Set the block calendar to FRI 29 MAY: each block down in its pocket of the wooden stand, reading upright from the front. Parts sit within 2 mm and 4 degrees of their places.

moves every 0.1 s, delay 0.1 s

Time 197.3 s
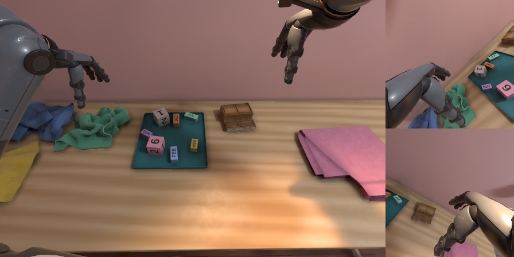C549 R554554349500600500515500599096t517487622i529606624m506607625r482607621e614543274 L431577353500600499484499401096t517513622i529394623m506393625r482393621e388587272

hold
Lm500502500
Lm500519499r501511502
Lm500544486r504542495
Li500501500m500556464r505563468
Lm500542457r504552450
Lm500519468r501525456
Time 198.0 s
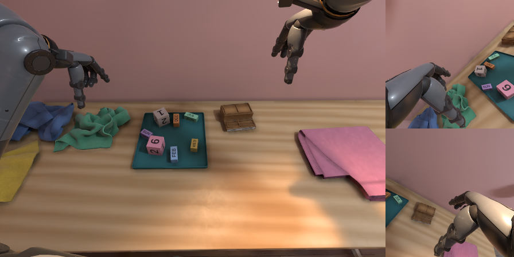C549 R554554349500600501515499599096t517487622i529606624m506607625r482607621e614543274 L431577353500600499484499401076t517513622i529395624m506446601r487448604e388587272

hold
Lm500502493r500501493
Li500501501m500500496r500499495
R507500498500501500500 L504502502500498499500t500494502i499510502m500500497r500499496
R517500495500504500500 L509506504500494498500t500489502
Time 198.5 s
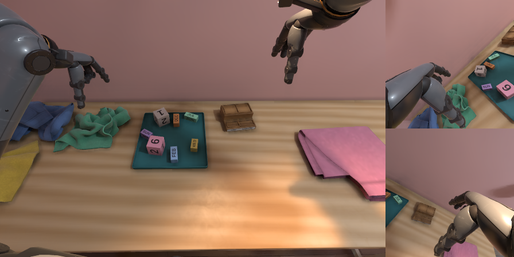C549 R555554349500600501515499599096t517487622i529606624m506607625r482607621e614543274 L431577353500600499485499401070t517513622i529395624m506456576r487460569e388587272

R529500492500506500500 L516511506499490496500t500489501
R539500490500508500500 L521514509499487495500t500495500i500503499
R545499489500509500500 L524517511500485494500t500499500i500502500
R548499488500510500500 L526518511500484494500t500489501i499511500m500500497r500500498
R549499487500510500500 L526519511500484493500t500499500i500499500m500500499r500500499
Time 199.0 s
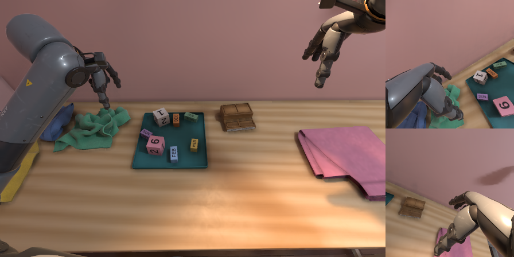C549 R574554344500600501528499596096t517487622i529606623m506607625r482607621e621542262 L441584358509600499507498400054t517502624i528407625m506456575r487460567e391589275

R550499487500510500500 L526519511501484493500i500498500m500500501r500500501
R550499487500510500500 L526519511501483493500m500500502r500500501
R550500487499510500500 L527519511502483494500m500500501
R548500487499510500500 L526519510502484494500
R548499487500510500500 L526520510502483494500
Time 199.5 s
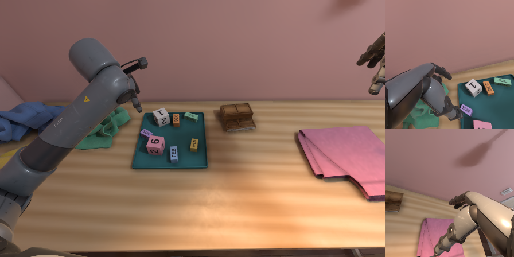C549 R601553337500600500546500589096t517487622i529606623m506607625r482607621e626536241 L456594364520598506538497408053t517501624i528407625m506456575r487460567e400594282

R545499488500510500500 L526520510503483494500
R542499489500509500500 L527519510504484494500
R536500490500507500500 L527519511503484494500
R530500492500506500500 L527519511503483494500
R520500495500505500500 L526520510504483495500
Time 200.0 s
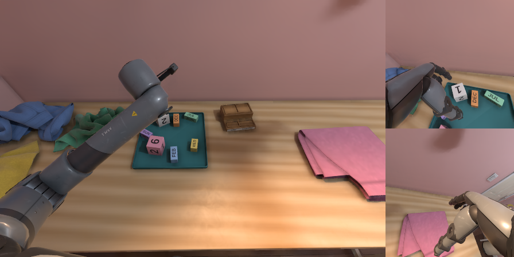C549 R624553331500600501560500580096t517487622i529606623m506607625r482607621e624525226 L471605371528594518565495424053t517501624i528407625m506456575r487460567e413601288

L527520510505484495500
R501500499 L527520510505484495500
L527519510505483496500e529505508
L527518509505484496500e529503507
L526518509505485497500e529503505
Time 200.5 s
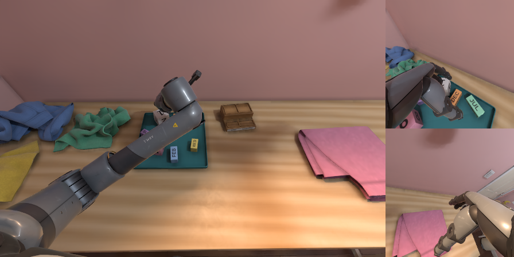C549 R627553330500600501562500578096t517487622i529606623m506607625r482607621e623523223 L486615377527589536585495448053t517501624i528407625m506456575r487460567e429605292

L523516508505486497500
L519514506505488498500
L516511505504491498500
L512509505503493498500
L508506503502495499500
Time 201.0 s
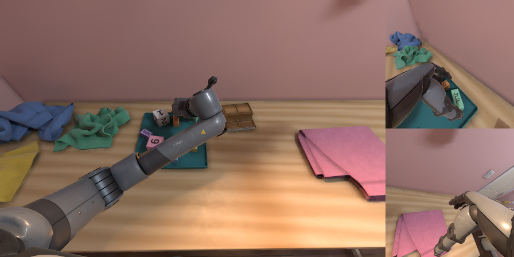C549 R627553330500600501562500578096t517487622i529606623m506607625r482607621e623523223 L497623381522584549595494469053t517501624i528407625m506456575r487460567e443606294

hold
hold
hold
L500500500
L500502500t500497500i500502500
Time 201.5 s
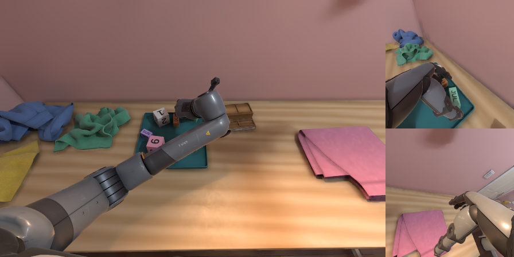C549 R627553330500600501562500578096t517487622i529606623m506607625r482607621e623523223 L498624382521584551596494472053t517501624i528407625m506456575r487460567e447606294

L499510501499500500500t500495500i500503500
L497517501499499500500t500495500i500503500
L498518500t500495500i500503500
L499515500t500495500i500503500
L500510500t500495500i500503500
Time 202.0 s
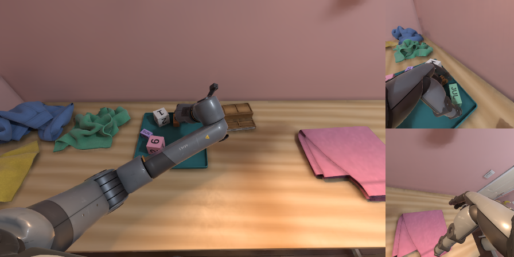C549 R627553330500600501562500578096t517487622i529606623m506607625r482607621e623523223 L497631382520584550596493473045t517495624i527410625m506456575r487460567e447607293

L500506499t500496500i500503500
L500504500t500497500i500503500
Lt500497500i500503500
Li500503500
Lt500498500i500504500
Lt500498500
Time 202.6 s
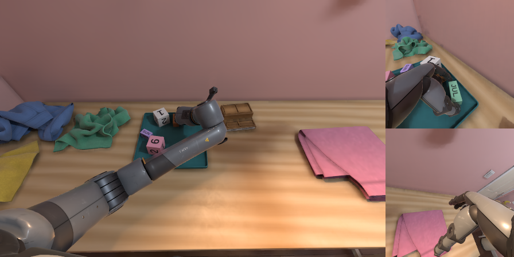C549 R627553330500600501562500578096t517487622i529606623m506607625r482607621e623523223 L497634382520584550596493472037t517489624i527415625m506456575r487460567e447607292

Lt500497500i500504500
Li500504500
Lt500501500i500500499
Lt500496500i500505500m500500499r500500499
Lt500491499i499509499m500500497r500500497
Lt501487499i499512499
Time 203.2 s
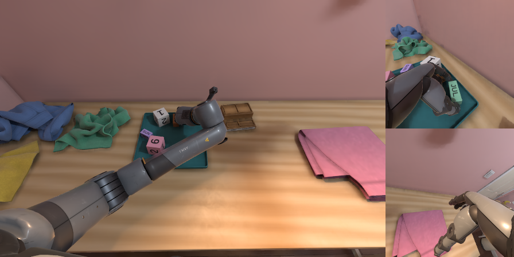C549 R627553330500600501562500578096t517487622i529606623m506607625r482607621e623523223 L497634382520584550596493472035t517489624i527419625m506456575r487460567e447607292

Lm500500497r500500497
Lt502486498i499514498m500500497r500500497
Lm500500497r500500497
Lm500500497r500500497
Lm500500497r500500497
hold
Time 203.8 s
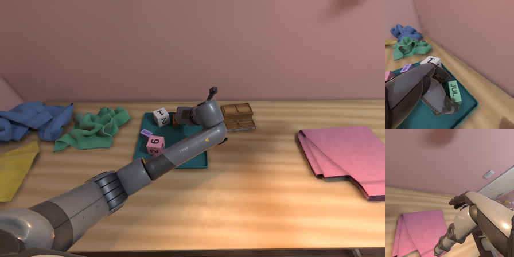C549 R627553330500600501562500578096t517487622i529606623m506607625r482607621e623523223 L497634382520584550596493472032t516486623i527420625m506456569r487460561e447607292

Lm500500497r500499497e496496504
L501499500e488490511
R500500500 Lm500500497e483484517
L500499500t502487499m500499498r500499499e482480519
L500499500e484478519
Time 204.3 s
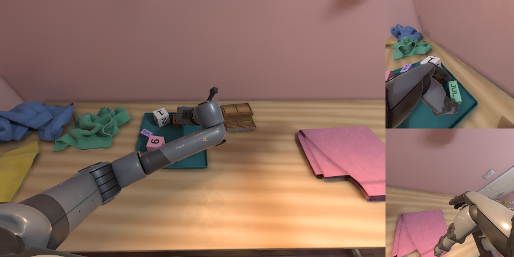C549 R627553330500600501562500578096t517487622i529606623m506607625r482607621e623523223 L497634382520584550596494473032t516486623i527420625m506456565r487459557e442604296

L500496498499500500500e487480517
L499489495496501501500e493487511
L498485490492501503500e499493505
L498485483488500505500e503495504
L498487479486500505500
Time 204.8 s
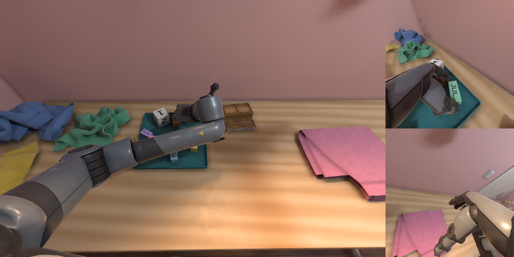C549 R627553330500600501562500578096t517487622i529606623m506607625r482607621e623523223 L497629379517589543596495473032t516487623i527420625m506455564r487458557e437595303

L500489481487501505500e500484512
L500490483488501505500e490458526
L498492483487500505500e489444530
L496491479484500506500e496443526
L497490476482500507500e502446520
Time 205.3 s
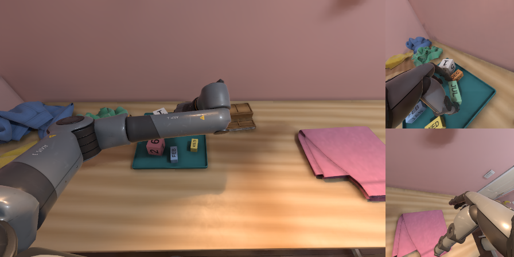C549 R627553330500600501562500578096t517487622i529606623m506607625r482607621e623523223 L495625367508598520596498473033t516487623i527420625m506455564r486458557e435580312

L497491475482500508500e507451515
L496492475482500508500e509459510
L497493475481500507500e511464507
L497494475481500507500e513468505
L497494475482500507500e516471504
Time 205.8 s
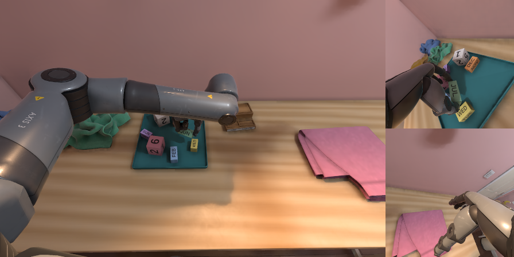C549 R627553330500600501562500578096t517487622i529606623m506607625r482607621e623523223 L493620352494599487596502473033t516487623i527420625m506455564r486458557e438555320

Re499498500 L498495475482500508500e517474502
L498497475482500508500e520478501
L497499475482500507500e519481500
L497500475483500507500t503486499r500499500e521482499
L497502475483500508500e522486498
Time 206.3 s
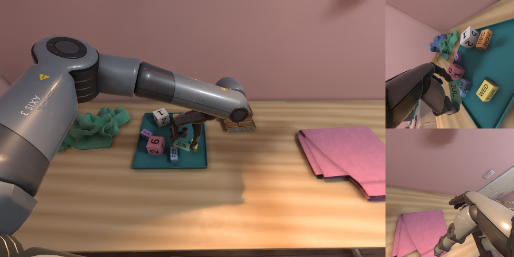C549 R627553330500600501562500578096t517487622i529606623m506607625r482607621e622522223 L490618337481588456596507472033t516487623i527420625m506455564r486458557e447542321

L498503475482501508500e524489497
L498506475483501508500e525495497
L497509476484500507500e525499497
L497512477485500507500e524502496
L497516480487500506500e522510497
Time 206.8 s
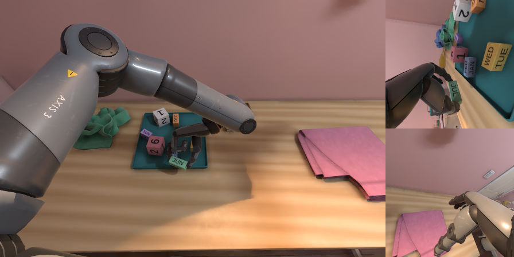C549 R627553330500600501562500578096t517487622i529606623m506607625r482607621e622522223 L488621323469566431594511468033t517487624i527420625m506455564r486457557e460538320

L498519485490500505500e517515497
L498521490494500503500e517512496
L499518495497500501500e516507496
L500509498
hold
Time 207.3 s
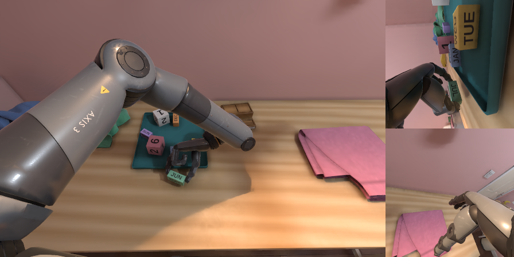C549 R627553330500600501562500578096t517487622i529606623m506607625r482607621e622523223 L487630316465554423593513467033t517487624i527420625m506455564r486457557e470543317

hold
hold
L497501501499500501500
L494502501499499502500e503500499
L495506500500499502500e505501498
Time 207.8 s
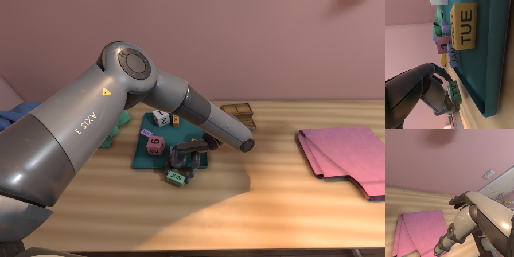C549 R627553330500600501562500578096t517487622i529606623m506607625r482607621e622522223 L486631316465553423593514467033t517487624i527420625m506455564r486457557e470544317

L498508500500500501500
L499508500
L500506500
hold
hold
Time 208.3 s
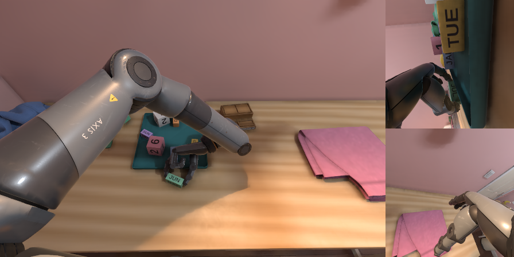C549 R627553330500600501562500578096t517487622i529606623m506607625r482607621e622522223 L485634316465552422593515467032t517487624i527420625m506455564r486457557e472546317

Lt502490499i499510499
Lt501497500i500504500
Lt500501500i500499500
Lt500501500i500499500
Lt500502500i500498500
Lt500502500i500498500
Lt500506500i500495500m500500502r500501501
Lt500506500i500495500m500501505r500501505
L500500500m500502507
Lm500501507r500501505
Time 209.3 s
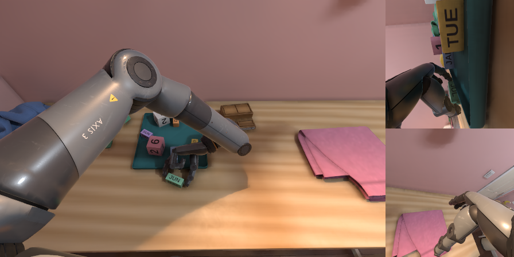C549 R627553330500600501562500578096t517487622i529606623m506607625r482607621e622522223 L486634316465552423593515467043t516494624i527413625m506456567r487458559e472546317

Lm500500506r500501505
hold
Lr500501503
Lm500500501r500501502
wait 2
Rm500493500r500499500
Rm500467495r502480501
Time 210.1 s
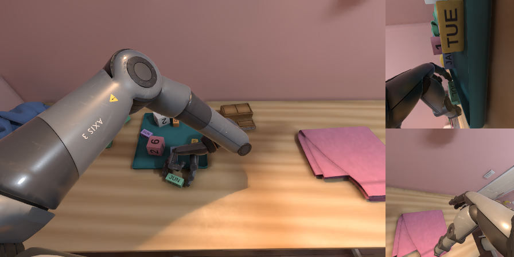C549 R627553330500600501562500578096t517487622i529606623m506607625r482607621e622522223 L486634316465552423593515467044t516495624i527413625m506456575r487460567e472546317

Rm500445474r504448488
Ri500499500m500448458r505437458
Rm500471461r503457448
Rr501485460
Rm500497491r500499483
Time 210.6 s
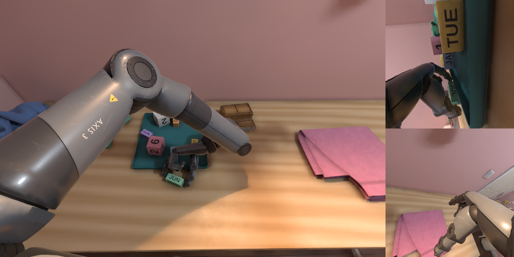C549 R627553330500600501562500578071t517487622i529605624m506546586r487541585e622522223 L486634316465552423593515467044t516495624i527413625m506456575r487460567e472546317

Rm500499494r500500494
R498501500t500503501i499492502 L500498500
R489505499500503500500t500508502i499490502 L500488500
R478511497500506500500t500511502 L497478502
R466516496500510500500t500508501i500495500 L485476511504502498500
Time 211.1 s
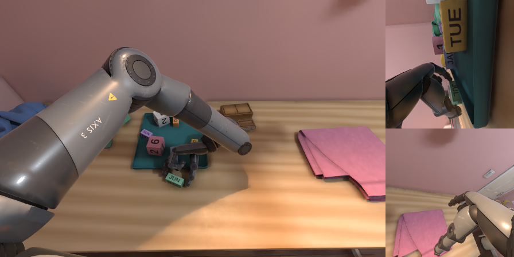C549 R625554330500600501564500577064t517490623i528598625m506544575r487540567e622523223 L486632316465552423593515468044t516495624i527413625m506456575r487460567e471545317

R458520495500512500500t500503500i500499500 L471479521509504495500
R453522495500513499500t500506501i500494501m500500499r500500499e510530527 L464480527511505494500
R451523495499514499500t500501500i500500499m500501500r500500501 L462480529511505494500
R450523495499514500500t500504500i500496500m500500499r500500499 L460479530511505494500e467465494
R451523494500514500500t500511500i499490500m500500497r500500497e499525545 L461479529511505494500e467466491
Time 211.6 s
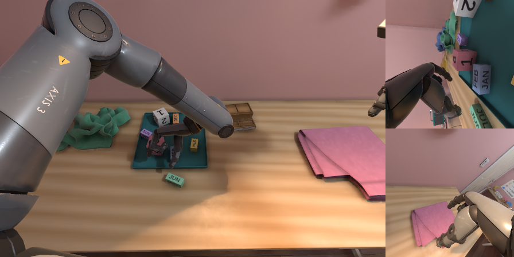C549 R603565327500600501579499561050t517500624i528591626m506544574r487540566e627535235 L471620328465566434592512463044t516495624i527413625m506456575r487460567e457526318

R451524494500514500500t500498499i500502500m500500501r500500501e492512546 L461479528511505494500
R451524494499514500500m500500501r500500501e488502546 L461480528511505493500
R452523494499513500500m500500502r500500502e483487544 L462480528510506493500
R454521495499513500500e479475541 L463481527510505494500e455488485
R455522494499514500500e473474543 L462481526510505494500e447497483
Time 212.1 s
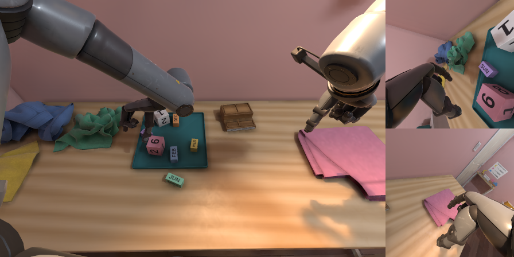C549 R577578324500600501593499538052t517500623i528593625m506544575r487540567e622539259 L450610344470582452590508457044t516495624i527413625m506456575r487460567e437511311

R453523494500514500500e468479545 L460480527511505493500e443505479
R452524494500514500500e463487545 L460480528511505492500e444509476
R453523494500514500500e460495543 L460480528510505492500e450513474
R453523494500514500500e456496539 L460480528510505493500e456514473
R453524494500514500500e452493535 L459480528510505493500e462515473
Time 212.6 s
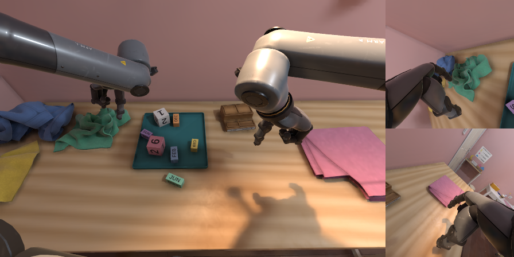C549 R551591321501600501599499512053t517499623i528594625m506544575r487540567e604530283 L429600360479593471586504449044t516495624i527413625m506456575r487460567e408513299

R452524494500514500500e449491530 L459480528510505492500
R452524494500515501500e446492525 L460481527510505491500
R453523494500514501500e446493519 L463482525509504492500
R453523494500514501500e443496515 L467483523509504493500
R452524495500514501500e448506512 L472486520508504494500
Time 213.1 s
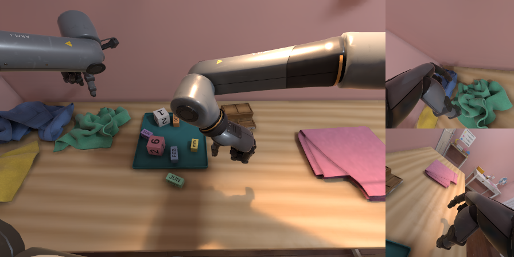C549 R525604318502600500599498485053t517499623i528594625m506544575r487540567e575526299 L408590375492599490582500442044t516495624i527413625m506456575r487460567e393518286

R452524495500514501500e454519510 L476488517506503495500
R454523494500513501500e459526507 L486493510503502497500
R455522495500513502500e461528504 L496497504
R460520495500512502500e466526501 L501499500501500500500
R466517495500510502500e472520498
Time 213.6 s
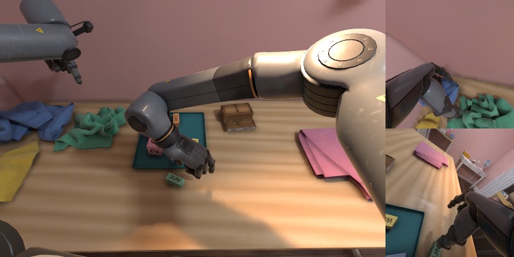C549 R499617315503600500591498459053t517499623i528594625m506544575r487540567e548536304 L398585383500600499579499438044t516495624i527413625m506456575r487460567e390519282

R472514496500508502500e476516497
R478510498500506501500e482514497
R488506499e490508498
R496502499500501501500e499505500
Re503501501
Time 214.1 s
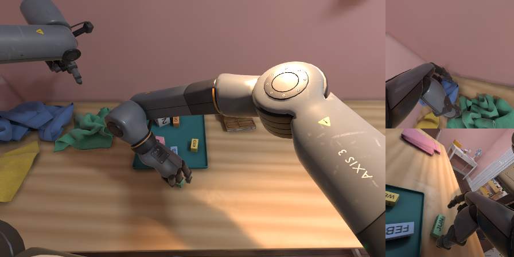C549 R485624313502600499585498447053t517499623i528594625m506544575r487540567e536544302 L398585383500600499579500439044t516495624i527413625m506456575r487460567e390520282

hold
R501501500t500503500i500499500 L500500500
R501508501t500507500i500496500
R501517502501500501500
R501519501t500506500i500496500
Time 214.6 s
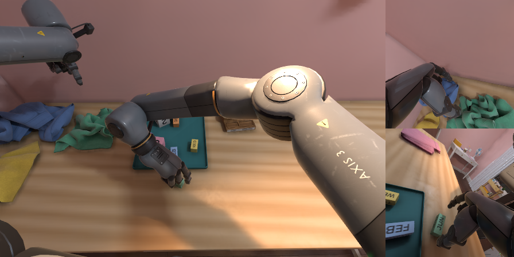C549 R485626313501600499585499447050t517501623i528592625m506544575r487540567e536546303 L398586383500600499579500439044t516495624i527413625m506456575r487460567e390520282

R500516500t500506500i500496500
R500513499t500506500i500496500
R500508500i500496500
R500504500t500504500i500496500
Ri500496500
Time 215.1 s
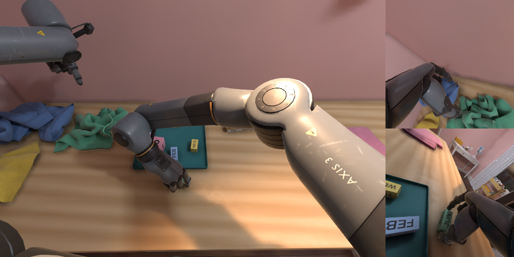C549 R485634314500600500585500447038t517510623i527586625m506544575r487540567e535551302 L398586383500600499579500439044t516495624i527413625m506456575r487460567e390520282

Ri500495500
Rt500502500i500495500
Rt500499500i500499500
Rt500504500i500496500m500500499r500500499
Rt500510499i499491499m500500497r500500497
Rt500513499i499488499
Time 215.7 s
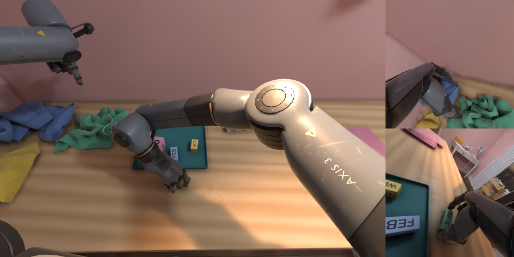C549 R485635314500600500585500447034t517512623i527581625m506544575r487540567e535551302 L398586383500600499579500439044t516495624i527413625m506456575r487460567e389520282

Rt501512499m500500497r500500497
Rt502514499i499486498m500500497r500500497
R501499500m500500497r500500497
R504493503m500500497r500500497
R508485507500498500500m500500497r500500497
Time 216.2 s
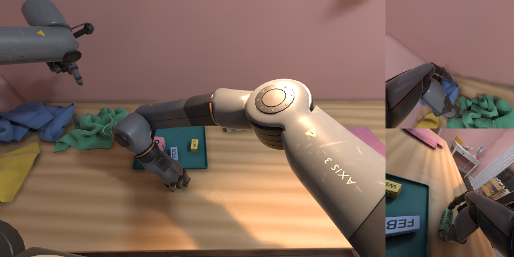C549 R485635314500600500585500447032t516514623i527580625m506544570r487540562e535551302 L398586383500600499579500439044t516495624i527413625m506456575r487460567e389520282

R518483516500496500500
R528485524500494500500m500500497r500501498
R535488530499492499500
R539490533500491499500
R539492534500491500500t503514498m500501498r500501499
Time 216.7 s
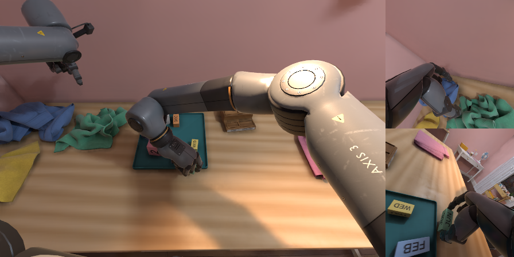C549 R497627324500600500589499455032t516514623i527580625m506544565r487541558e544544304 L398586383500600499579500439044t516495624i527413625m506456575r487460567e389520282

R538493534500492500500
R539494534500492499500
R539495533501491500500
R539495534501491500500
R539495534500491500500
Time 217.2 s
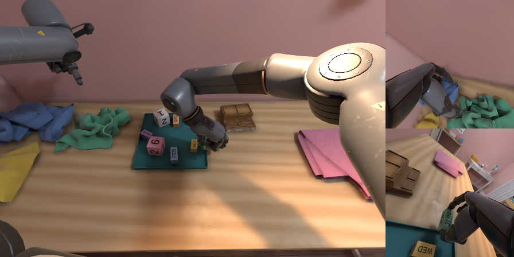C549 R518623342500600500595500470032t516514623i527580625m506545564r487542557e556538304 L398586383500600499579500439044t516495624i527413625m506456575r487460567e389520282

R539496534500491500500
R539497534501491499500
R537497533501491499500
R535497531501492500500
R532497527501493500500
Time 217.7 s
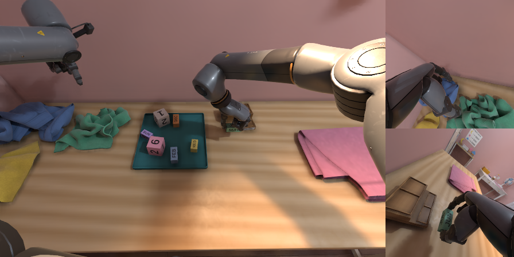C549 R539621361501600500599499487032t516514623i527580625m506545564r487542557e564536304 L398586383500600499579500439044t516495624i527413625m506456575r487460567e389520282

R527498523500494500500
R522499519500495500500
R517499515501496500500
R510498509
R504499503
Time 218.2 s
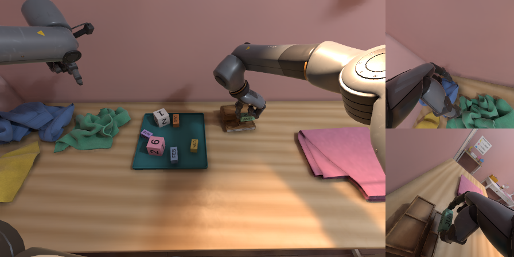C549 R553620373500600500600500498032t516514623i527580625m506545564r487542557e568538303 L398586383500600499579500439044t516495624i527413625m506456575r487460567e389520282

hold
hold
R499508499502501501500
R499516499504502501500t504514499r500501499
R500518499
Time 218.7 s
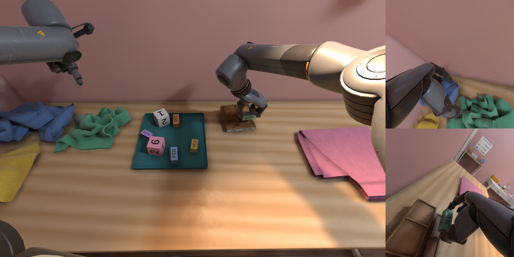C549 R554622374500600502600500498032t516514623i527580625m506545564r487542557e569538303 L398586383500600499579500439044t516495624i527413625m506456575r487460567e390520282

R500516500
R500511500
R500507500
R500505500
R500505500
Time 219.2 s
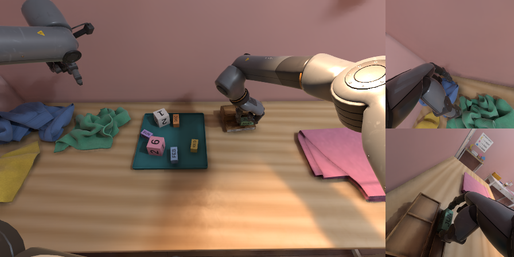C549 R554629374500600504600500496032t518513624i527580625m506545564r486543556e568543304 L398586383500600499579500439044t516495624i527413625m506456575r487460567e389520282

R500503500t501514498
hold
hold
Rt501510499i499490499
Rt501503500i500497500
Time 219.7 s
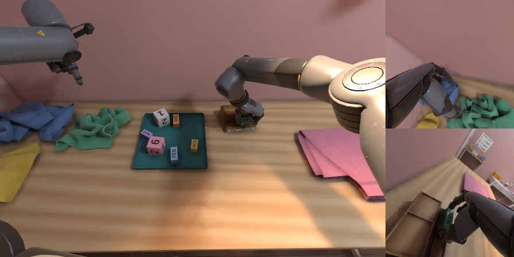C549 R554630374500600504600500497032t517514623i527580625m506545564r486543556e568543304 L398586383500600499579500439044t516495624i527413625m506456575r487460567e389520282

Rt500499500i500501500
Rt501499500i500501500
Rt501498500i500502500
Rt500498500i500502500
Rt500494500i500505500m500500502r500499502
Rt500494500i501505500m500499505r500499505
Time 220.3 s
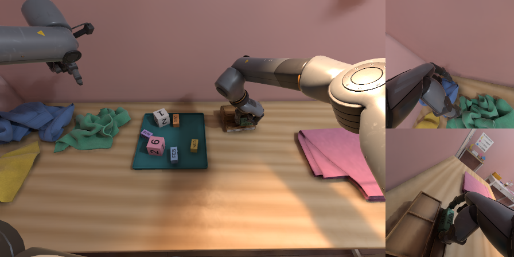C549 R554630374500600504600500497036t517511623i527583625m506545564r486543556e567543304 L398586383500600499579500439044t516495624i527413625m506456575r487460567e389520282

Rt500495500m500498507r500499505
Rm500499508r500499505
R500499500r500499505
R500495500m500500504r500499505
R500490500m500500502
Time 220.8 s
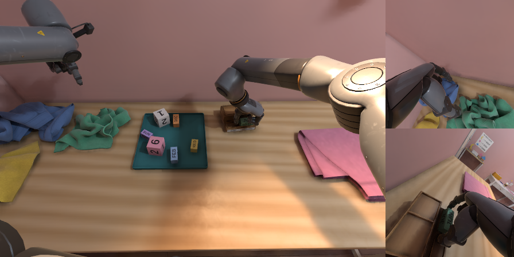C549 R554630374500600504600500497044t517505623i527587625m506543573r487541563e567543304 L398586383500600499579500439044t516495624i527413625m506456575r487460567e389520282

R500483500
R500481499
R500487499
hold
hold
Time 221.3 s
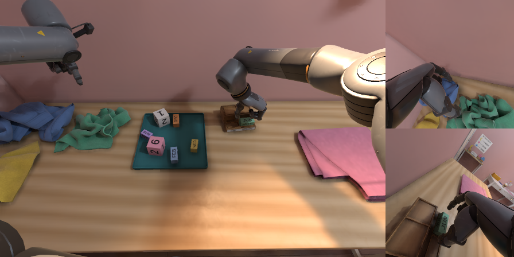C549 R554623374500600504600500497044t517504623i527587625m506543575r487541567e569539303 L398586383500600499579500439044t516495624i527413625m506456575r487460567e389520282

hold
R500500499502501501500
R500500499505501501500
R501501498508500500500
R501502498509500500500
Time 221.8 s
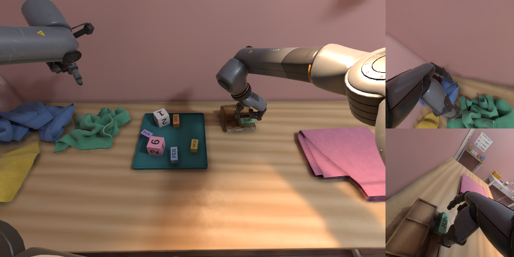C549 R554623374499600508600501496044t517504623i527587625m506543575r487541567e570538303 L398586383500600499579500439044t516495624i527413625m506456575r487460567e389520282

R501504498508500500500
R501507499507500500500
R500510499
R500512499
R500511500
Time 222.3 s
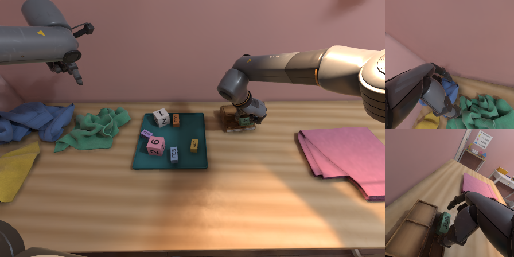C549 R555626374499598521600502496044t517504623i527587625m506543575r487541567e573536302 L398586383500600499579500439044t516495624i527413625m506456575r487460567e389520282

R500508500
R500504500
R500501500501500500500
hold
hold
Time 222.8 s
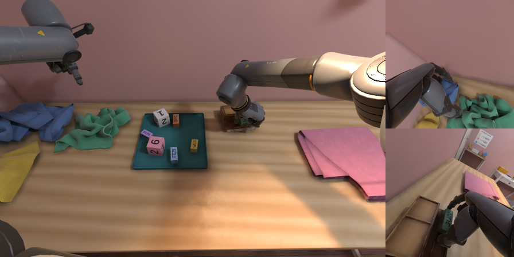C549 R554630374499598521600502496044t517504623i527587625m506543575r487541567e572539302 L398586383500600499579500439044t516495624i527413625m506456575r487460567e389520282

Rt500502500i500497500
Rt500505500i500495500
hold
Rt500504500i500495500
Rt500503500i500495500
Rt500503500i500495500
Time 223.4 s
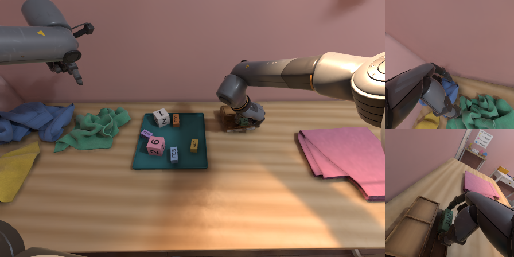C549 R554630374499598521600502496037t517509623i527582625m506543575r487541567e573538302 L398586383500600499579500439044t516495624i527413625m506456575r487460567e389520282

Rt500503500i500499500
Rt500499500
Rt500503500i500495499r500500499
Rt500509500i499489499m500500497r500500497
Rt501513499i499486498
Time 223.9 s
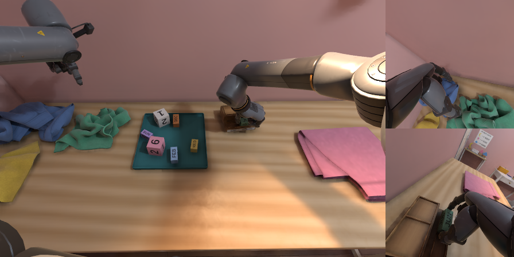C549 R554630374499598521600502496034t517511624i527580625m506543575r487541566e573538302 L398586383500600499579500439044t516495624i527413625m506456575r487460567e389520282

Rm500500497r500500497
Rt501514499i499486498m500500497r500500497
Rt501513499m500500497
Rm500500497r500500497
R500499499499500500500m500500497r500500497
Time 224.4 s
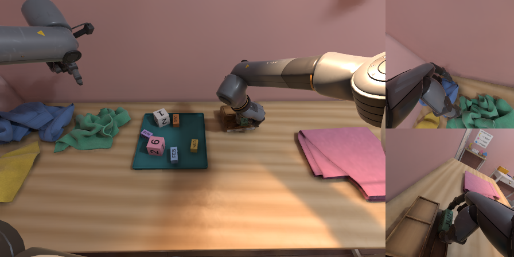C549 R554630374499598521600502496032t516512624i526579625m506544569r487541561e573538302 L398586383500600499579500439044t516495624i527413625m506456575r487460567e389520282

R500497500494499500500
R500496502489499499500m500500497r500501497
R500496503486498498500
R499497503487498499500
R500499502492499499500m500501498r500501499
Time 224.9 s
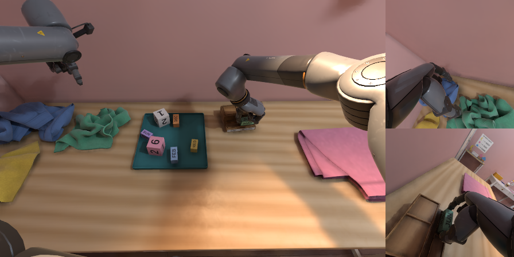C549 R555628374500600505600500498032t516512624i526578625m506544565r487542557e569541303 L398586383500600499579500439044t516495624i527413625m506456575r487460567e389520282

hold
hold
hold
R500500500500501501500
R501500500499502502500
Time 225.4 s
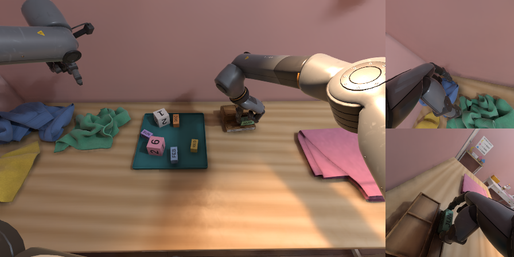C549 R555628374501600500600499498033t516512624i526578625m506545564r486542556e567543304 L398586383500600499579500439044t516495624i527413625m506456575r487460567e389520282

R501501500498502502500
R501502500499501502500t503513499
R500504500
R500505500
R500504500
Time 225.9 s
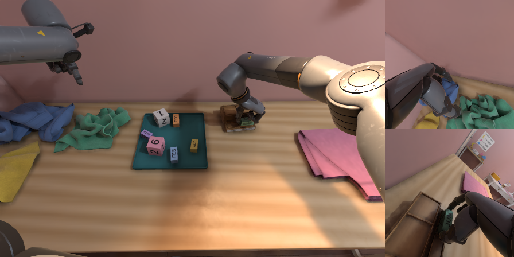C549 R555629374498600498600502496033t517512624i526578625m506545564r486542556e567545304 L398586383500600499579500439044t516495624i527413625m506456575r487460567e389520282

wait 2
Rt501507499i499493499
Rt499500500i500499500
Rt500499500i500501500
Rt500499500i500502500
Rt500498500i500502500
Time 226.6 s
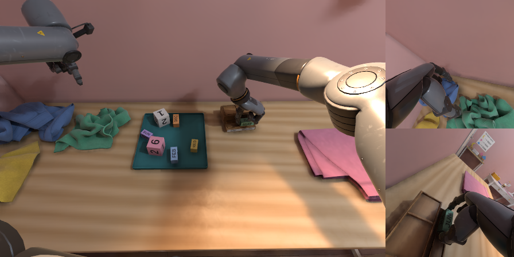C549 R555630374498600498600502496036t516510624i527580625m506545564r486542556e567545304 L398586383500600499579500439044t516495624i527413625m506456575r487460567e389520282

Rt500498500i500503500
Rt501494500i501507500m500499504r500499504
Rt501496500m500499507r500498506
Rm500499507r500498508
Rm500500506
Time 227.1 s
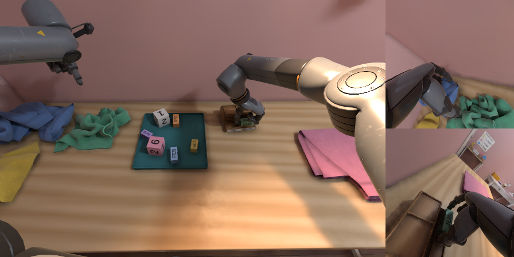C549 R555630374498600498600502496043t517505624i527587625m506543569r487541561e567545304 L398586383500600499579500439044t516495624i527413625m506456575r487460567e389520282

Rm500500505r500500504
hold
hold
R495491498501498500500t500497500i500503500r500500501
R489482495502495500500
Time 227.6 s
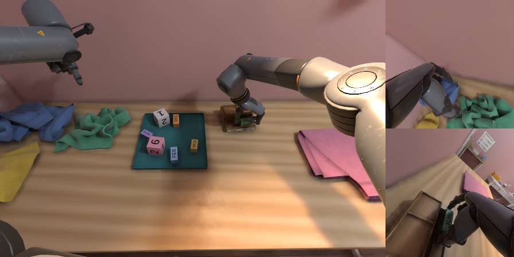C549 R555630374498600498600502496044t517504624i527587625m506543575r487540566e567545304 L398586383500600499579500439044t516495624i527413625m506456575r487460567e389520282

R481480492505492501500
R473484489507489502500t500499500i500501500e506473495
R469488487508486502500
R468491487509485502500
R467493487509485503500
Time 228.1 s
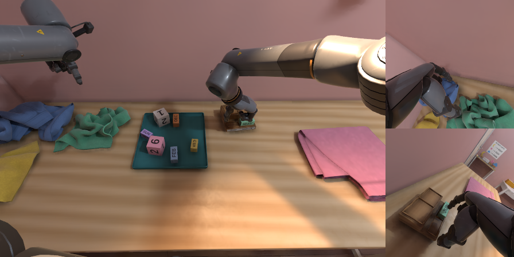C549 R541620369495599510598503518048t517502624i528590625m506543575r487540567e570532302 L398585383500600499579500439044t516495624i527413625m506456575r487460567e389520282

R467495487508485504500
R467496487508485504500
R467497487508485504500
R467498487507485505500
R467498487507485506500
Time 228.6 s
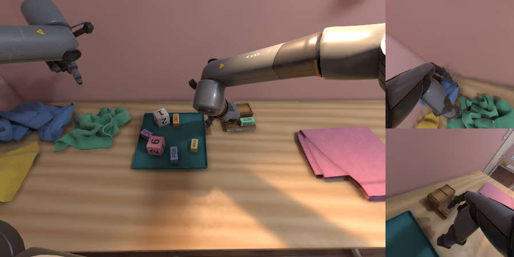C549 R522618363483596523589505546048t517502624i528590625m506543575r487540567e570524300 L398585383500600499579500439044t516495624i527413625m506456575r487460567e389520282

R468499487507486506500
R468500488507485507500
R468500488507485507500
R468501488506485507500
R467501488505485508500
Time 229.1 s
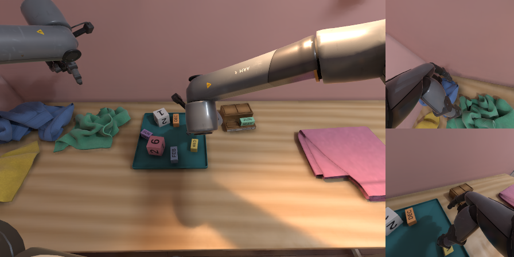C549 R504617356464589528571507570048t517502624i528590625m506543575r487540567e568521299 L398585383500600499579500439044t516495624i527413625m506456575r487460567e389520282

R468501487505485508500e496501501
R468502488505485508500e496502501
R468502489504485509500e497506502
R470502489503486509500
R472502490503487508500
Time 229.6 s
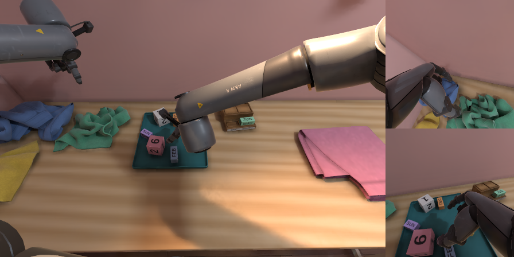C549 R485617350444580522547509588048t517502624i528590625m506543575r487540567e566523300 L398585383500600499579500439044t516495624i527413625m506456575r487460567e390520282

R475502491503488507500
R479502493502490507500
R483501494501492506500
R487501495501494504500
R492501497501496502500
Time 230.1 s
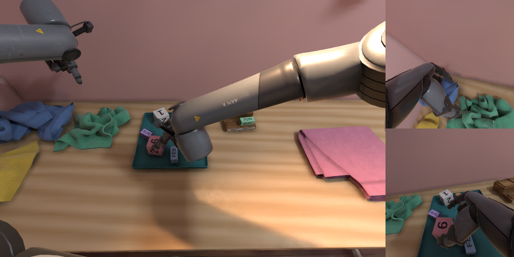C549 R472618345431572513528510595048t517502624i528590625m506543575r487540567e566528302 L398585383500600499579500439044t516495624i527413625m506456575r487460567e389520282

hold
hold
hold
R501510502500501501500t500505500i499494500
R500521503
R500522502
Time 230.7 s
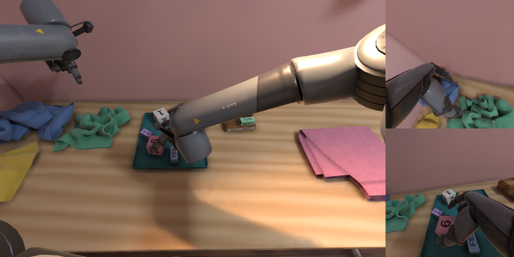C549 R471620345430570512526510596047t517502624i527589625m506543575r487540567e566531303 L398585383500600499579500439044t516495624i527413625m506456575r487460567e389520282

R500518501t500504500i500495500e495514503
R500513500t500504500i500495500e496509502
R500508500i500495500e498506501
Rt500503500i500495500
Rt500503500i500495500
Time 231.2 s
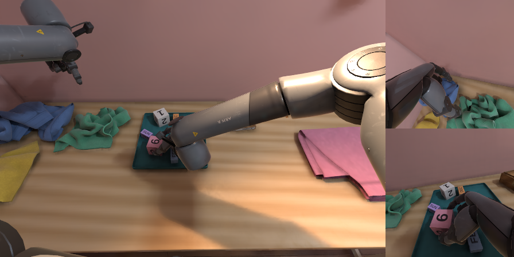C549 R471629346430570512526510596036t517509624i527580625m506543575r487540567e564538304 L398585383500600499579500439044t516495624i527413625m506456575r487460567e389520282

Rt500503500i500495500
Rt500503500i500495500
Rt500504500i500500501
Rt500503500i500497500
Rt500507499i499492498m500500498r500500498
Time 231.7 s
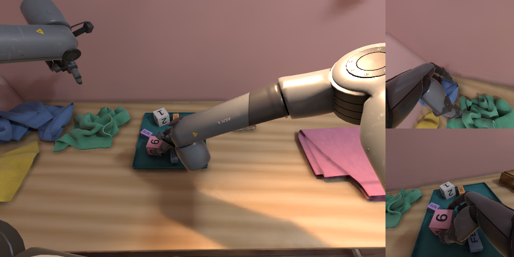C549 R471629346430570512527510596031t517512624i526576625m506543575r487540567e564538304 L398585383500600499579500439044t516495624i527413625m506456575r487460567e389520282

Rt501511499i499486497m500500497r500500497
Rt501512499
Rt502515499i499487498m500500497r500500497
Rm500500497r500500497
Rm500500497e491492500
Ri499486497m500500497r500500497e481482499
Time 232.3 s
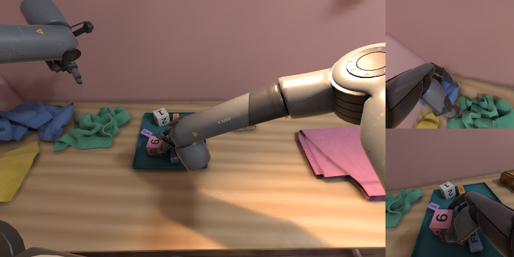C549 R471629346430570512527510596028t516514624i526574625m506543570r487540562e564538304 L398585383500600499579500439044t516495624i527413625m506456575r487460567e389520282

Re477479498
Rm500500497r500500497e476480497
R503492501500499499500e484477495
R506481503500497497500m500500497r500501498e494474493
R511478507500493494500e498468490
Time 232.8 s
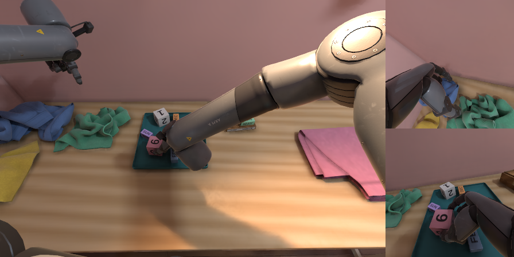C549 R471628346430570511526510596028t516514624i526574625m506544566r487540558e554527302 L398585383500600499579500439044t516495624i527413625m506456575r487460567e390520282

R516480510499489491500
R519483512499487489500m500501499r500501499
R520485513500486488500
R520487513501486488500
R520489513502486488500
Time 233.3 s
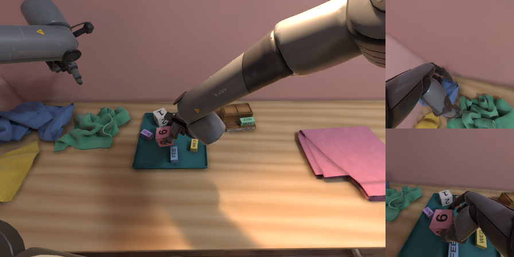C549 R480619350442581498508508599029t516514624i526574625m506544564r487542557e549510295 L398585383500600499579500439044t516495624i527413625m506456575r487460567e389520282

R520490513502486488500
R521491512502486487500
R521492512503486488500
R520493512504486489500
R520494511505486489500
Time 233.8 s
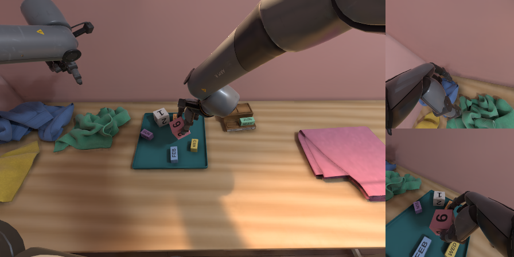C549 R492614357464593489482505598029t516514624i526574625m506544564r487542557e539502289 L398585383500600499579500439044t516495624i527413625m506456575r487460567e390520282

R520495511506486489500
R520495511506486489500
R520495511506486489500
R520496511507487490500e503500500
R521497510507487491500e505500501
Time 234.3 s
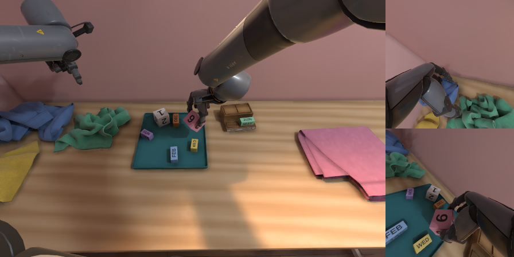C549 R504612363487599493457501590029t516514624i526574625m506544564r487542557e540501288 L398585383500600499579500439044t516495624i527413625m506456575r487460567e389520282

R520496510508486491500e509500502
R520496510508486491500e514500503
R520497509509486492500e516501503
R521498509509486493500t504514498r500501500e519501503
R522498510509486493500e523502504
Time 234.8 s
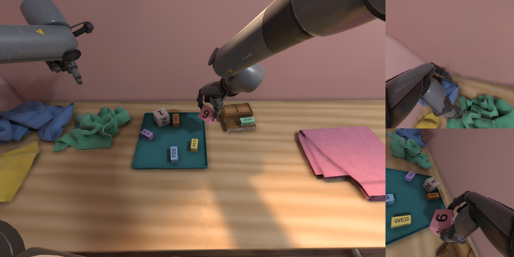C549 R515610370504600507434497575029t516514624i526574625m506544564r487542557e546501289 L398585383500600499579500439044t516495624i527413625m506456575r487460567e389520282

R521498510510486494500e524503503
R521498509511486494500e527504503
R522499509511486494500e531506502
R522499509511486495500e534508502
R522500509511486496500e534510501
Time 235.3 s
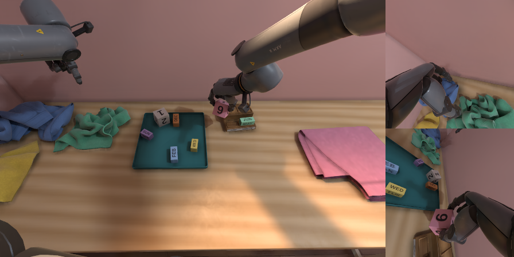C549 R528609376511595529416494554029t518514624i526574625m506544564r486543557e560503291 L398585383500600499579500439044t516495624i527413625m506456575r487460567e389520282

R521500509511486497500t501514499
R522501509511486497500
R522501509511486498500e536519498
R523502509512486499500e534521497
R522502509512486499500e530523498
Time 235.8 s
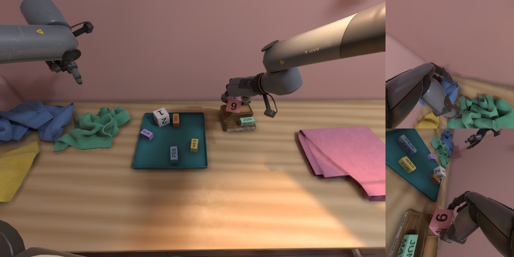C549 R539609382506586551405490529029t517514624i526574625m506544564r486543557e580511291 L398585383500600499579500439044t516495624i527413625m506456575r487460567e389520282

R521503509511487500500e524522498
R519503508510488501500
R516504507509490501500
R513506506507492500500
R510507504505494500500
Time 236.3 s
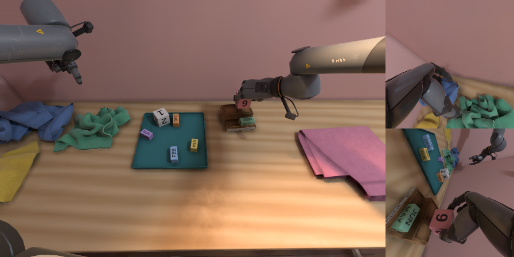C549 R550610387493574567401487503029t517514624i526574625m506544564r486543557e593523290 L398585383500600499579500439044t516495624i527413625m506456575r487460567e389520282

R505504502503496501500
hold
R500500500
hold
hold
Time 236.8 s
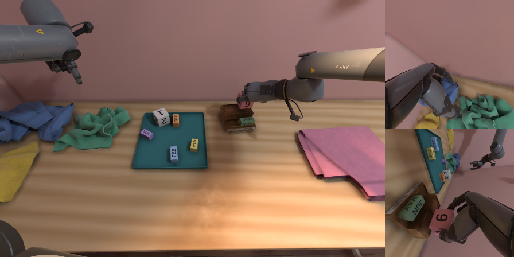C549 R553612389488570570401487496029t517514624i526574625m506544564r486543557e595528290 L398585383500600499579500439044t516495624i527413625m506456575r487460567e389520282

R501502499501501499500
R501505498502502498500
R501507498
R500508499
R500507500
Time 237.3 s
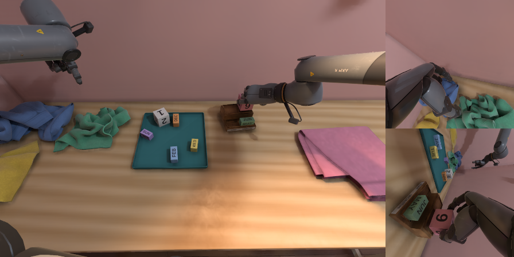C549 R553614388491569571401489498029t517514624i526574625m506544564r486543557e596528290 L398585383500600499579500439044t516495624i527413625m506456575r487460567e389520282

R500506500
R500505500
R500504500
R500502500
hold
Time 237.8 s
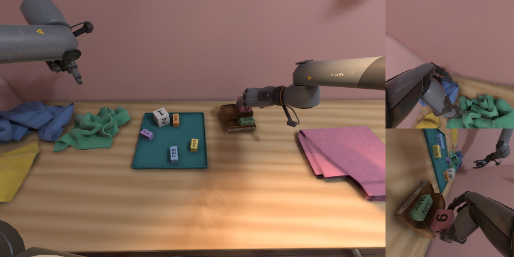C549 R553617388490569572401488498029t517514624i526574625m506544564r486543557e596531290 L398585383500600499579500439044t516495624i527413625m506456575r487460567e389520282

hold
Rt501508499i499491498
Rt500501500i500499500
Rt500499500i500501500
Rt500499500i500502500
Rt500498500i500502500
Rt500497500i500502500
Rt501493500i501508500m500499503r500499503
Rt501496500m500500506r500498506
Rt501499500m500500506r500497507
Rt500501500m500500506r500498506
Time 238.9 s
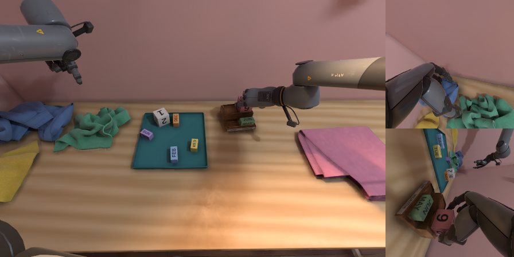C549 R553618388490569571401489498040t517507624i527583625m506544566r487542559e596531290 L398585383500600499579500439044t516495624i527413625m506456575r487460567e389520282

Rm500500505r500499504
Rm500500504
Rm500500503r500500502
hold
hold
R500488500 L491500496500499500500
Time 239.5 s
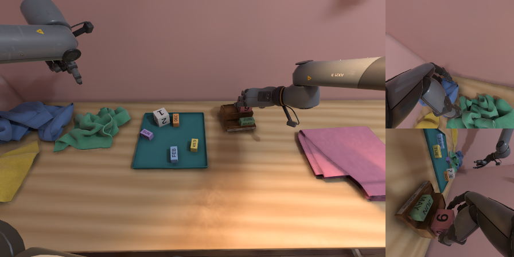C549 R553618388490569572401489498040t517507624i527584625m506544575r487540567e596531290 L398585383500600499579500439044t516495624i527413625m506456575r487460567e389520282

R497476499500501500500 L481500493500498500500
R483472495500504500500 L472500489500497500500
R467476490500506500500 L467500486500496500500
R456486487500508500500 L463500485500496500500
R450495486500510500500 L462500485500496500500
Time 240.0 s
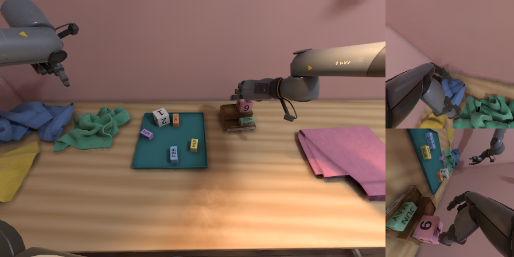C549 R546607386494569572401488503040t517507624i527584625m506544575r487540567e595522288 L387585379500600499581500442044t516495624i527413625m506456575r487460567e386522276

R448502485499510500500 L465500487500496500500
R447505485499509500500 L468500488500497500500
R447507485500510500500 L472500489500497500500
R448508485500510500500 L478500491
R448508485500510500500 L488500495500499500500
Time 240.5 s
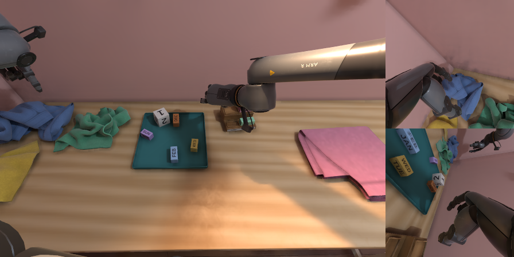C549 R518608378508570571403489522040t517508624i527584625m506544575r487540567e591525292 L369585371500600499585499447044t516495624i527413625m506456575r487460567e382525268

R448509485501510501500
R448510485501510501500
R447511486500510500500
R448511486500510500500
R449512485501509500500
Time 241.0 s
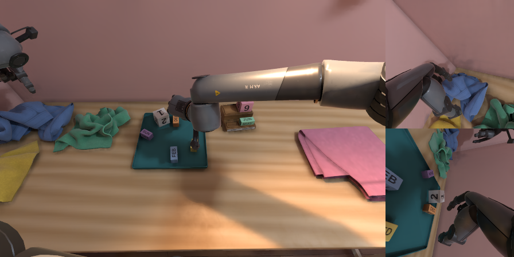C549 R489613370521571568409488540040t517508624i527584625m506544575r487540567e575539302 L365585370500600499586499448044t516495624i527413625m506456575r487460567e381525266

R450512486501509500500
R452511487500509501500e443508502
R459510489500508501500e447503498
R465508491501506500500e458509495
R472507492501505500500
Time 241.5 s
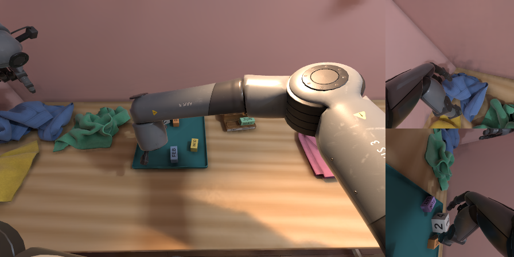C549 R464619363532571563418488556040t517508624i527584625m506544575r487540567e547546304 L365585370500600499586499448044t516495624i527413625m506456575r487460567e381525266

R480506494500504500500
R489503497
hold
hold
hold
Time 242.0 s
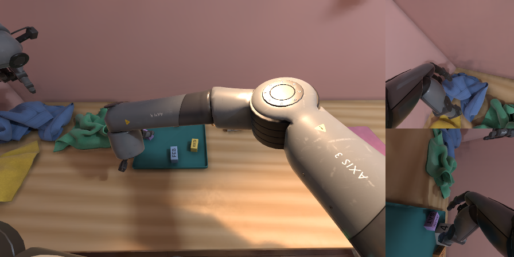C549 R454622360536571561421488561040t517508624i527584625m506544575r487540567e536550302 L365585370501600499586499448044t516495624i527413625m506456575r487460567e381525266

hold
R501508501501500501500i500498500
R501517501501501501500t500503500i500495500e501516499
R501518501e501520498 Le501499501
R500514500i500495500e501516498
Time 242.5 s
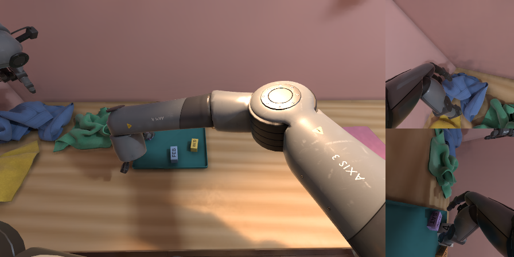C549 R455625360536571561422487561038t517508624i527582625m506544575r487540567e536553302 L366585370501600499585499448044t516495624i527413625m506456575r487460567e381525267

R500510499t500502500i500495500e501512498
R500508499t500502500i500495500e502511499
Rt500503500i500495500
R500501501t500503500i500495500
Rt500504500i500495500
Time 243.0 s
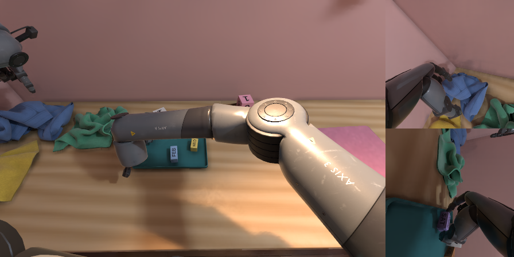C549 R455631360536571561422487561031t517512624i526575625m506544575r487540567e536559301 L365585370501600499586499448044t516495624i527413625m506456575r487460567e381525266

Rt500504500i500495500
Rt500500499i500499500
Rt500505500i499495499m500500499r500500499
Rt500510499i499490498m500500497r500500497
Rt501514498i499487496
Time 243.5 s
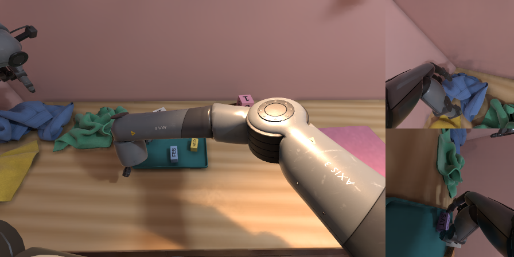C549 R455631361536571561422487561027t517514623i526571625m506544575r487540567e536559301 L365585370501600499586499448044t516495624i527413625m506456575r487460567e381525266

R501498500m500500497r500500497
R505491500498501501500t502515498i499486496m500500497r500500497e504488503
R509484500496503503500i499486497m500500497r500500497e508480504
R516485500492506505500m500500497r500500497 Le500498501
R523488500489509507500
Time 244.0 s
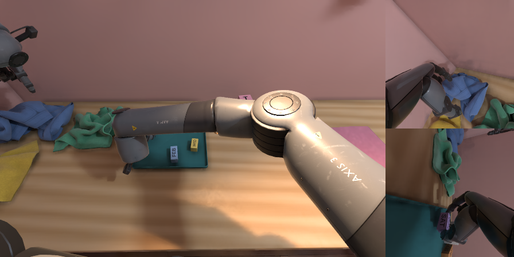C549 R457628360535573558423487563025t516515623i526570625m506544570r487540562e538556302 L365586370501600499586499448044t516495624i527413625m506456575r487460567e381525266

R527490500488510509500t503515498m500500497r500500497
R528490501488510510500
R530493500488511510500
R529495500488511510500m500500497r500501499
R529495500489510511500
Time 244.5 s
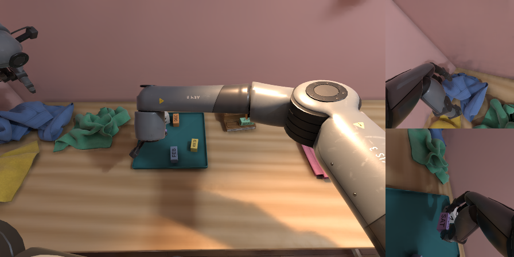C549 R471623360530589535438490578025t516515623i526570625m506544566r487540558e554553305 L365585370501600499586499448044t516495624i527413625m506456575r487460567e381525266

R529496500490510511500
R530497500490511512500m500501499r500501499
R530497500490511512500
R529497500491510512500
R530499500491510513500t504515498r500501499
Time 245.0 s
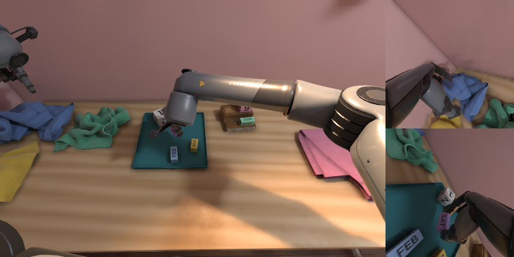C549 R486621359513598512457495590025t516515623i526570625m506545563r487542557e573554302 L365585370501600499586499448044t516495624i527413625m506456575r487460567e381525266

R530499500492510514500e535513485
R530500500493510514500e535515482
R530501499493510514500e532513481
R529501499493510514500e530510480
R530502499494511514500e530509478
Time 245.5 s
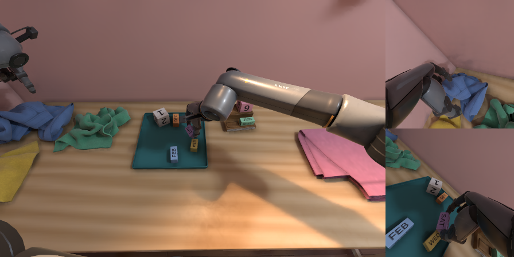C549 R502621358488599497475499597025t517515623i526570625m506545563r486542556e592560294 L365585370501600499586499448044t516495624i527413625m506456575r487460567e381525266

R530502498495511515500
R530503498495510515500
R531504499496510515500
R531505498497510515500
R529506497497510515500
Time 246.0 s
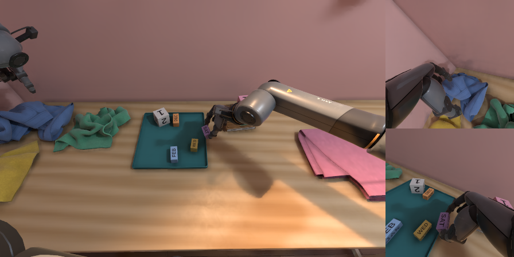C549 R518622358460591494494505600025t517515623i526570625m506545563r486542556e607564281 L365585370501600499586499448044t516495624i527413625m506456575r487460567e381525266

R528507498498510515500
R527509498499509515500
R524510498500509513500
R520512498500507510500
R515514499500505508500
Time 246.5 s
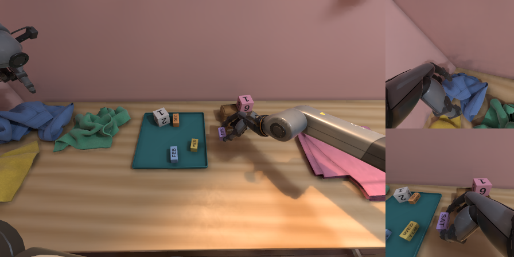C549 R532625356436577500511508599025t517515623i526570625m506545563r486542556e617569266 L365585370501600499586499448044t516495624i527413625m506456575r487460567e381525266

R510515499500504506500
R505510499
hold
hold
hold
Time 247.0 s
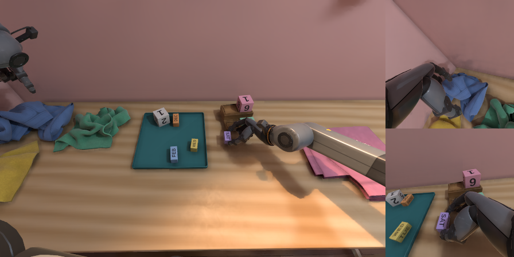C549 R537631356430571504516510598025t517515623i526570625m506545563r486542556e618573261 L365585370501600499586499448044t516495624i527413625m506456575r487460567e381525266

hold
R499506499499501500500
R498512499498501500500t502515498
R498511499
R499506499
hold
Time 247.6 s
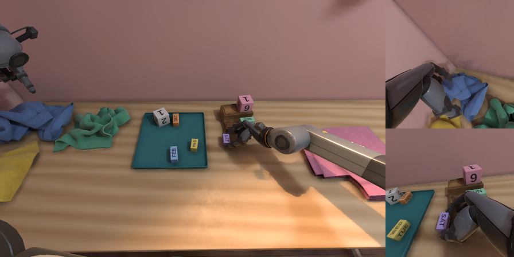C549 R536634356430571504516511598025t517515623i526570625m506545563r486542556e617574262 L365585370501600499586499448044t516495624i527413625m506456575r487460567e381525266

R501501500
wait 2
Rt501511499i499489498
Rt501504500i500496499
Rt500499500i500501500
Rt500499500i500501500
Rt500498500i500502500
Rt500498500i500502500
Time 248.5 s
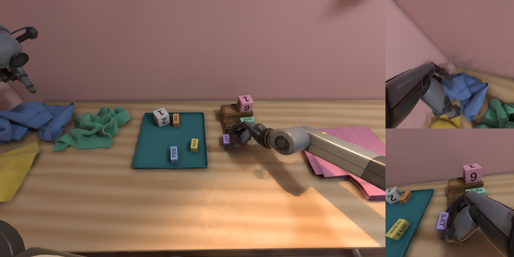C549 R536635356430571504516511598029t517513624i526572625m506545563r486542556e617575262 L365585370501600499586499448044t516495624i527413625m506456575r487460567e381525266

Rt500495500i501507500m500500502r500499502
Rt500495500i501510500m500499506r500499505
Rt500498500i501508500m500498507r500498508
Rt500501500m500499507
R500499500t500502500m500500506r500499505
R500495500t500502500r500500503
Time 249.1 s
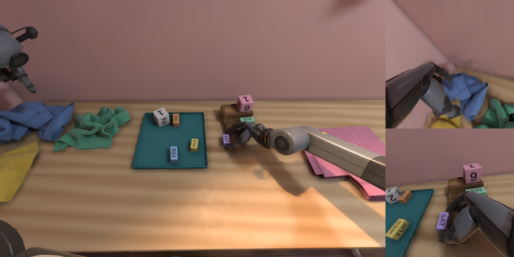C549 R536635356430571504516511598037t517509624i527582625m506543570r487540563e617575262 L365585370501600499586499448044t516495624i527413625m506456575r487460567e381525266

R500490500
R500483500
R500480500m500500501
R500487500
hold
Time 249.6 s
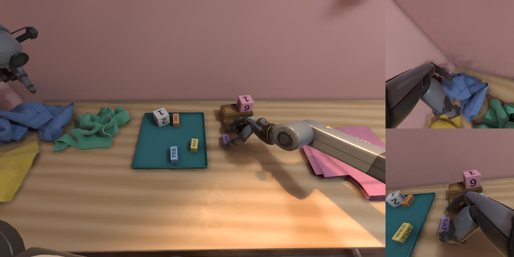C549 R536628356430571504517511598035t517511624i527582625m506544574r487540566e618571262 L365585370501600499586499448044t516495624i527413625m506456575r487460567e381525266

hold
hold
R499500498500504499500t500504500i500496500
R498499497500508498500t500503500m500500499
R498498498500511497500t500501500i500498500m500501500
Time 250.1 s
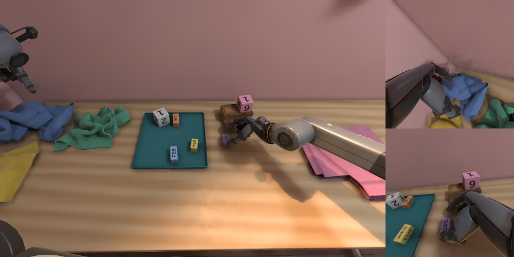C549 R536628355431572507521511597033t517512624i527580625m506544575r487540566e618570262 L365585370501600499586499448044t516495624i527413625m506456575r487460567e381525266

R498499498500513496500t500501500i500498500
R497499498501516495500t500506500i499493499m500500499r500500499
R497498498501517495500t500500499i500498500m500499500r500500501
R498498498500517495500t500501500i500501500
R497498498500518495500m500500501r500500501
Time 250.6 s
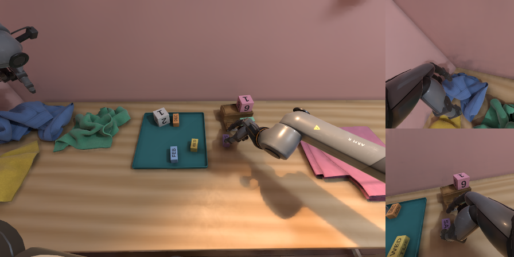C549 R535627355441576525547508588027t517516623i526575625m506544574r487540566e617573262 L365585370501600499586499448044t516495624i527413625m506456575r487460567e381525267

R496499498499518495500
R496499498499517495500
R496498498499517494500
R496499498498517495500
R496499498497517495500e481502523
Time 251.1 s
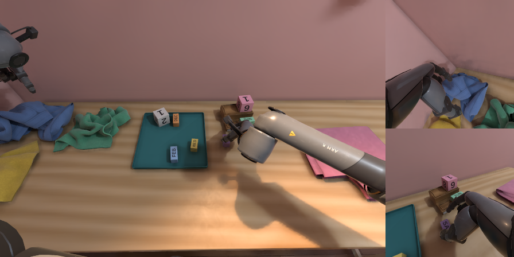C549 R534626355459581541574503568028t517515624i526577625m506544575r487540567e611581267 L365585370501600499586499448044t516495624i527413625m506456575r487460567e381525267

R496499498497517495500e480494528
R496499499497518495500e478493529
R496500499497518495500e477493527
R496499498496517495500e476492526
R496499498496517496500e475492524
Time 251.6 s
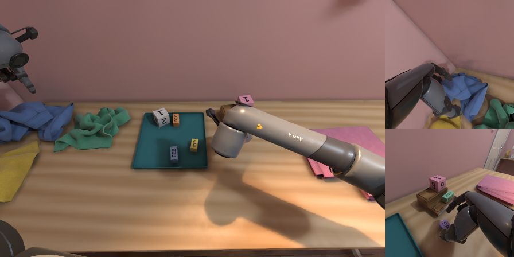C549 R533626354480586548592499540028t517515624i526577625m506544575r487540567e600580281 L365585370501600499586499448044t516495624i527413625m506456575r487460567e381525266

R497499499496517496500e475490523
R497499500496517496500e474490521
R497499500495517497500e474491518
R496498499495517497500e475489517
R497499499496516498500e476480518
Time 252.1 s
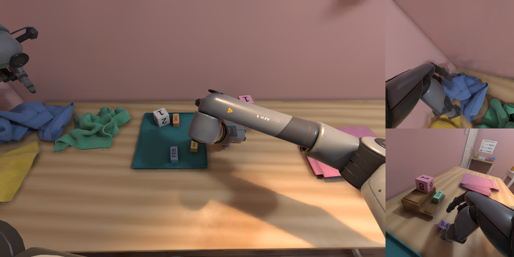C549 R532625354501590544600495508028t517515624i526577625m506544575r487540567e586575292 L365585370501600499586499448044t516495624i527413625m506456575r487460567e381525266

R498499500496515498500e477473518
R499498501496513498500e480475514
R499498500497511499500e482482510
R499499500497509499500e485486507
R499499500498507499500
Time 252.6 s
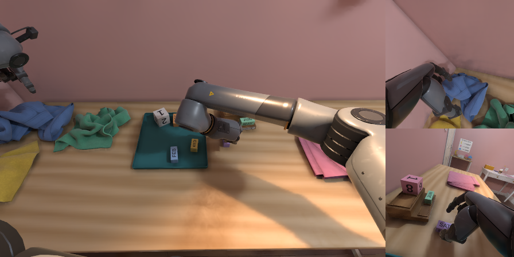C549 R531625353514592537598491483028t517515624i526577625m506544575r487540567e574564301 L365585370501600499586499448044t516495624i527413625m506456575r487460567e381525266

R499499500499504500500e495495502
hold
hold
hold
R501510500499499500500t500506500i500495500e499500500
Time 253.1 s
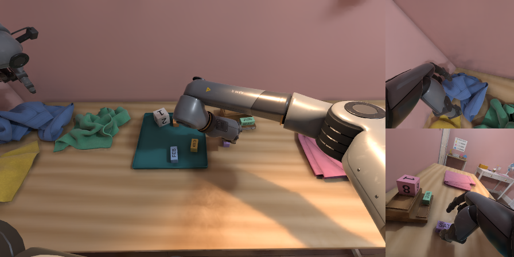C549 R531625353516592534597491478028t517515624i526577625m506544575r487540567e571561302 L365585370501600499586499448044t516495624i527413625m506456575r487460567e381525267

R502519500e496498501
R501519500499499500500i500495500e494496502
R500515500t500504500i499494500e494496502
R500511500t500504500i500494500e496497501
R500507500t500504500i500494500e496497501
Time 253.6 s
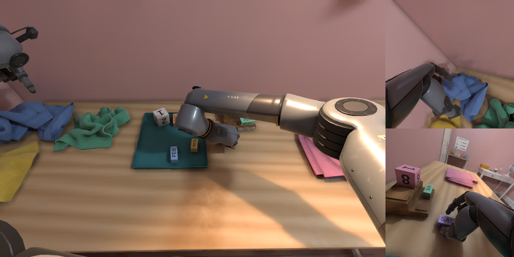C549 R531633353516593533597490480018t517522624i526570625m506544575r487540567e569560303 L366585370501600499586499448044t516495624i527413625m506456575r487460567e381525266

Rt500504500i500494500
Rt500504500i500494500
Rt500505500i500494500
Rt500501500i500498500
Rt501505499i500494498m500500499r500500499
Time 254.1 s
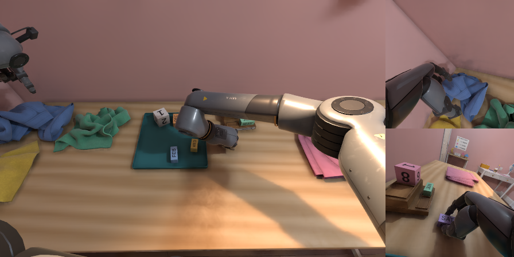C549 R531634354516593533598491480010t517526624i525563626m506544575r487540567e567559303 L365585370501600499586499448044t516495624i527413625m506456575r487460567e381525266

Rt501510497i499489496m500500497r500500497
Rt501514496i499487495
Rm500500497r500500497
Rt502514497i499487496m500500497r500500497
Rt503514497m500500497r500500497
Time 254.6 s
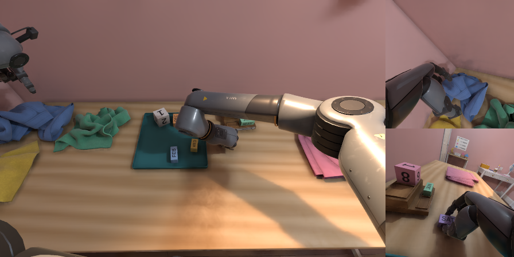C549 R531634354516593533598491480008t515527623i525561625m506544572r487540563e567559303 L365585370501600499586499448044t516495624i527413625m506456575r487460567e381525266

R501499500m500500497r500500497
R501494501500497500500e502491501
R502489502500493500500m500500497r500500497e504480502
R503489504500489500500
R504491505500486500500
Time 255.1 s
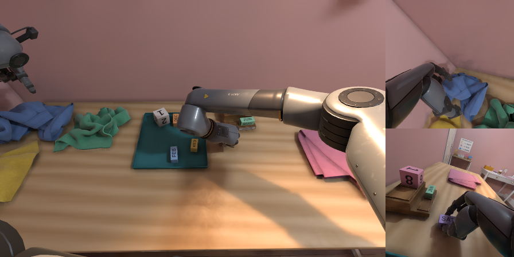C549 R532631354513593535599491487008t515528623i525562625m506544567r487540559e568555303 L366585370501600499586499448044t516495624i527413625m506456575r487460567e381525266

R505493506500483500500t504514496m500500497r500501498
R506493507500482499500
R506494507500482499500
R504495508500482500500t504513497i499486495m500501499r500502499
R504495507500482500500
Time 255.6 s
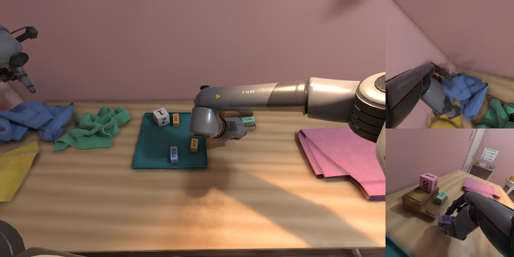C549 R534627358502593537597490520008t516528623i525562625m506544564r487541557e577547302 L365585370501600499586499448044t516495624i527413625m506456575r487460567e381525266

R505495507501482500500
R505495507501482500500
R506496507500482499500
R506496508500481499500
R505495508501481500500
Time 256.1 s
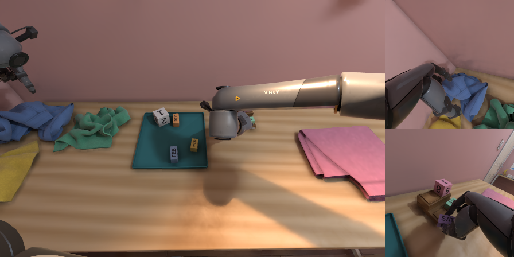C549 R536625362490593536585488552009t516527624i525561625m506545564r486543556e586540298 L365585370501600499586499448044t516495624i527413625m506456575r487460567e381525266

R505496507501482500500
R505496507500482500500
R505496508500482500500
R505496508501482500500
R505496508501482501500
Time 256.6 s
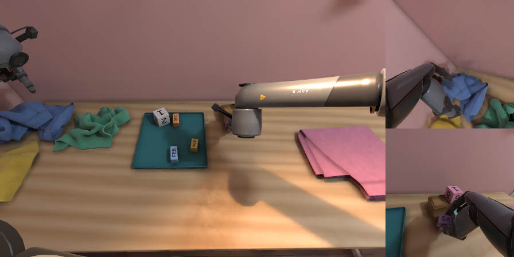C549 R538623367479592532561487578009t516527624i525561625m506545564r486543556e595535292 L365585370501600499586499448044t516495624i527413625m506456575r487460567e381525266

R505496508500482501500e515498488
R505496508501482500500e515500488
R505496508501482500500e511497490
R505497507500482501500
R505497508500483501500
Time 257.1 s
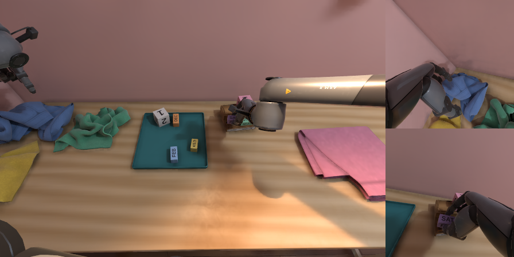C549 R541621371469592524531486594009t516527624i525561625m506545564r486543556e603534286 L365585370501600499586499448044t516495624i527413625m506456575r487460567e381525267

R504497507501486500500
R503498506501488500500
R503498504500490501500
R503498503500493501500
R502498502500496500500
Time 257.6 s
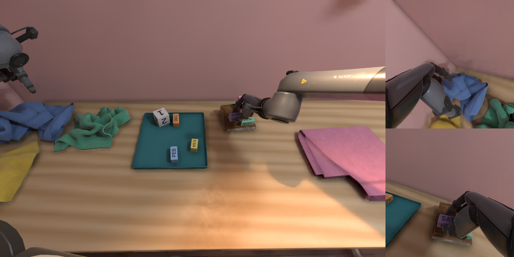C549 R542620374464592516507485599009t516527624i525561625m506545564r486543556e602529285 L365585370501600499586499448044t516495624i527413625m506456575r487460567e381525266

R500499501
hold
Rt505514496
hold
R500501500498502500500
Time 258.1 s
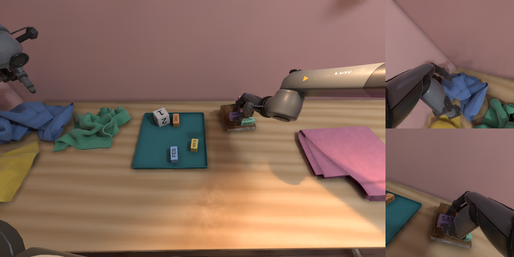C549 R542620374464592515505485599009t517527624i525561625m506545564r486543556e600527286 L365585370501600499586499448044t516495624i527413625m506456575r487460567e381525266

R499504500496505500500
R498510500496504500500
R499515500497503500500
R500516500t502514496
R500513500
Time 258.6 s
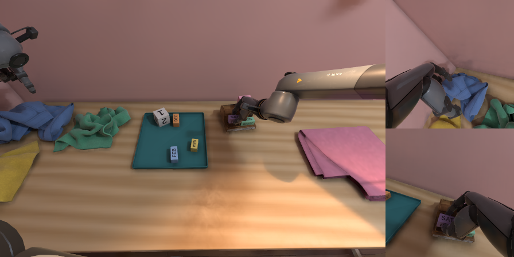C549 R542624374465593512511491599009t518527623i525561625m506545564r486543556e598528288 L366585370501600499586499448044t516495624i527413625m506456575r487460567e381525266

R500509500
R500506500
R500504500
R500504500
hold
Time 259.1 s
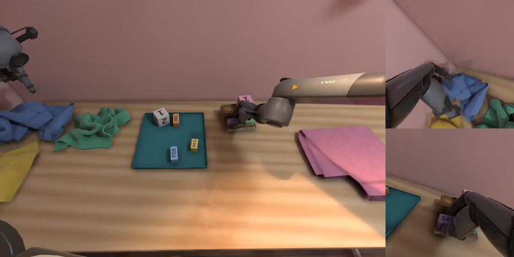C549 R542629374465593513511491599009t517527623i525561625m506545564r486543556e598533289 L365585370501600499586499448044t516495624i527413625m506456575r487460567e381525266

hold
hold
Rt499491500i500499500
Rt499489500i500499500
Rt499489500i500499500
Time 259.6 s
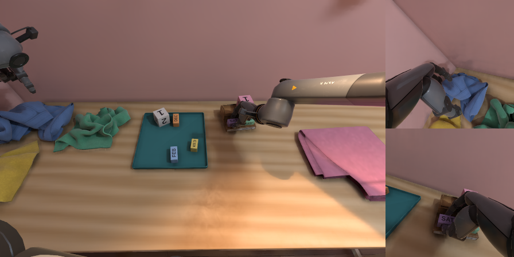C549 R542629374465593513511491599012t516524623i525561625m506545564r486543556e598533289 L365585370501600499586499448044t516495624i527413625m506456575r487460567e381525266

Rt499489500i500501500
Rt500497500
Rt500501500
Ri500500499
Ri500499499
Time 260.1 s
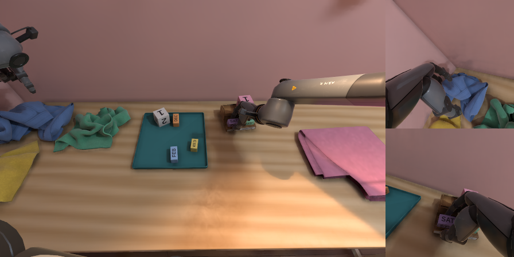C549 R542629374465593513511491599021t515515623i525562625m506545564r486543556e598533289 L365585370501600499586499448044t516495624i527413625m506456575r487460567e381525267

Rt500501500i500499500
Ri500498500
Ri500497500
hold
Ri500498500
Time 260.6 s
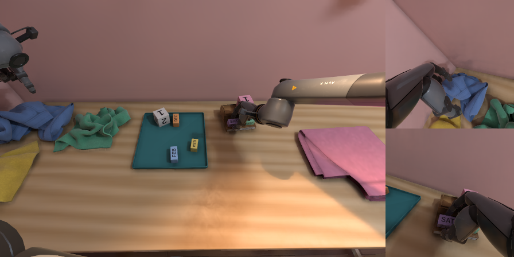C549 R542629374465593513511491599019t515516623i525560625m506545564r486543556e598533289 L365585370501600499586499448044t516495624i527413625m506456575r487460567e381525266

Ri500499500
R500496499i500500501
R500490499i500501500
R500483500
R500480500i500503500e496483498
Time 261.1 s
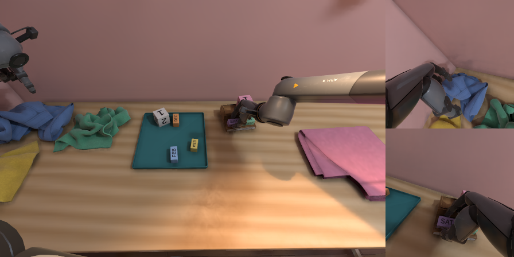C549 R542626374465593513511491599020t515517623i525561625m506545564r486543556e598532288 L365585370501600499586499448044t516495624i527413625m506456575r487460567e381525266

R500487500i500502500e497487498
Re498495500
R500500500
hold
R501499499 L502500500
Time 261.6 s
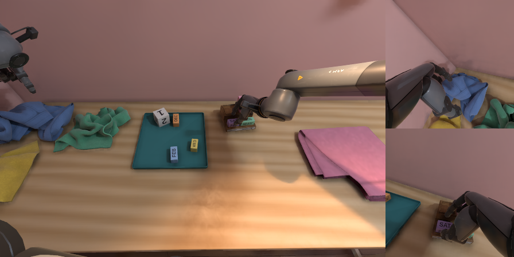C549 R542622374465593513511491599021t515517623i525563625m506545564r486543556e597527288 L365585370501600499586499448044t516495624i527413625m506456575r487460567e381525266

R509495498500501499500 L511503501499501501500
R520491497499503497500 L523507503497502503500
R530487496499505496500e513490485 L535510504496503504500
R537484495498506496500e519493479 L543512506495504505500
R541482493497507495500 L548514506494504505500
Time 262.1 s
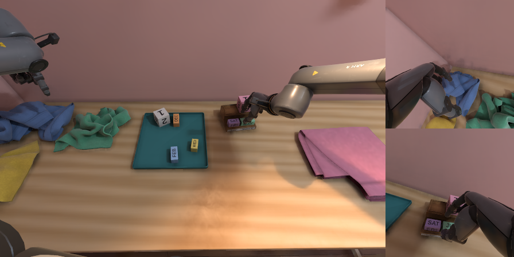C549 R552617373470594513516491598021t516517623i525563625m506545564r486543556e601523284 L377589371496600495584500445044t516495624i527413625m506456575r487460567e383524270

R544480493497507495500 L551516507494504505500
R543480493497507495500 L551517507495505506500
R543480493497507495500 L552517506495505506500
R544480493497507495500e518501475 L551516506495505505500
R545480493497507495500 L551515506495505506500
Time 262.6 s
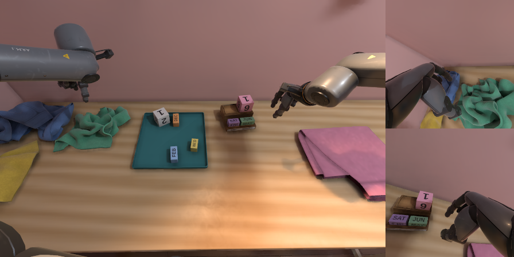C549 R576606369480597512529494596021t516517623i525563625m506545564r486543556e610518271 L404597375484598485578504438044t516495624i527413625m506456575r487460567e392521287

R545480493497507495500 L552516506495505506500
R544479494497507495500 L552516507495505506500
R543480495496507495500 L550516506495504506500
R544480494496508495500 L551516506495504506500
R544480494496508495500 L551517506495505506500
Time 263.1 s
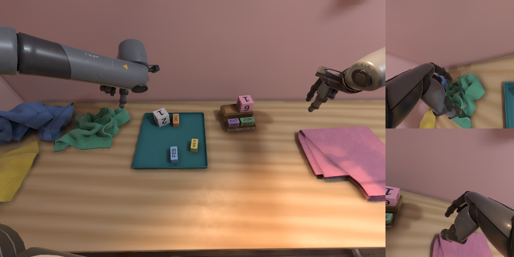C549 R601595365491599508541497591021t516517623i525563625m506545564r486543556e617519259 L432606378470593478572506431044t516495624i527413625m506456575r487460567e409523305

R542481494496507496500e502496490 L551516506496505506500
R539482494497506496500e501496493 L549516505496505506500
R535484495497505496500 L546514504496505506500
R530487496497505497500 L539513504497504505500e540513511
R524488497498504498500 L534511504498503504500
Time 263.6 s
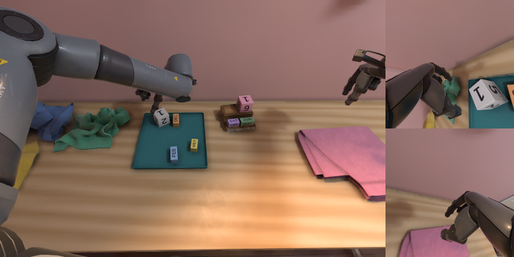C549 R623586362499600502552499585021t516517623i525563625m506545564r486543556e618518253 L457614381457586473565508424044t516495624i527413625m506456575r487460567e433532318

R513493498 L528509503498503504500e532509504
R504498499499501499500 L521507501499502503500e525507502
L511503501
hold
hold
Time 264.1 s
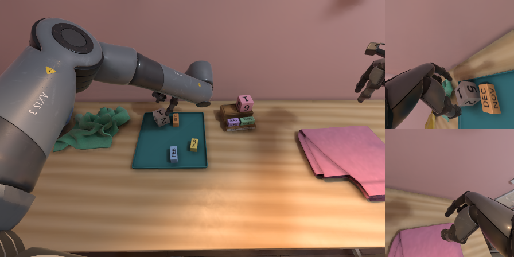C549 R628583361500600500555500584021t516517623i525563625m506545564r486543556e618517253 L468617382452583473562510422044t516495624i527413625m506456575r487460567e448536320

hold
R500500500 L499511500t501499500i500502500
L498521500499499500500t501496500i500504500
L498523500i500504500
L499518500i500504500
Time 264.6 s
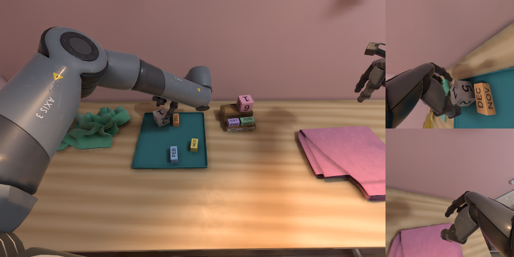C549 R628583361500600500555500584021t516517623i525563625m506545564r486543556e618517253 L468623383452583472562509422041t517493624i527415625m506456575r487460567e449539321

L500513499t500497500i500505500
L500508499i500505500
Lt500497500i500505500
Lt500497500i500505500
Lt500497500i500505500
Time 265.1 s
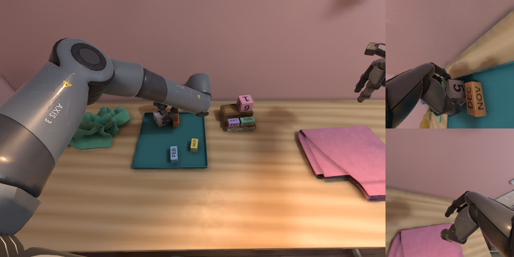C549 R628583361500600500555500584021t516517623i525563625m506545564r486543556e618517253 L468628382452583472562509422034t517489624i526422625m506456575r487460567e450544321

L499500500t500497500i500505500
Lt500501500i500501500
L500500500t500495500i500505499m500500499r500500499
Lt500490499i499510498m500500497r500500497
Lt501486498i499513497
L500498500m500500497r500500497
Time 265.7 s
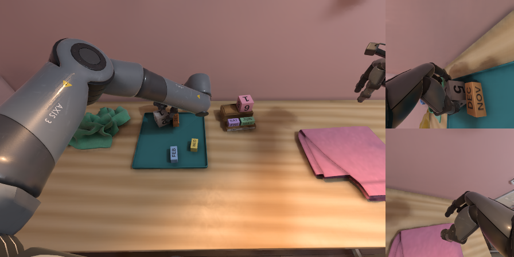C549 R628583361500600500555500584021t516517623i525563625m506545564r486543556e618517253 L468628382452583472562509422030t516487624i526426625m506456573r487460565e450544321

L501488499501501499500t502486498i499514497m500500497r500500497
L504477498502502497500t502486499m500500497r500500497e491478498
L510474495504505493500m500500497r500500497
L515477491506508489500m500500497r500500497
L518484490507510487500
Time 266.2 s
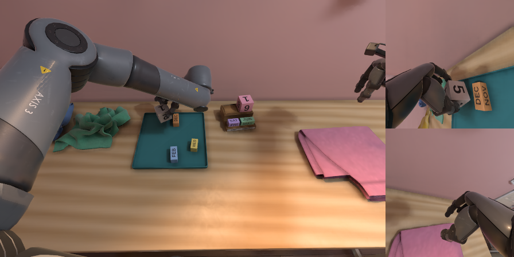C549 R628583361500600500555500584021t516517623i525563625m506545564r486543556e618517253 L471620381457588479558509419029t516487623i526426625m506456568r487460560e446536320

L519489490506510486500m500500497r500499498
L519494490505510486500
L519496490505510485500
L518498490505510485500m500499498r500499499e478492493
L518500490504510485500
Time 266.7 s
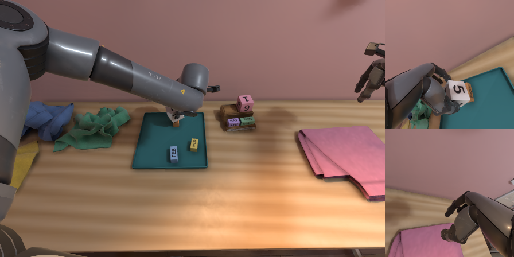C549 R628583361500600500555500584021t516517623i525563625m506545564r486543556e618517253 L482616376480598496543505410029t516487624i526426625m506456565r487459558e433528317

L518501490503511484500
L518502491503511484500
L518503491502510484500
L518505491502510484500r500499499
L518505491501510484500
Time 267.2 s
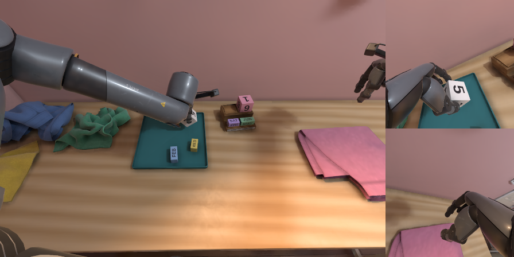C549 R628584361500600500555500584021t516517623i525563625m506545564r486543556e618517253 L494617371510600503525500403029t516487624i526426625m506455563r487458557e421529314

L517505491500510484500
L517506492500511484500e485512495
L518506492499511484500
L518507492498510484500
L518508493498510484500
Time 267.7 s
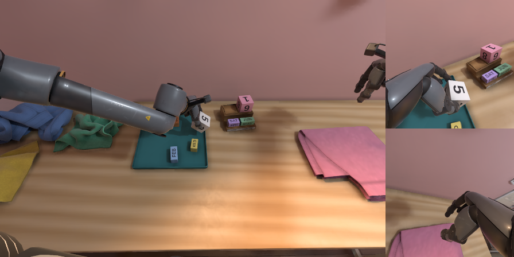C549 R628584361500600500555500584021t516517623i525563625m506545564r486543556e618517253 L505620366539592497505495400029t516487624i526426625m506455563r486457556e413536311

L518509493497511484500
L518508494497510484500
L518509494496510484500
L518510493495510484500t504486498
L518509494495510485500
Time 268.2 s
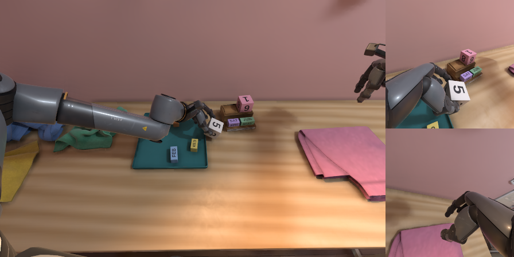C549 R628584361500600500555500584021t516517623i525563625m506545564r486543556e618517253 L517624361562577482483491402029t516487624i526426625m506455563r486457556e409549310

L517509495495509486500
L516508495495508488500
L513508495496507490500
L511506496497505492500
L508504497497504494500
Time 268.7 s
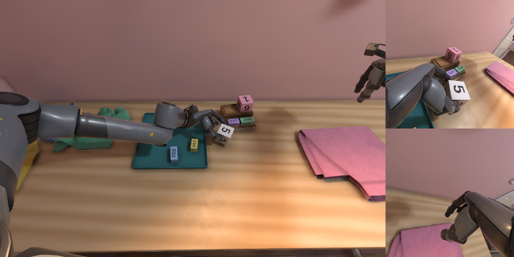C549 R628584361500600500555500584021t516517623i525563625m506545564r486543556e618517253 L526628358573559465465488407029t518487623i526426625m506455563r486457556e411562310

L504502499498502496500
L501501500
L500500499500500500500
hold
hold
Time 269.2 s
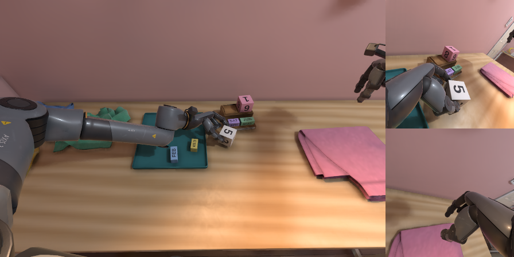C549 R628584361500600500555500584021t516517623i525563625m506545564r486543556e618517253 L528629357575555462462488408029t518487623i526426625m506455563r486457556e413565310

L500502500498501500500
L500505500497501501500t501486499
L500506500
L500507500
L500506500
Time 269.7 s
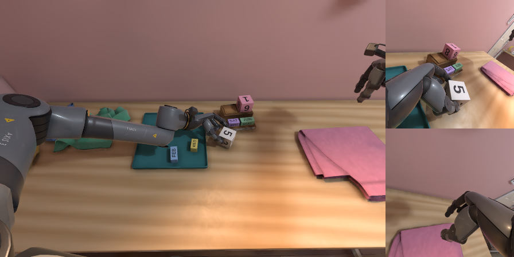C549 R628584361500600500555500584021t516517623i525563625m506545564r486543556e618517253 L528631357574554460461485409029t516487624i526426625m506455563r486457556e414564311

L500505500
L500503500
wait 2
Lt501493499i499507499
L500501500t499500500i500501500
Lt500501500i500499500
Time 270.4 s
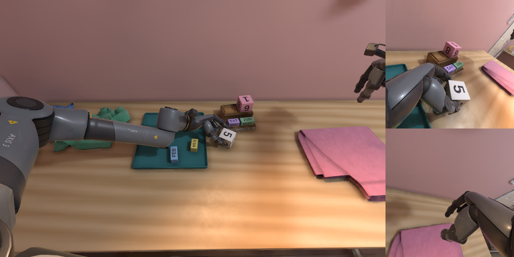C549 R628584361500600500555500584021t516517623i525563625m506545564r486543556e618517253 L528632357574554460461485409030t517487624i526426625m506455563r486457556e415566311

Lt500502500i500498500
Lt500502500i500498500
Lt500503500i500498500
Lt500505500i501492500m500501504r500501504
Lt500503500m500501507r500501505
Lm500502508r500501505
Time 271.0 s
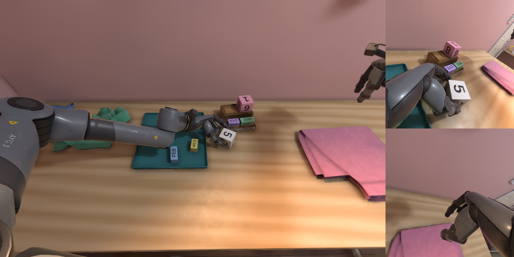C549 R628584361500600500555500584021t516517623i525563625m506545564r486543556e618517253 L528633357574554460461485409036t517491624i526421625m506456564r486457557e415566311

Lm500500506r500501505
Lm500499504r500501505
Lt500499500m500499503r500501504
hold
Lr500500501
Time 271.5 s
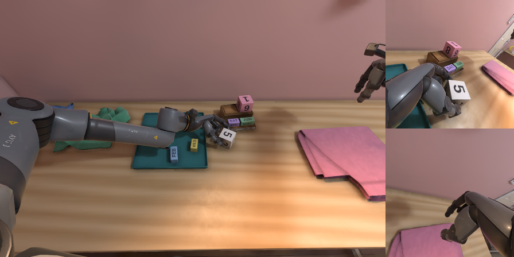C549 R628584361500600500555500584021t516517623i525563625m506545564r486543556e618517253 L528633357574554460461485409040t517492624i527416625m506456574r487460566e415566311

Lr500500501
L500499500500500502500t500506500i501494500
L501497499502500505500
L502495499505500509500
L503494498507501512500
L503492498508501514500i500499500
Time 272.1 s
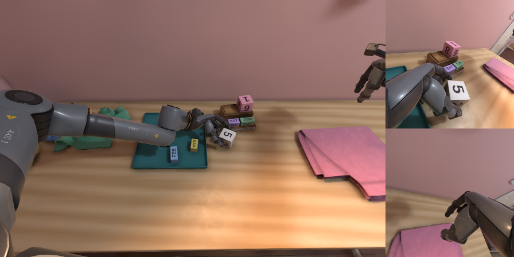C549 R628584361500600500555500584021t516517623i525563625m506545564r486543556e618517253 L528632357569561462463485408048t517497624i527410625m506456575r487460567e416561313

L504492497509500515500
Re500500500 L504492497509500516500e521460509
L504493497509500516500e526457508
L504493498509500516500
L504493498509501516500
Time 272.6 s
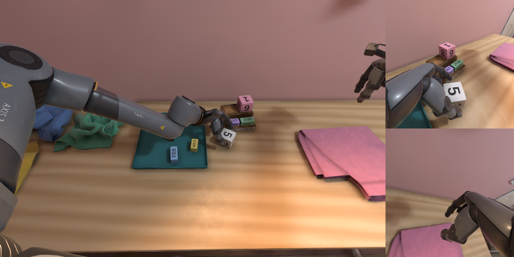C549 R628584361500600500555500584021t516517623i525563625m506545564r486543556e618517253 L529629356549583474466490407049t517498624i528409625m506456575r487460567e426542317

L504493498509501516500
L504493497509500516500
L504493497509500516500
L504494497509500516500e536475494
L504494497509500517500e532482494
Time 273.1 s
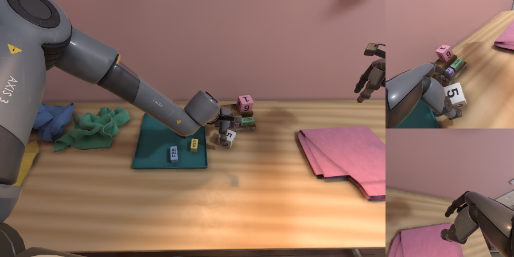C549 R628584361500600500555500584021t516517623i525563625m506545564r486543556e618517253 L530626356522597489468496405049t517498624i528409625m506456575r487460567e444523317

L505494497509500517500e528488494
L505494497509500516500e529492494
L504495497509500516500
L505495497509500516500
L505495496508500516500
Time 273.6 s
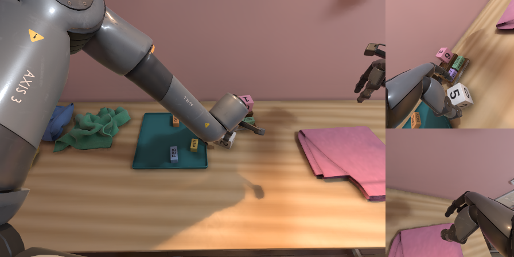C549 R628584361500600500555500584021t516517623i525563625m506545564r486543556e618517253 L531622355491599506468503405049t517498624i528409625m506456575r487460567e460516313

L504495497508500516500
L504495497508500515500
L503496497508500514500e529499487
L503497498507500512500e522503491
L502497499505500509500e512508498
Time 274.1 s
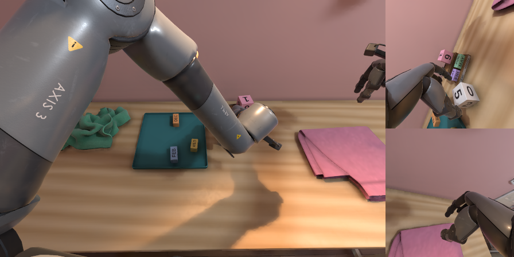C549 R628584361500600500555500584021t516517623i525563625m506545564r486543556e618517253 L532620354463591520466507406049t517498624i528409625m506456575r487460567e477514307

L501498499504500507500e506508501
L501499500503500505500
hold
hold
hold
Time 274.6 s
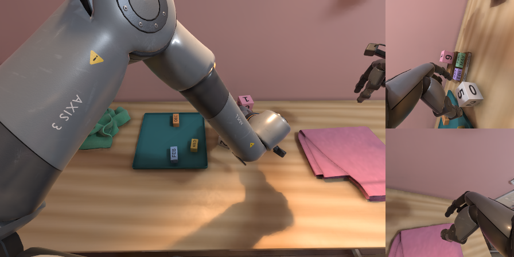C549 R628584361500600500555500584021t516517623i525563625m506545564r486543556e618517253 L532618354452584526465509407049t517498624i528409625m506456575r487460567e481517306

hold
L499511500500501501500t500496500i499505500e497513507
L498522500e495525513
L498523500t500496500i499505500e494527513
L499519500t500496500i499505500e494524511
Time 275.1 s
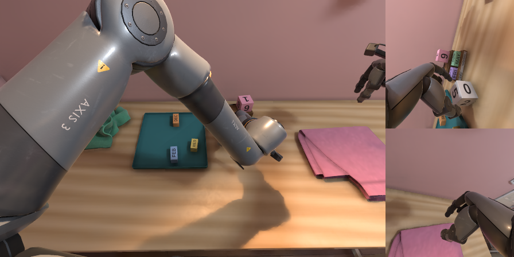C549 R628584361500600500555500584021t516517623i525563625m506545564r486543556e618518253 L532624354452583526465509407043t517495624i527414625m506456575r487460567e480522309

L500513500t500496500i499505500e495517507
L500508500i499505500e496513505
Lt500497500i500505500e497507503
Li500505500
L500500500t500497500i500505500
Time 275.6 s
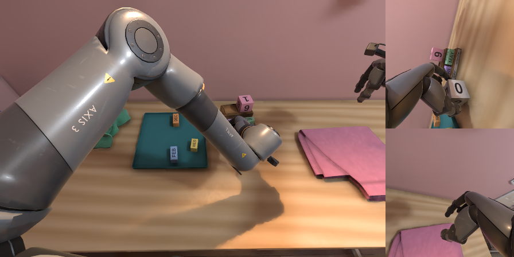C549 R628583361500600500555500584021t516517623i525563625m506545564r486543556e618517253 L532629354452583526464509407035t517490624i526421625m506456575r487460567e477531313

Lt500497500i500505500
Lt500497500i500505500
Lt500501500i500500499
Lt500496500i499504499r500500499
Lt500490499i499509498m500500497r500500497
Lt501486499i499513498
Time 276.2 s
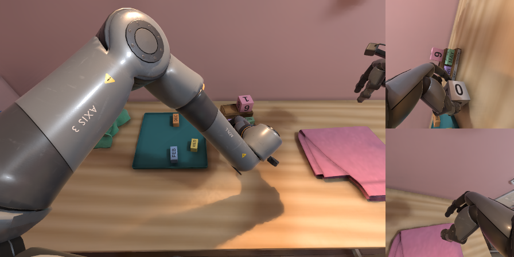C549 R628584361500600500555500584021t516517623i525563625m506545564r486543556e618517253 L532630354452583526464509407031t517488624i526425624m506456575r487460566e477531313

Lm500500497r500500497
L500498500t502486499i499513498m500500497r500500497
L500488501500500499500m500500497r500500497
L499478504499499496500m500500497r500500497
L499474508496497492500m500500497r500500497
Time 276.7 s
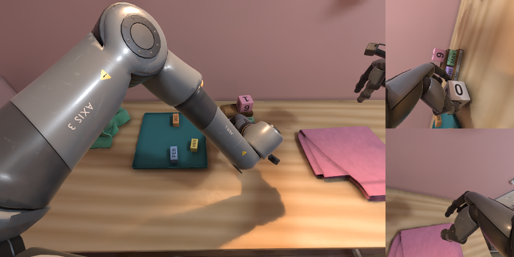C549 R628584361500600500555500584021t516517623i525563625m506545564r486543556e618517253 L532626355453584526465509407029t516487624i526426625m506456569r487459561e476530313

L499475511494495488500
L499479514493494486500m500500497r500499497
L499483515493493485500e476492504
L499485514494493484500
L499486514494493484500m500499498r500499499
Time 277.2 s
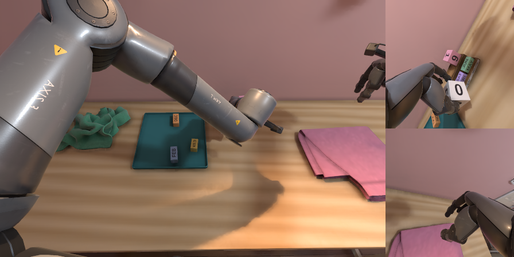C549 R628584361500600500555500584021t516517623i525563625m506545564r486543556e618517253 L532615361473596512477506403029t516487624i526426625m506456565r487459557e464523315

L498489514494493484500
L498490514495493484500
L498491514496494484500
L498491514496494483500e478504502
L498492513496493483500e479504501
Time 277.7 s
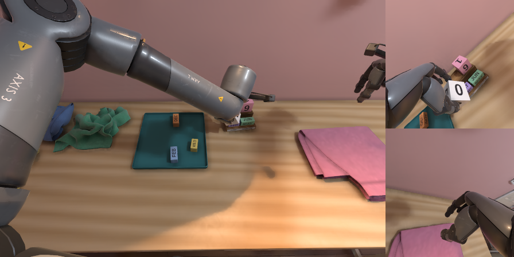C549 R628584361500600500555500584021t516517623i525563625m506545564r486543556e618517253 L533610368503600501490501400030t516487624i526426625m506455564r486458557e451524318

L498493513497493483500e480506501
L498494513497494483500
L499495513497494483500
L499495513498493483500
L498496513498493483500
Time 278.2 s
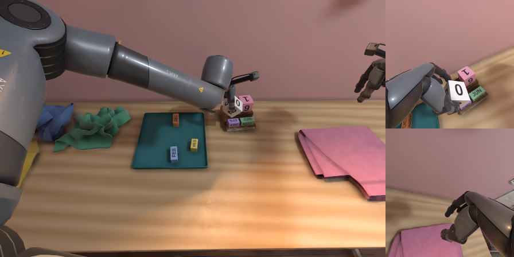C549 R628583361500600500555500584021t516517623i525563625m506545564r486543556e618517253 L533606375535594498503496400029t516487624i526426625m506455564r486458557e439528318

L498496513499493483500
L498497512499494483500t504486498r500499500
L498498512500494483500
L499499512500493483500e486524499
L499501512500493483500e487527499
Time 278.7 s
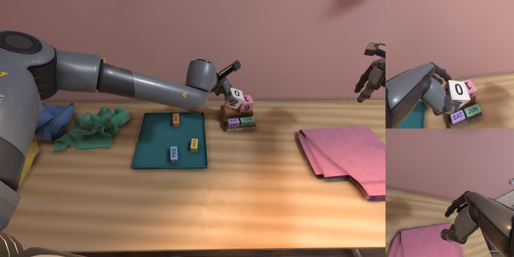C549 R628583361500600500555500584021t516517623i525563625m506545564r486543556e618517253 L534604382562578502514492401029t517486624i526426625m506455564r486457556e430539318

L500501511501494484500e489531498
L499503509501495486500
L499504508501496488500t502487499i499514497
L500504507501496490500e495530495
L499507504501497493500e496529494
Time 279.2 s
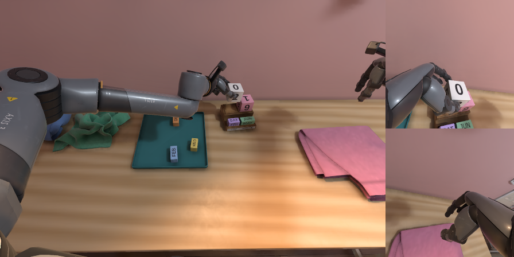C549 R628583361500600500555500584021t516517623i525563625m506545564r486543556e618517253 L534604388580559510521489403030t517487624i526426625m506455564r486457556e424554317

L499505502e498519496
Le500506499
L501500500500500499500
hold
hold
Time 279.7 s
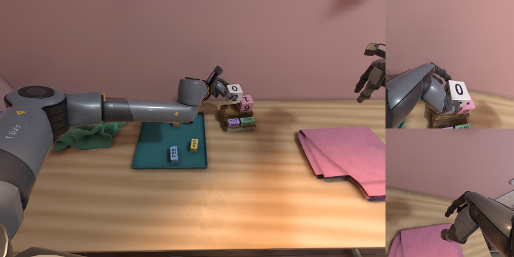C549 R628584361500600500555500584021t516517623i525563625m506545564r486543556e618517253 L534607389583555512522488403030t517487624i526426625m506455564r486457556e424562315

L500508499499499499500e501511498
L501518498498499498500e502523495
L501522499498500499500e503527493
L500521500e504526493
L499518500t501486498
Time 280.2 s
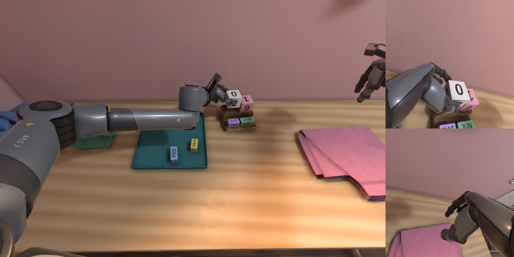C549 R628584361500600500555500584021t516517623i525563625m506545564r486543556e618517253 L535614389583554511522485404030t517487624i526426625m506455564r486457556e425570314

L500514499
L500509500
L500506500
L500504500
L500504499
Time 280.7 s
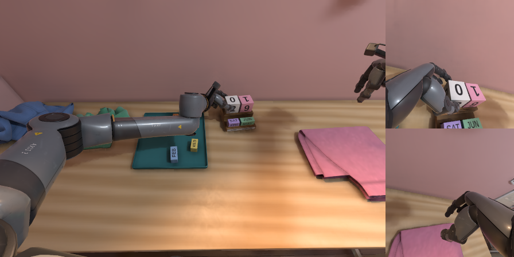C549 R628584361500600500555500584021t516517623i525563625m506545564r486543556e618517253 L535620389583554511522486404029t516486623i526426625m506455564r486457556e426577312

L500503499
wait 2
Lt501490499i499510498
Lt501497500i500504500
Lt500501500i500499500
Lt500502500i500499500
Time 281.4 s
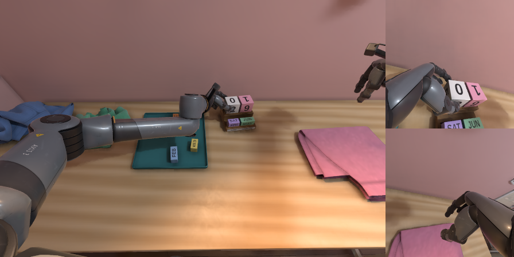C549 R628584361500600500555500584021t516517623i525563625m506545564r486543556e618517253 L535621389583554511522485404030t517487624i526425625m506455564r486457556e426578311

Li500499500
Lt500503500i500499500
Lt500505500i501493500m500500502r500501502
Lt500505500i501490500m500501505r500501505
Lt500502500i501493500m500502507r500501505
Li500498500m500501507r500501505
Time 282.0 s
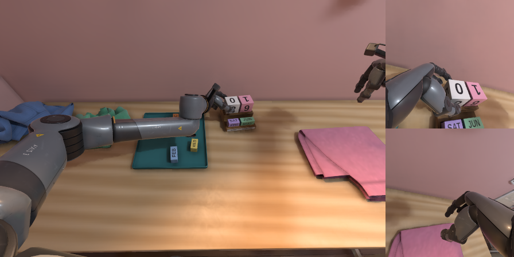C549 R628584361500600500555500584021t516517623i525563625m506545564r486543556e618517253 L535621389583554511522485404039t517492624i527417625m506455566r487458559e426578311

Lm500500506r500501505
Lr500501504
Lr500501503
Lm500500501
hold
L500498500
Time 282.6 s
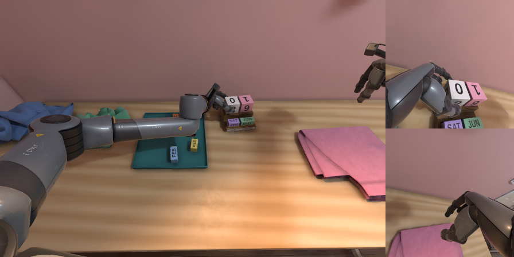C549 R628584361500600500555500584021t516517623i525563625m506545564r486543556e618517253 L535621389583554511522485404040t517492623i527415625m506456574r487460566e426578311

L500488500
L498478498
L491472489e482480501
L483469479e472477497
L478467473
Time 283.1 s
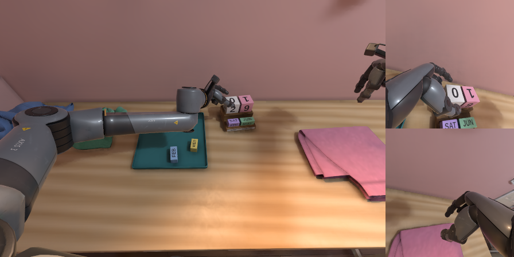C549 R628584361500600500555500584021t516517623i525563625m506545564r486543556e618517253 L532612385583554511523486404040t517492623i527415625m506456575r487460566e422573312

L477466471
L477466471
L477467471e469474485
L479469473e473474485
L481473475e476477484
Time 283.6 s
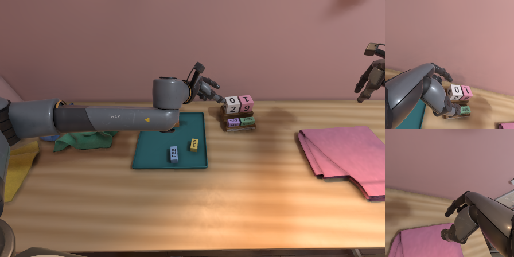C549 R628584361500600500555500584021t516517623i525563625m506545564r486543556e618517253 L519593370583554512523486404040t517492623i527415625m506456575r487460566e404560306

L484477479
L487481484
L493489491
L498497497
hold
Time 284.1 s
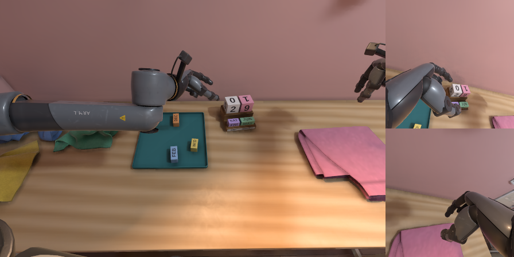C549 R628583361500600500555500584021t516517623i525563625m506545564r486543556e618517253 L513584361583554511523485404040t517492623i527415625m506456575r487460566e395551299

hold
hold
hold
hold
hold
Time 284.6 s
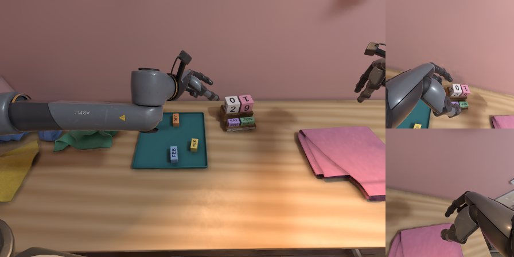C549 R628583361500600500555500584021t516517623i525563625m506545564r486543556e618517253 L513584361583554511522485404040t517492623i527415625m506456575r487460566e395551299

hold
hold
hold
hold
hold
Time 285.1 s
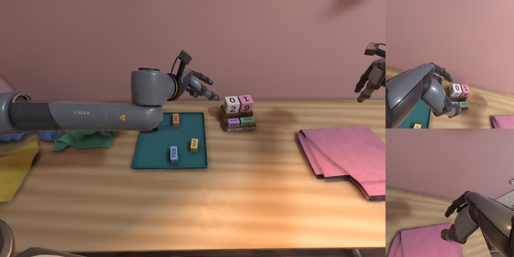C549 R628583361500600500555500584021t516517623i525563625m506545564r486543556e618517253 L513584361583554511522485404040t517492623i527415625m506456575r487460566e395551299

done
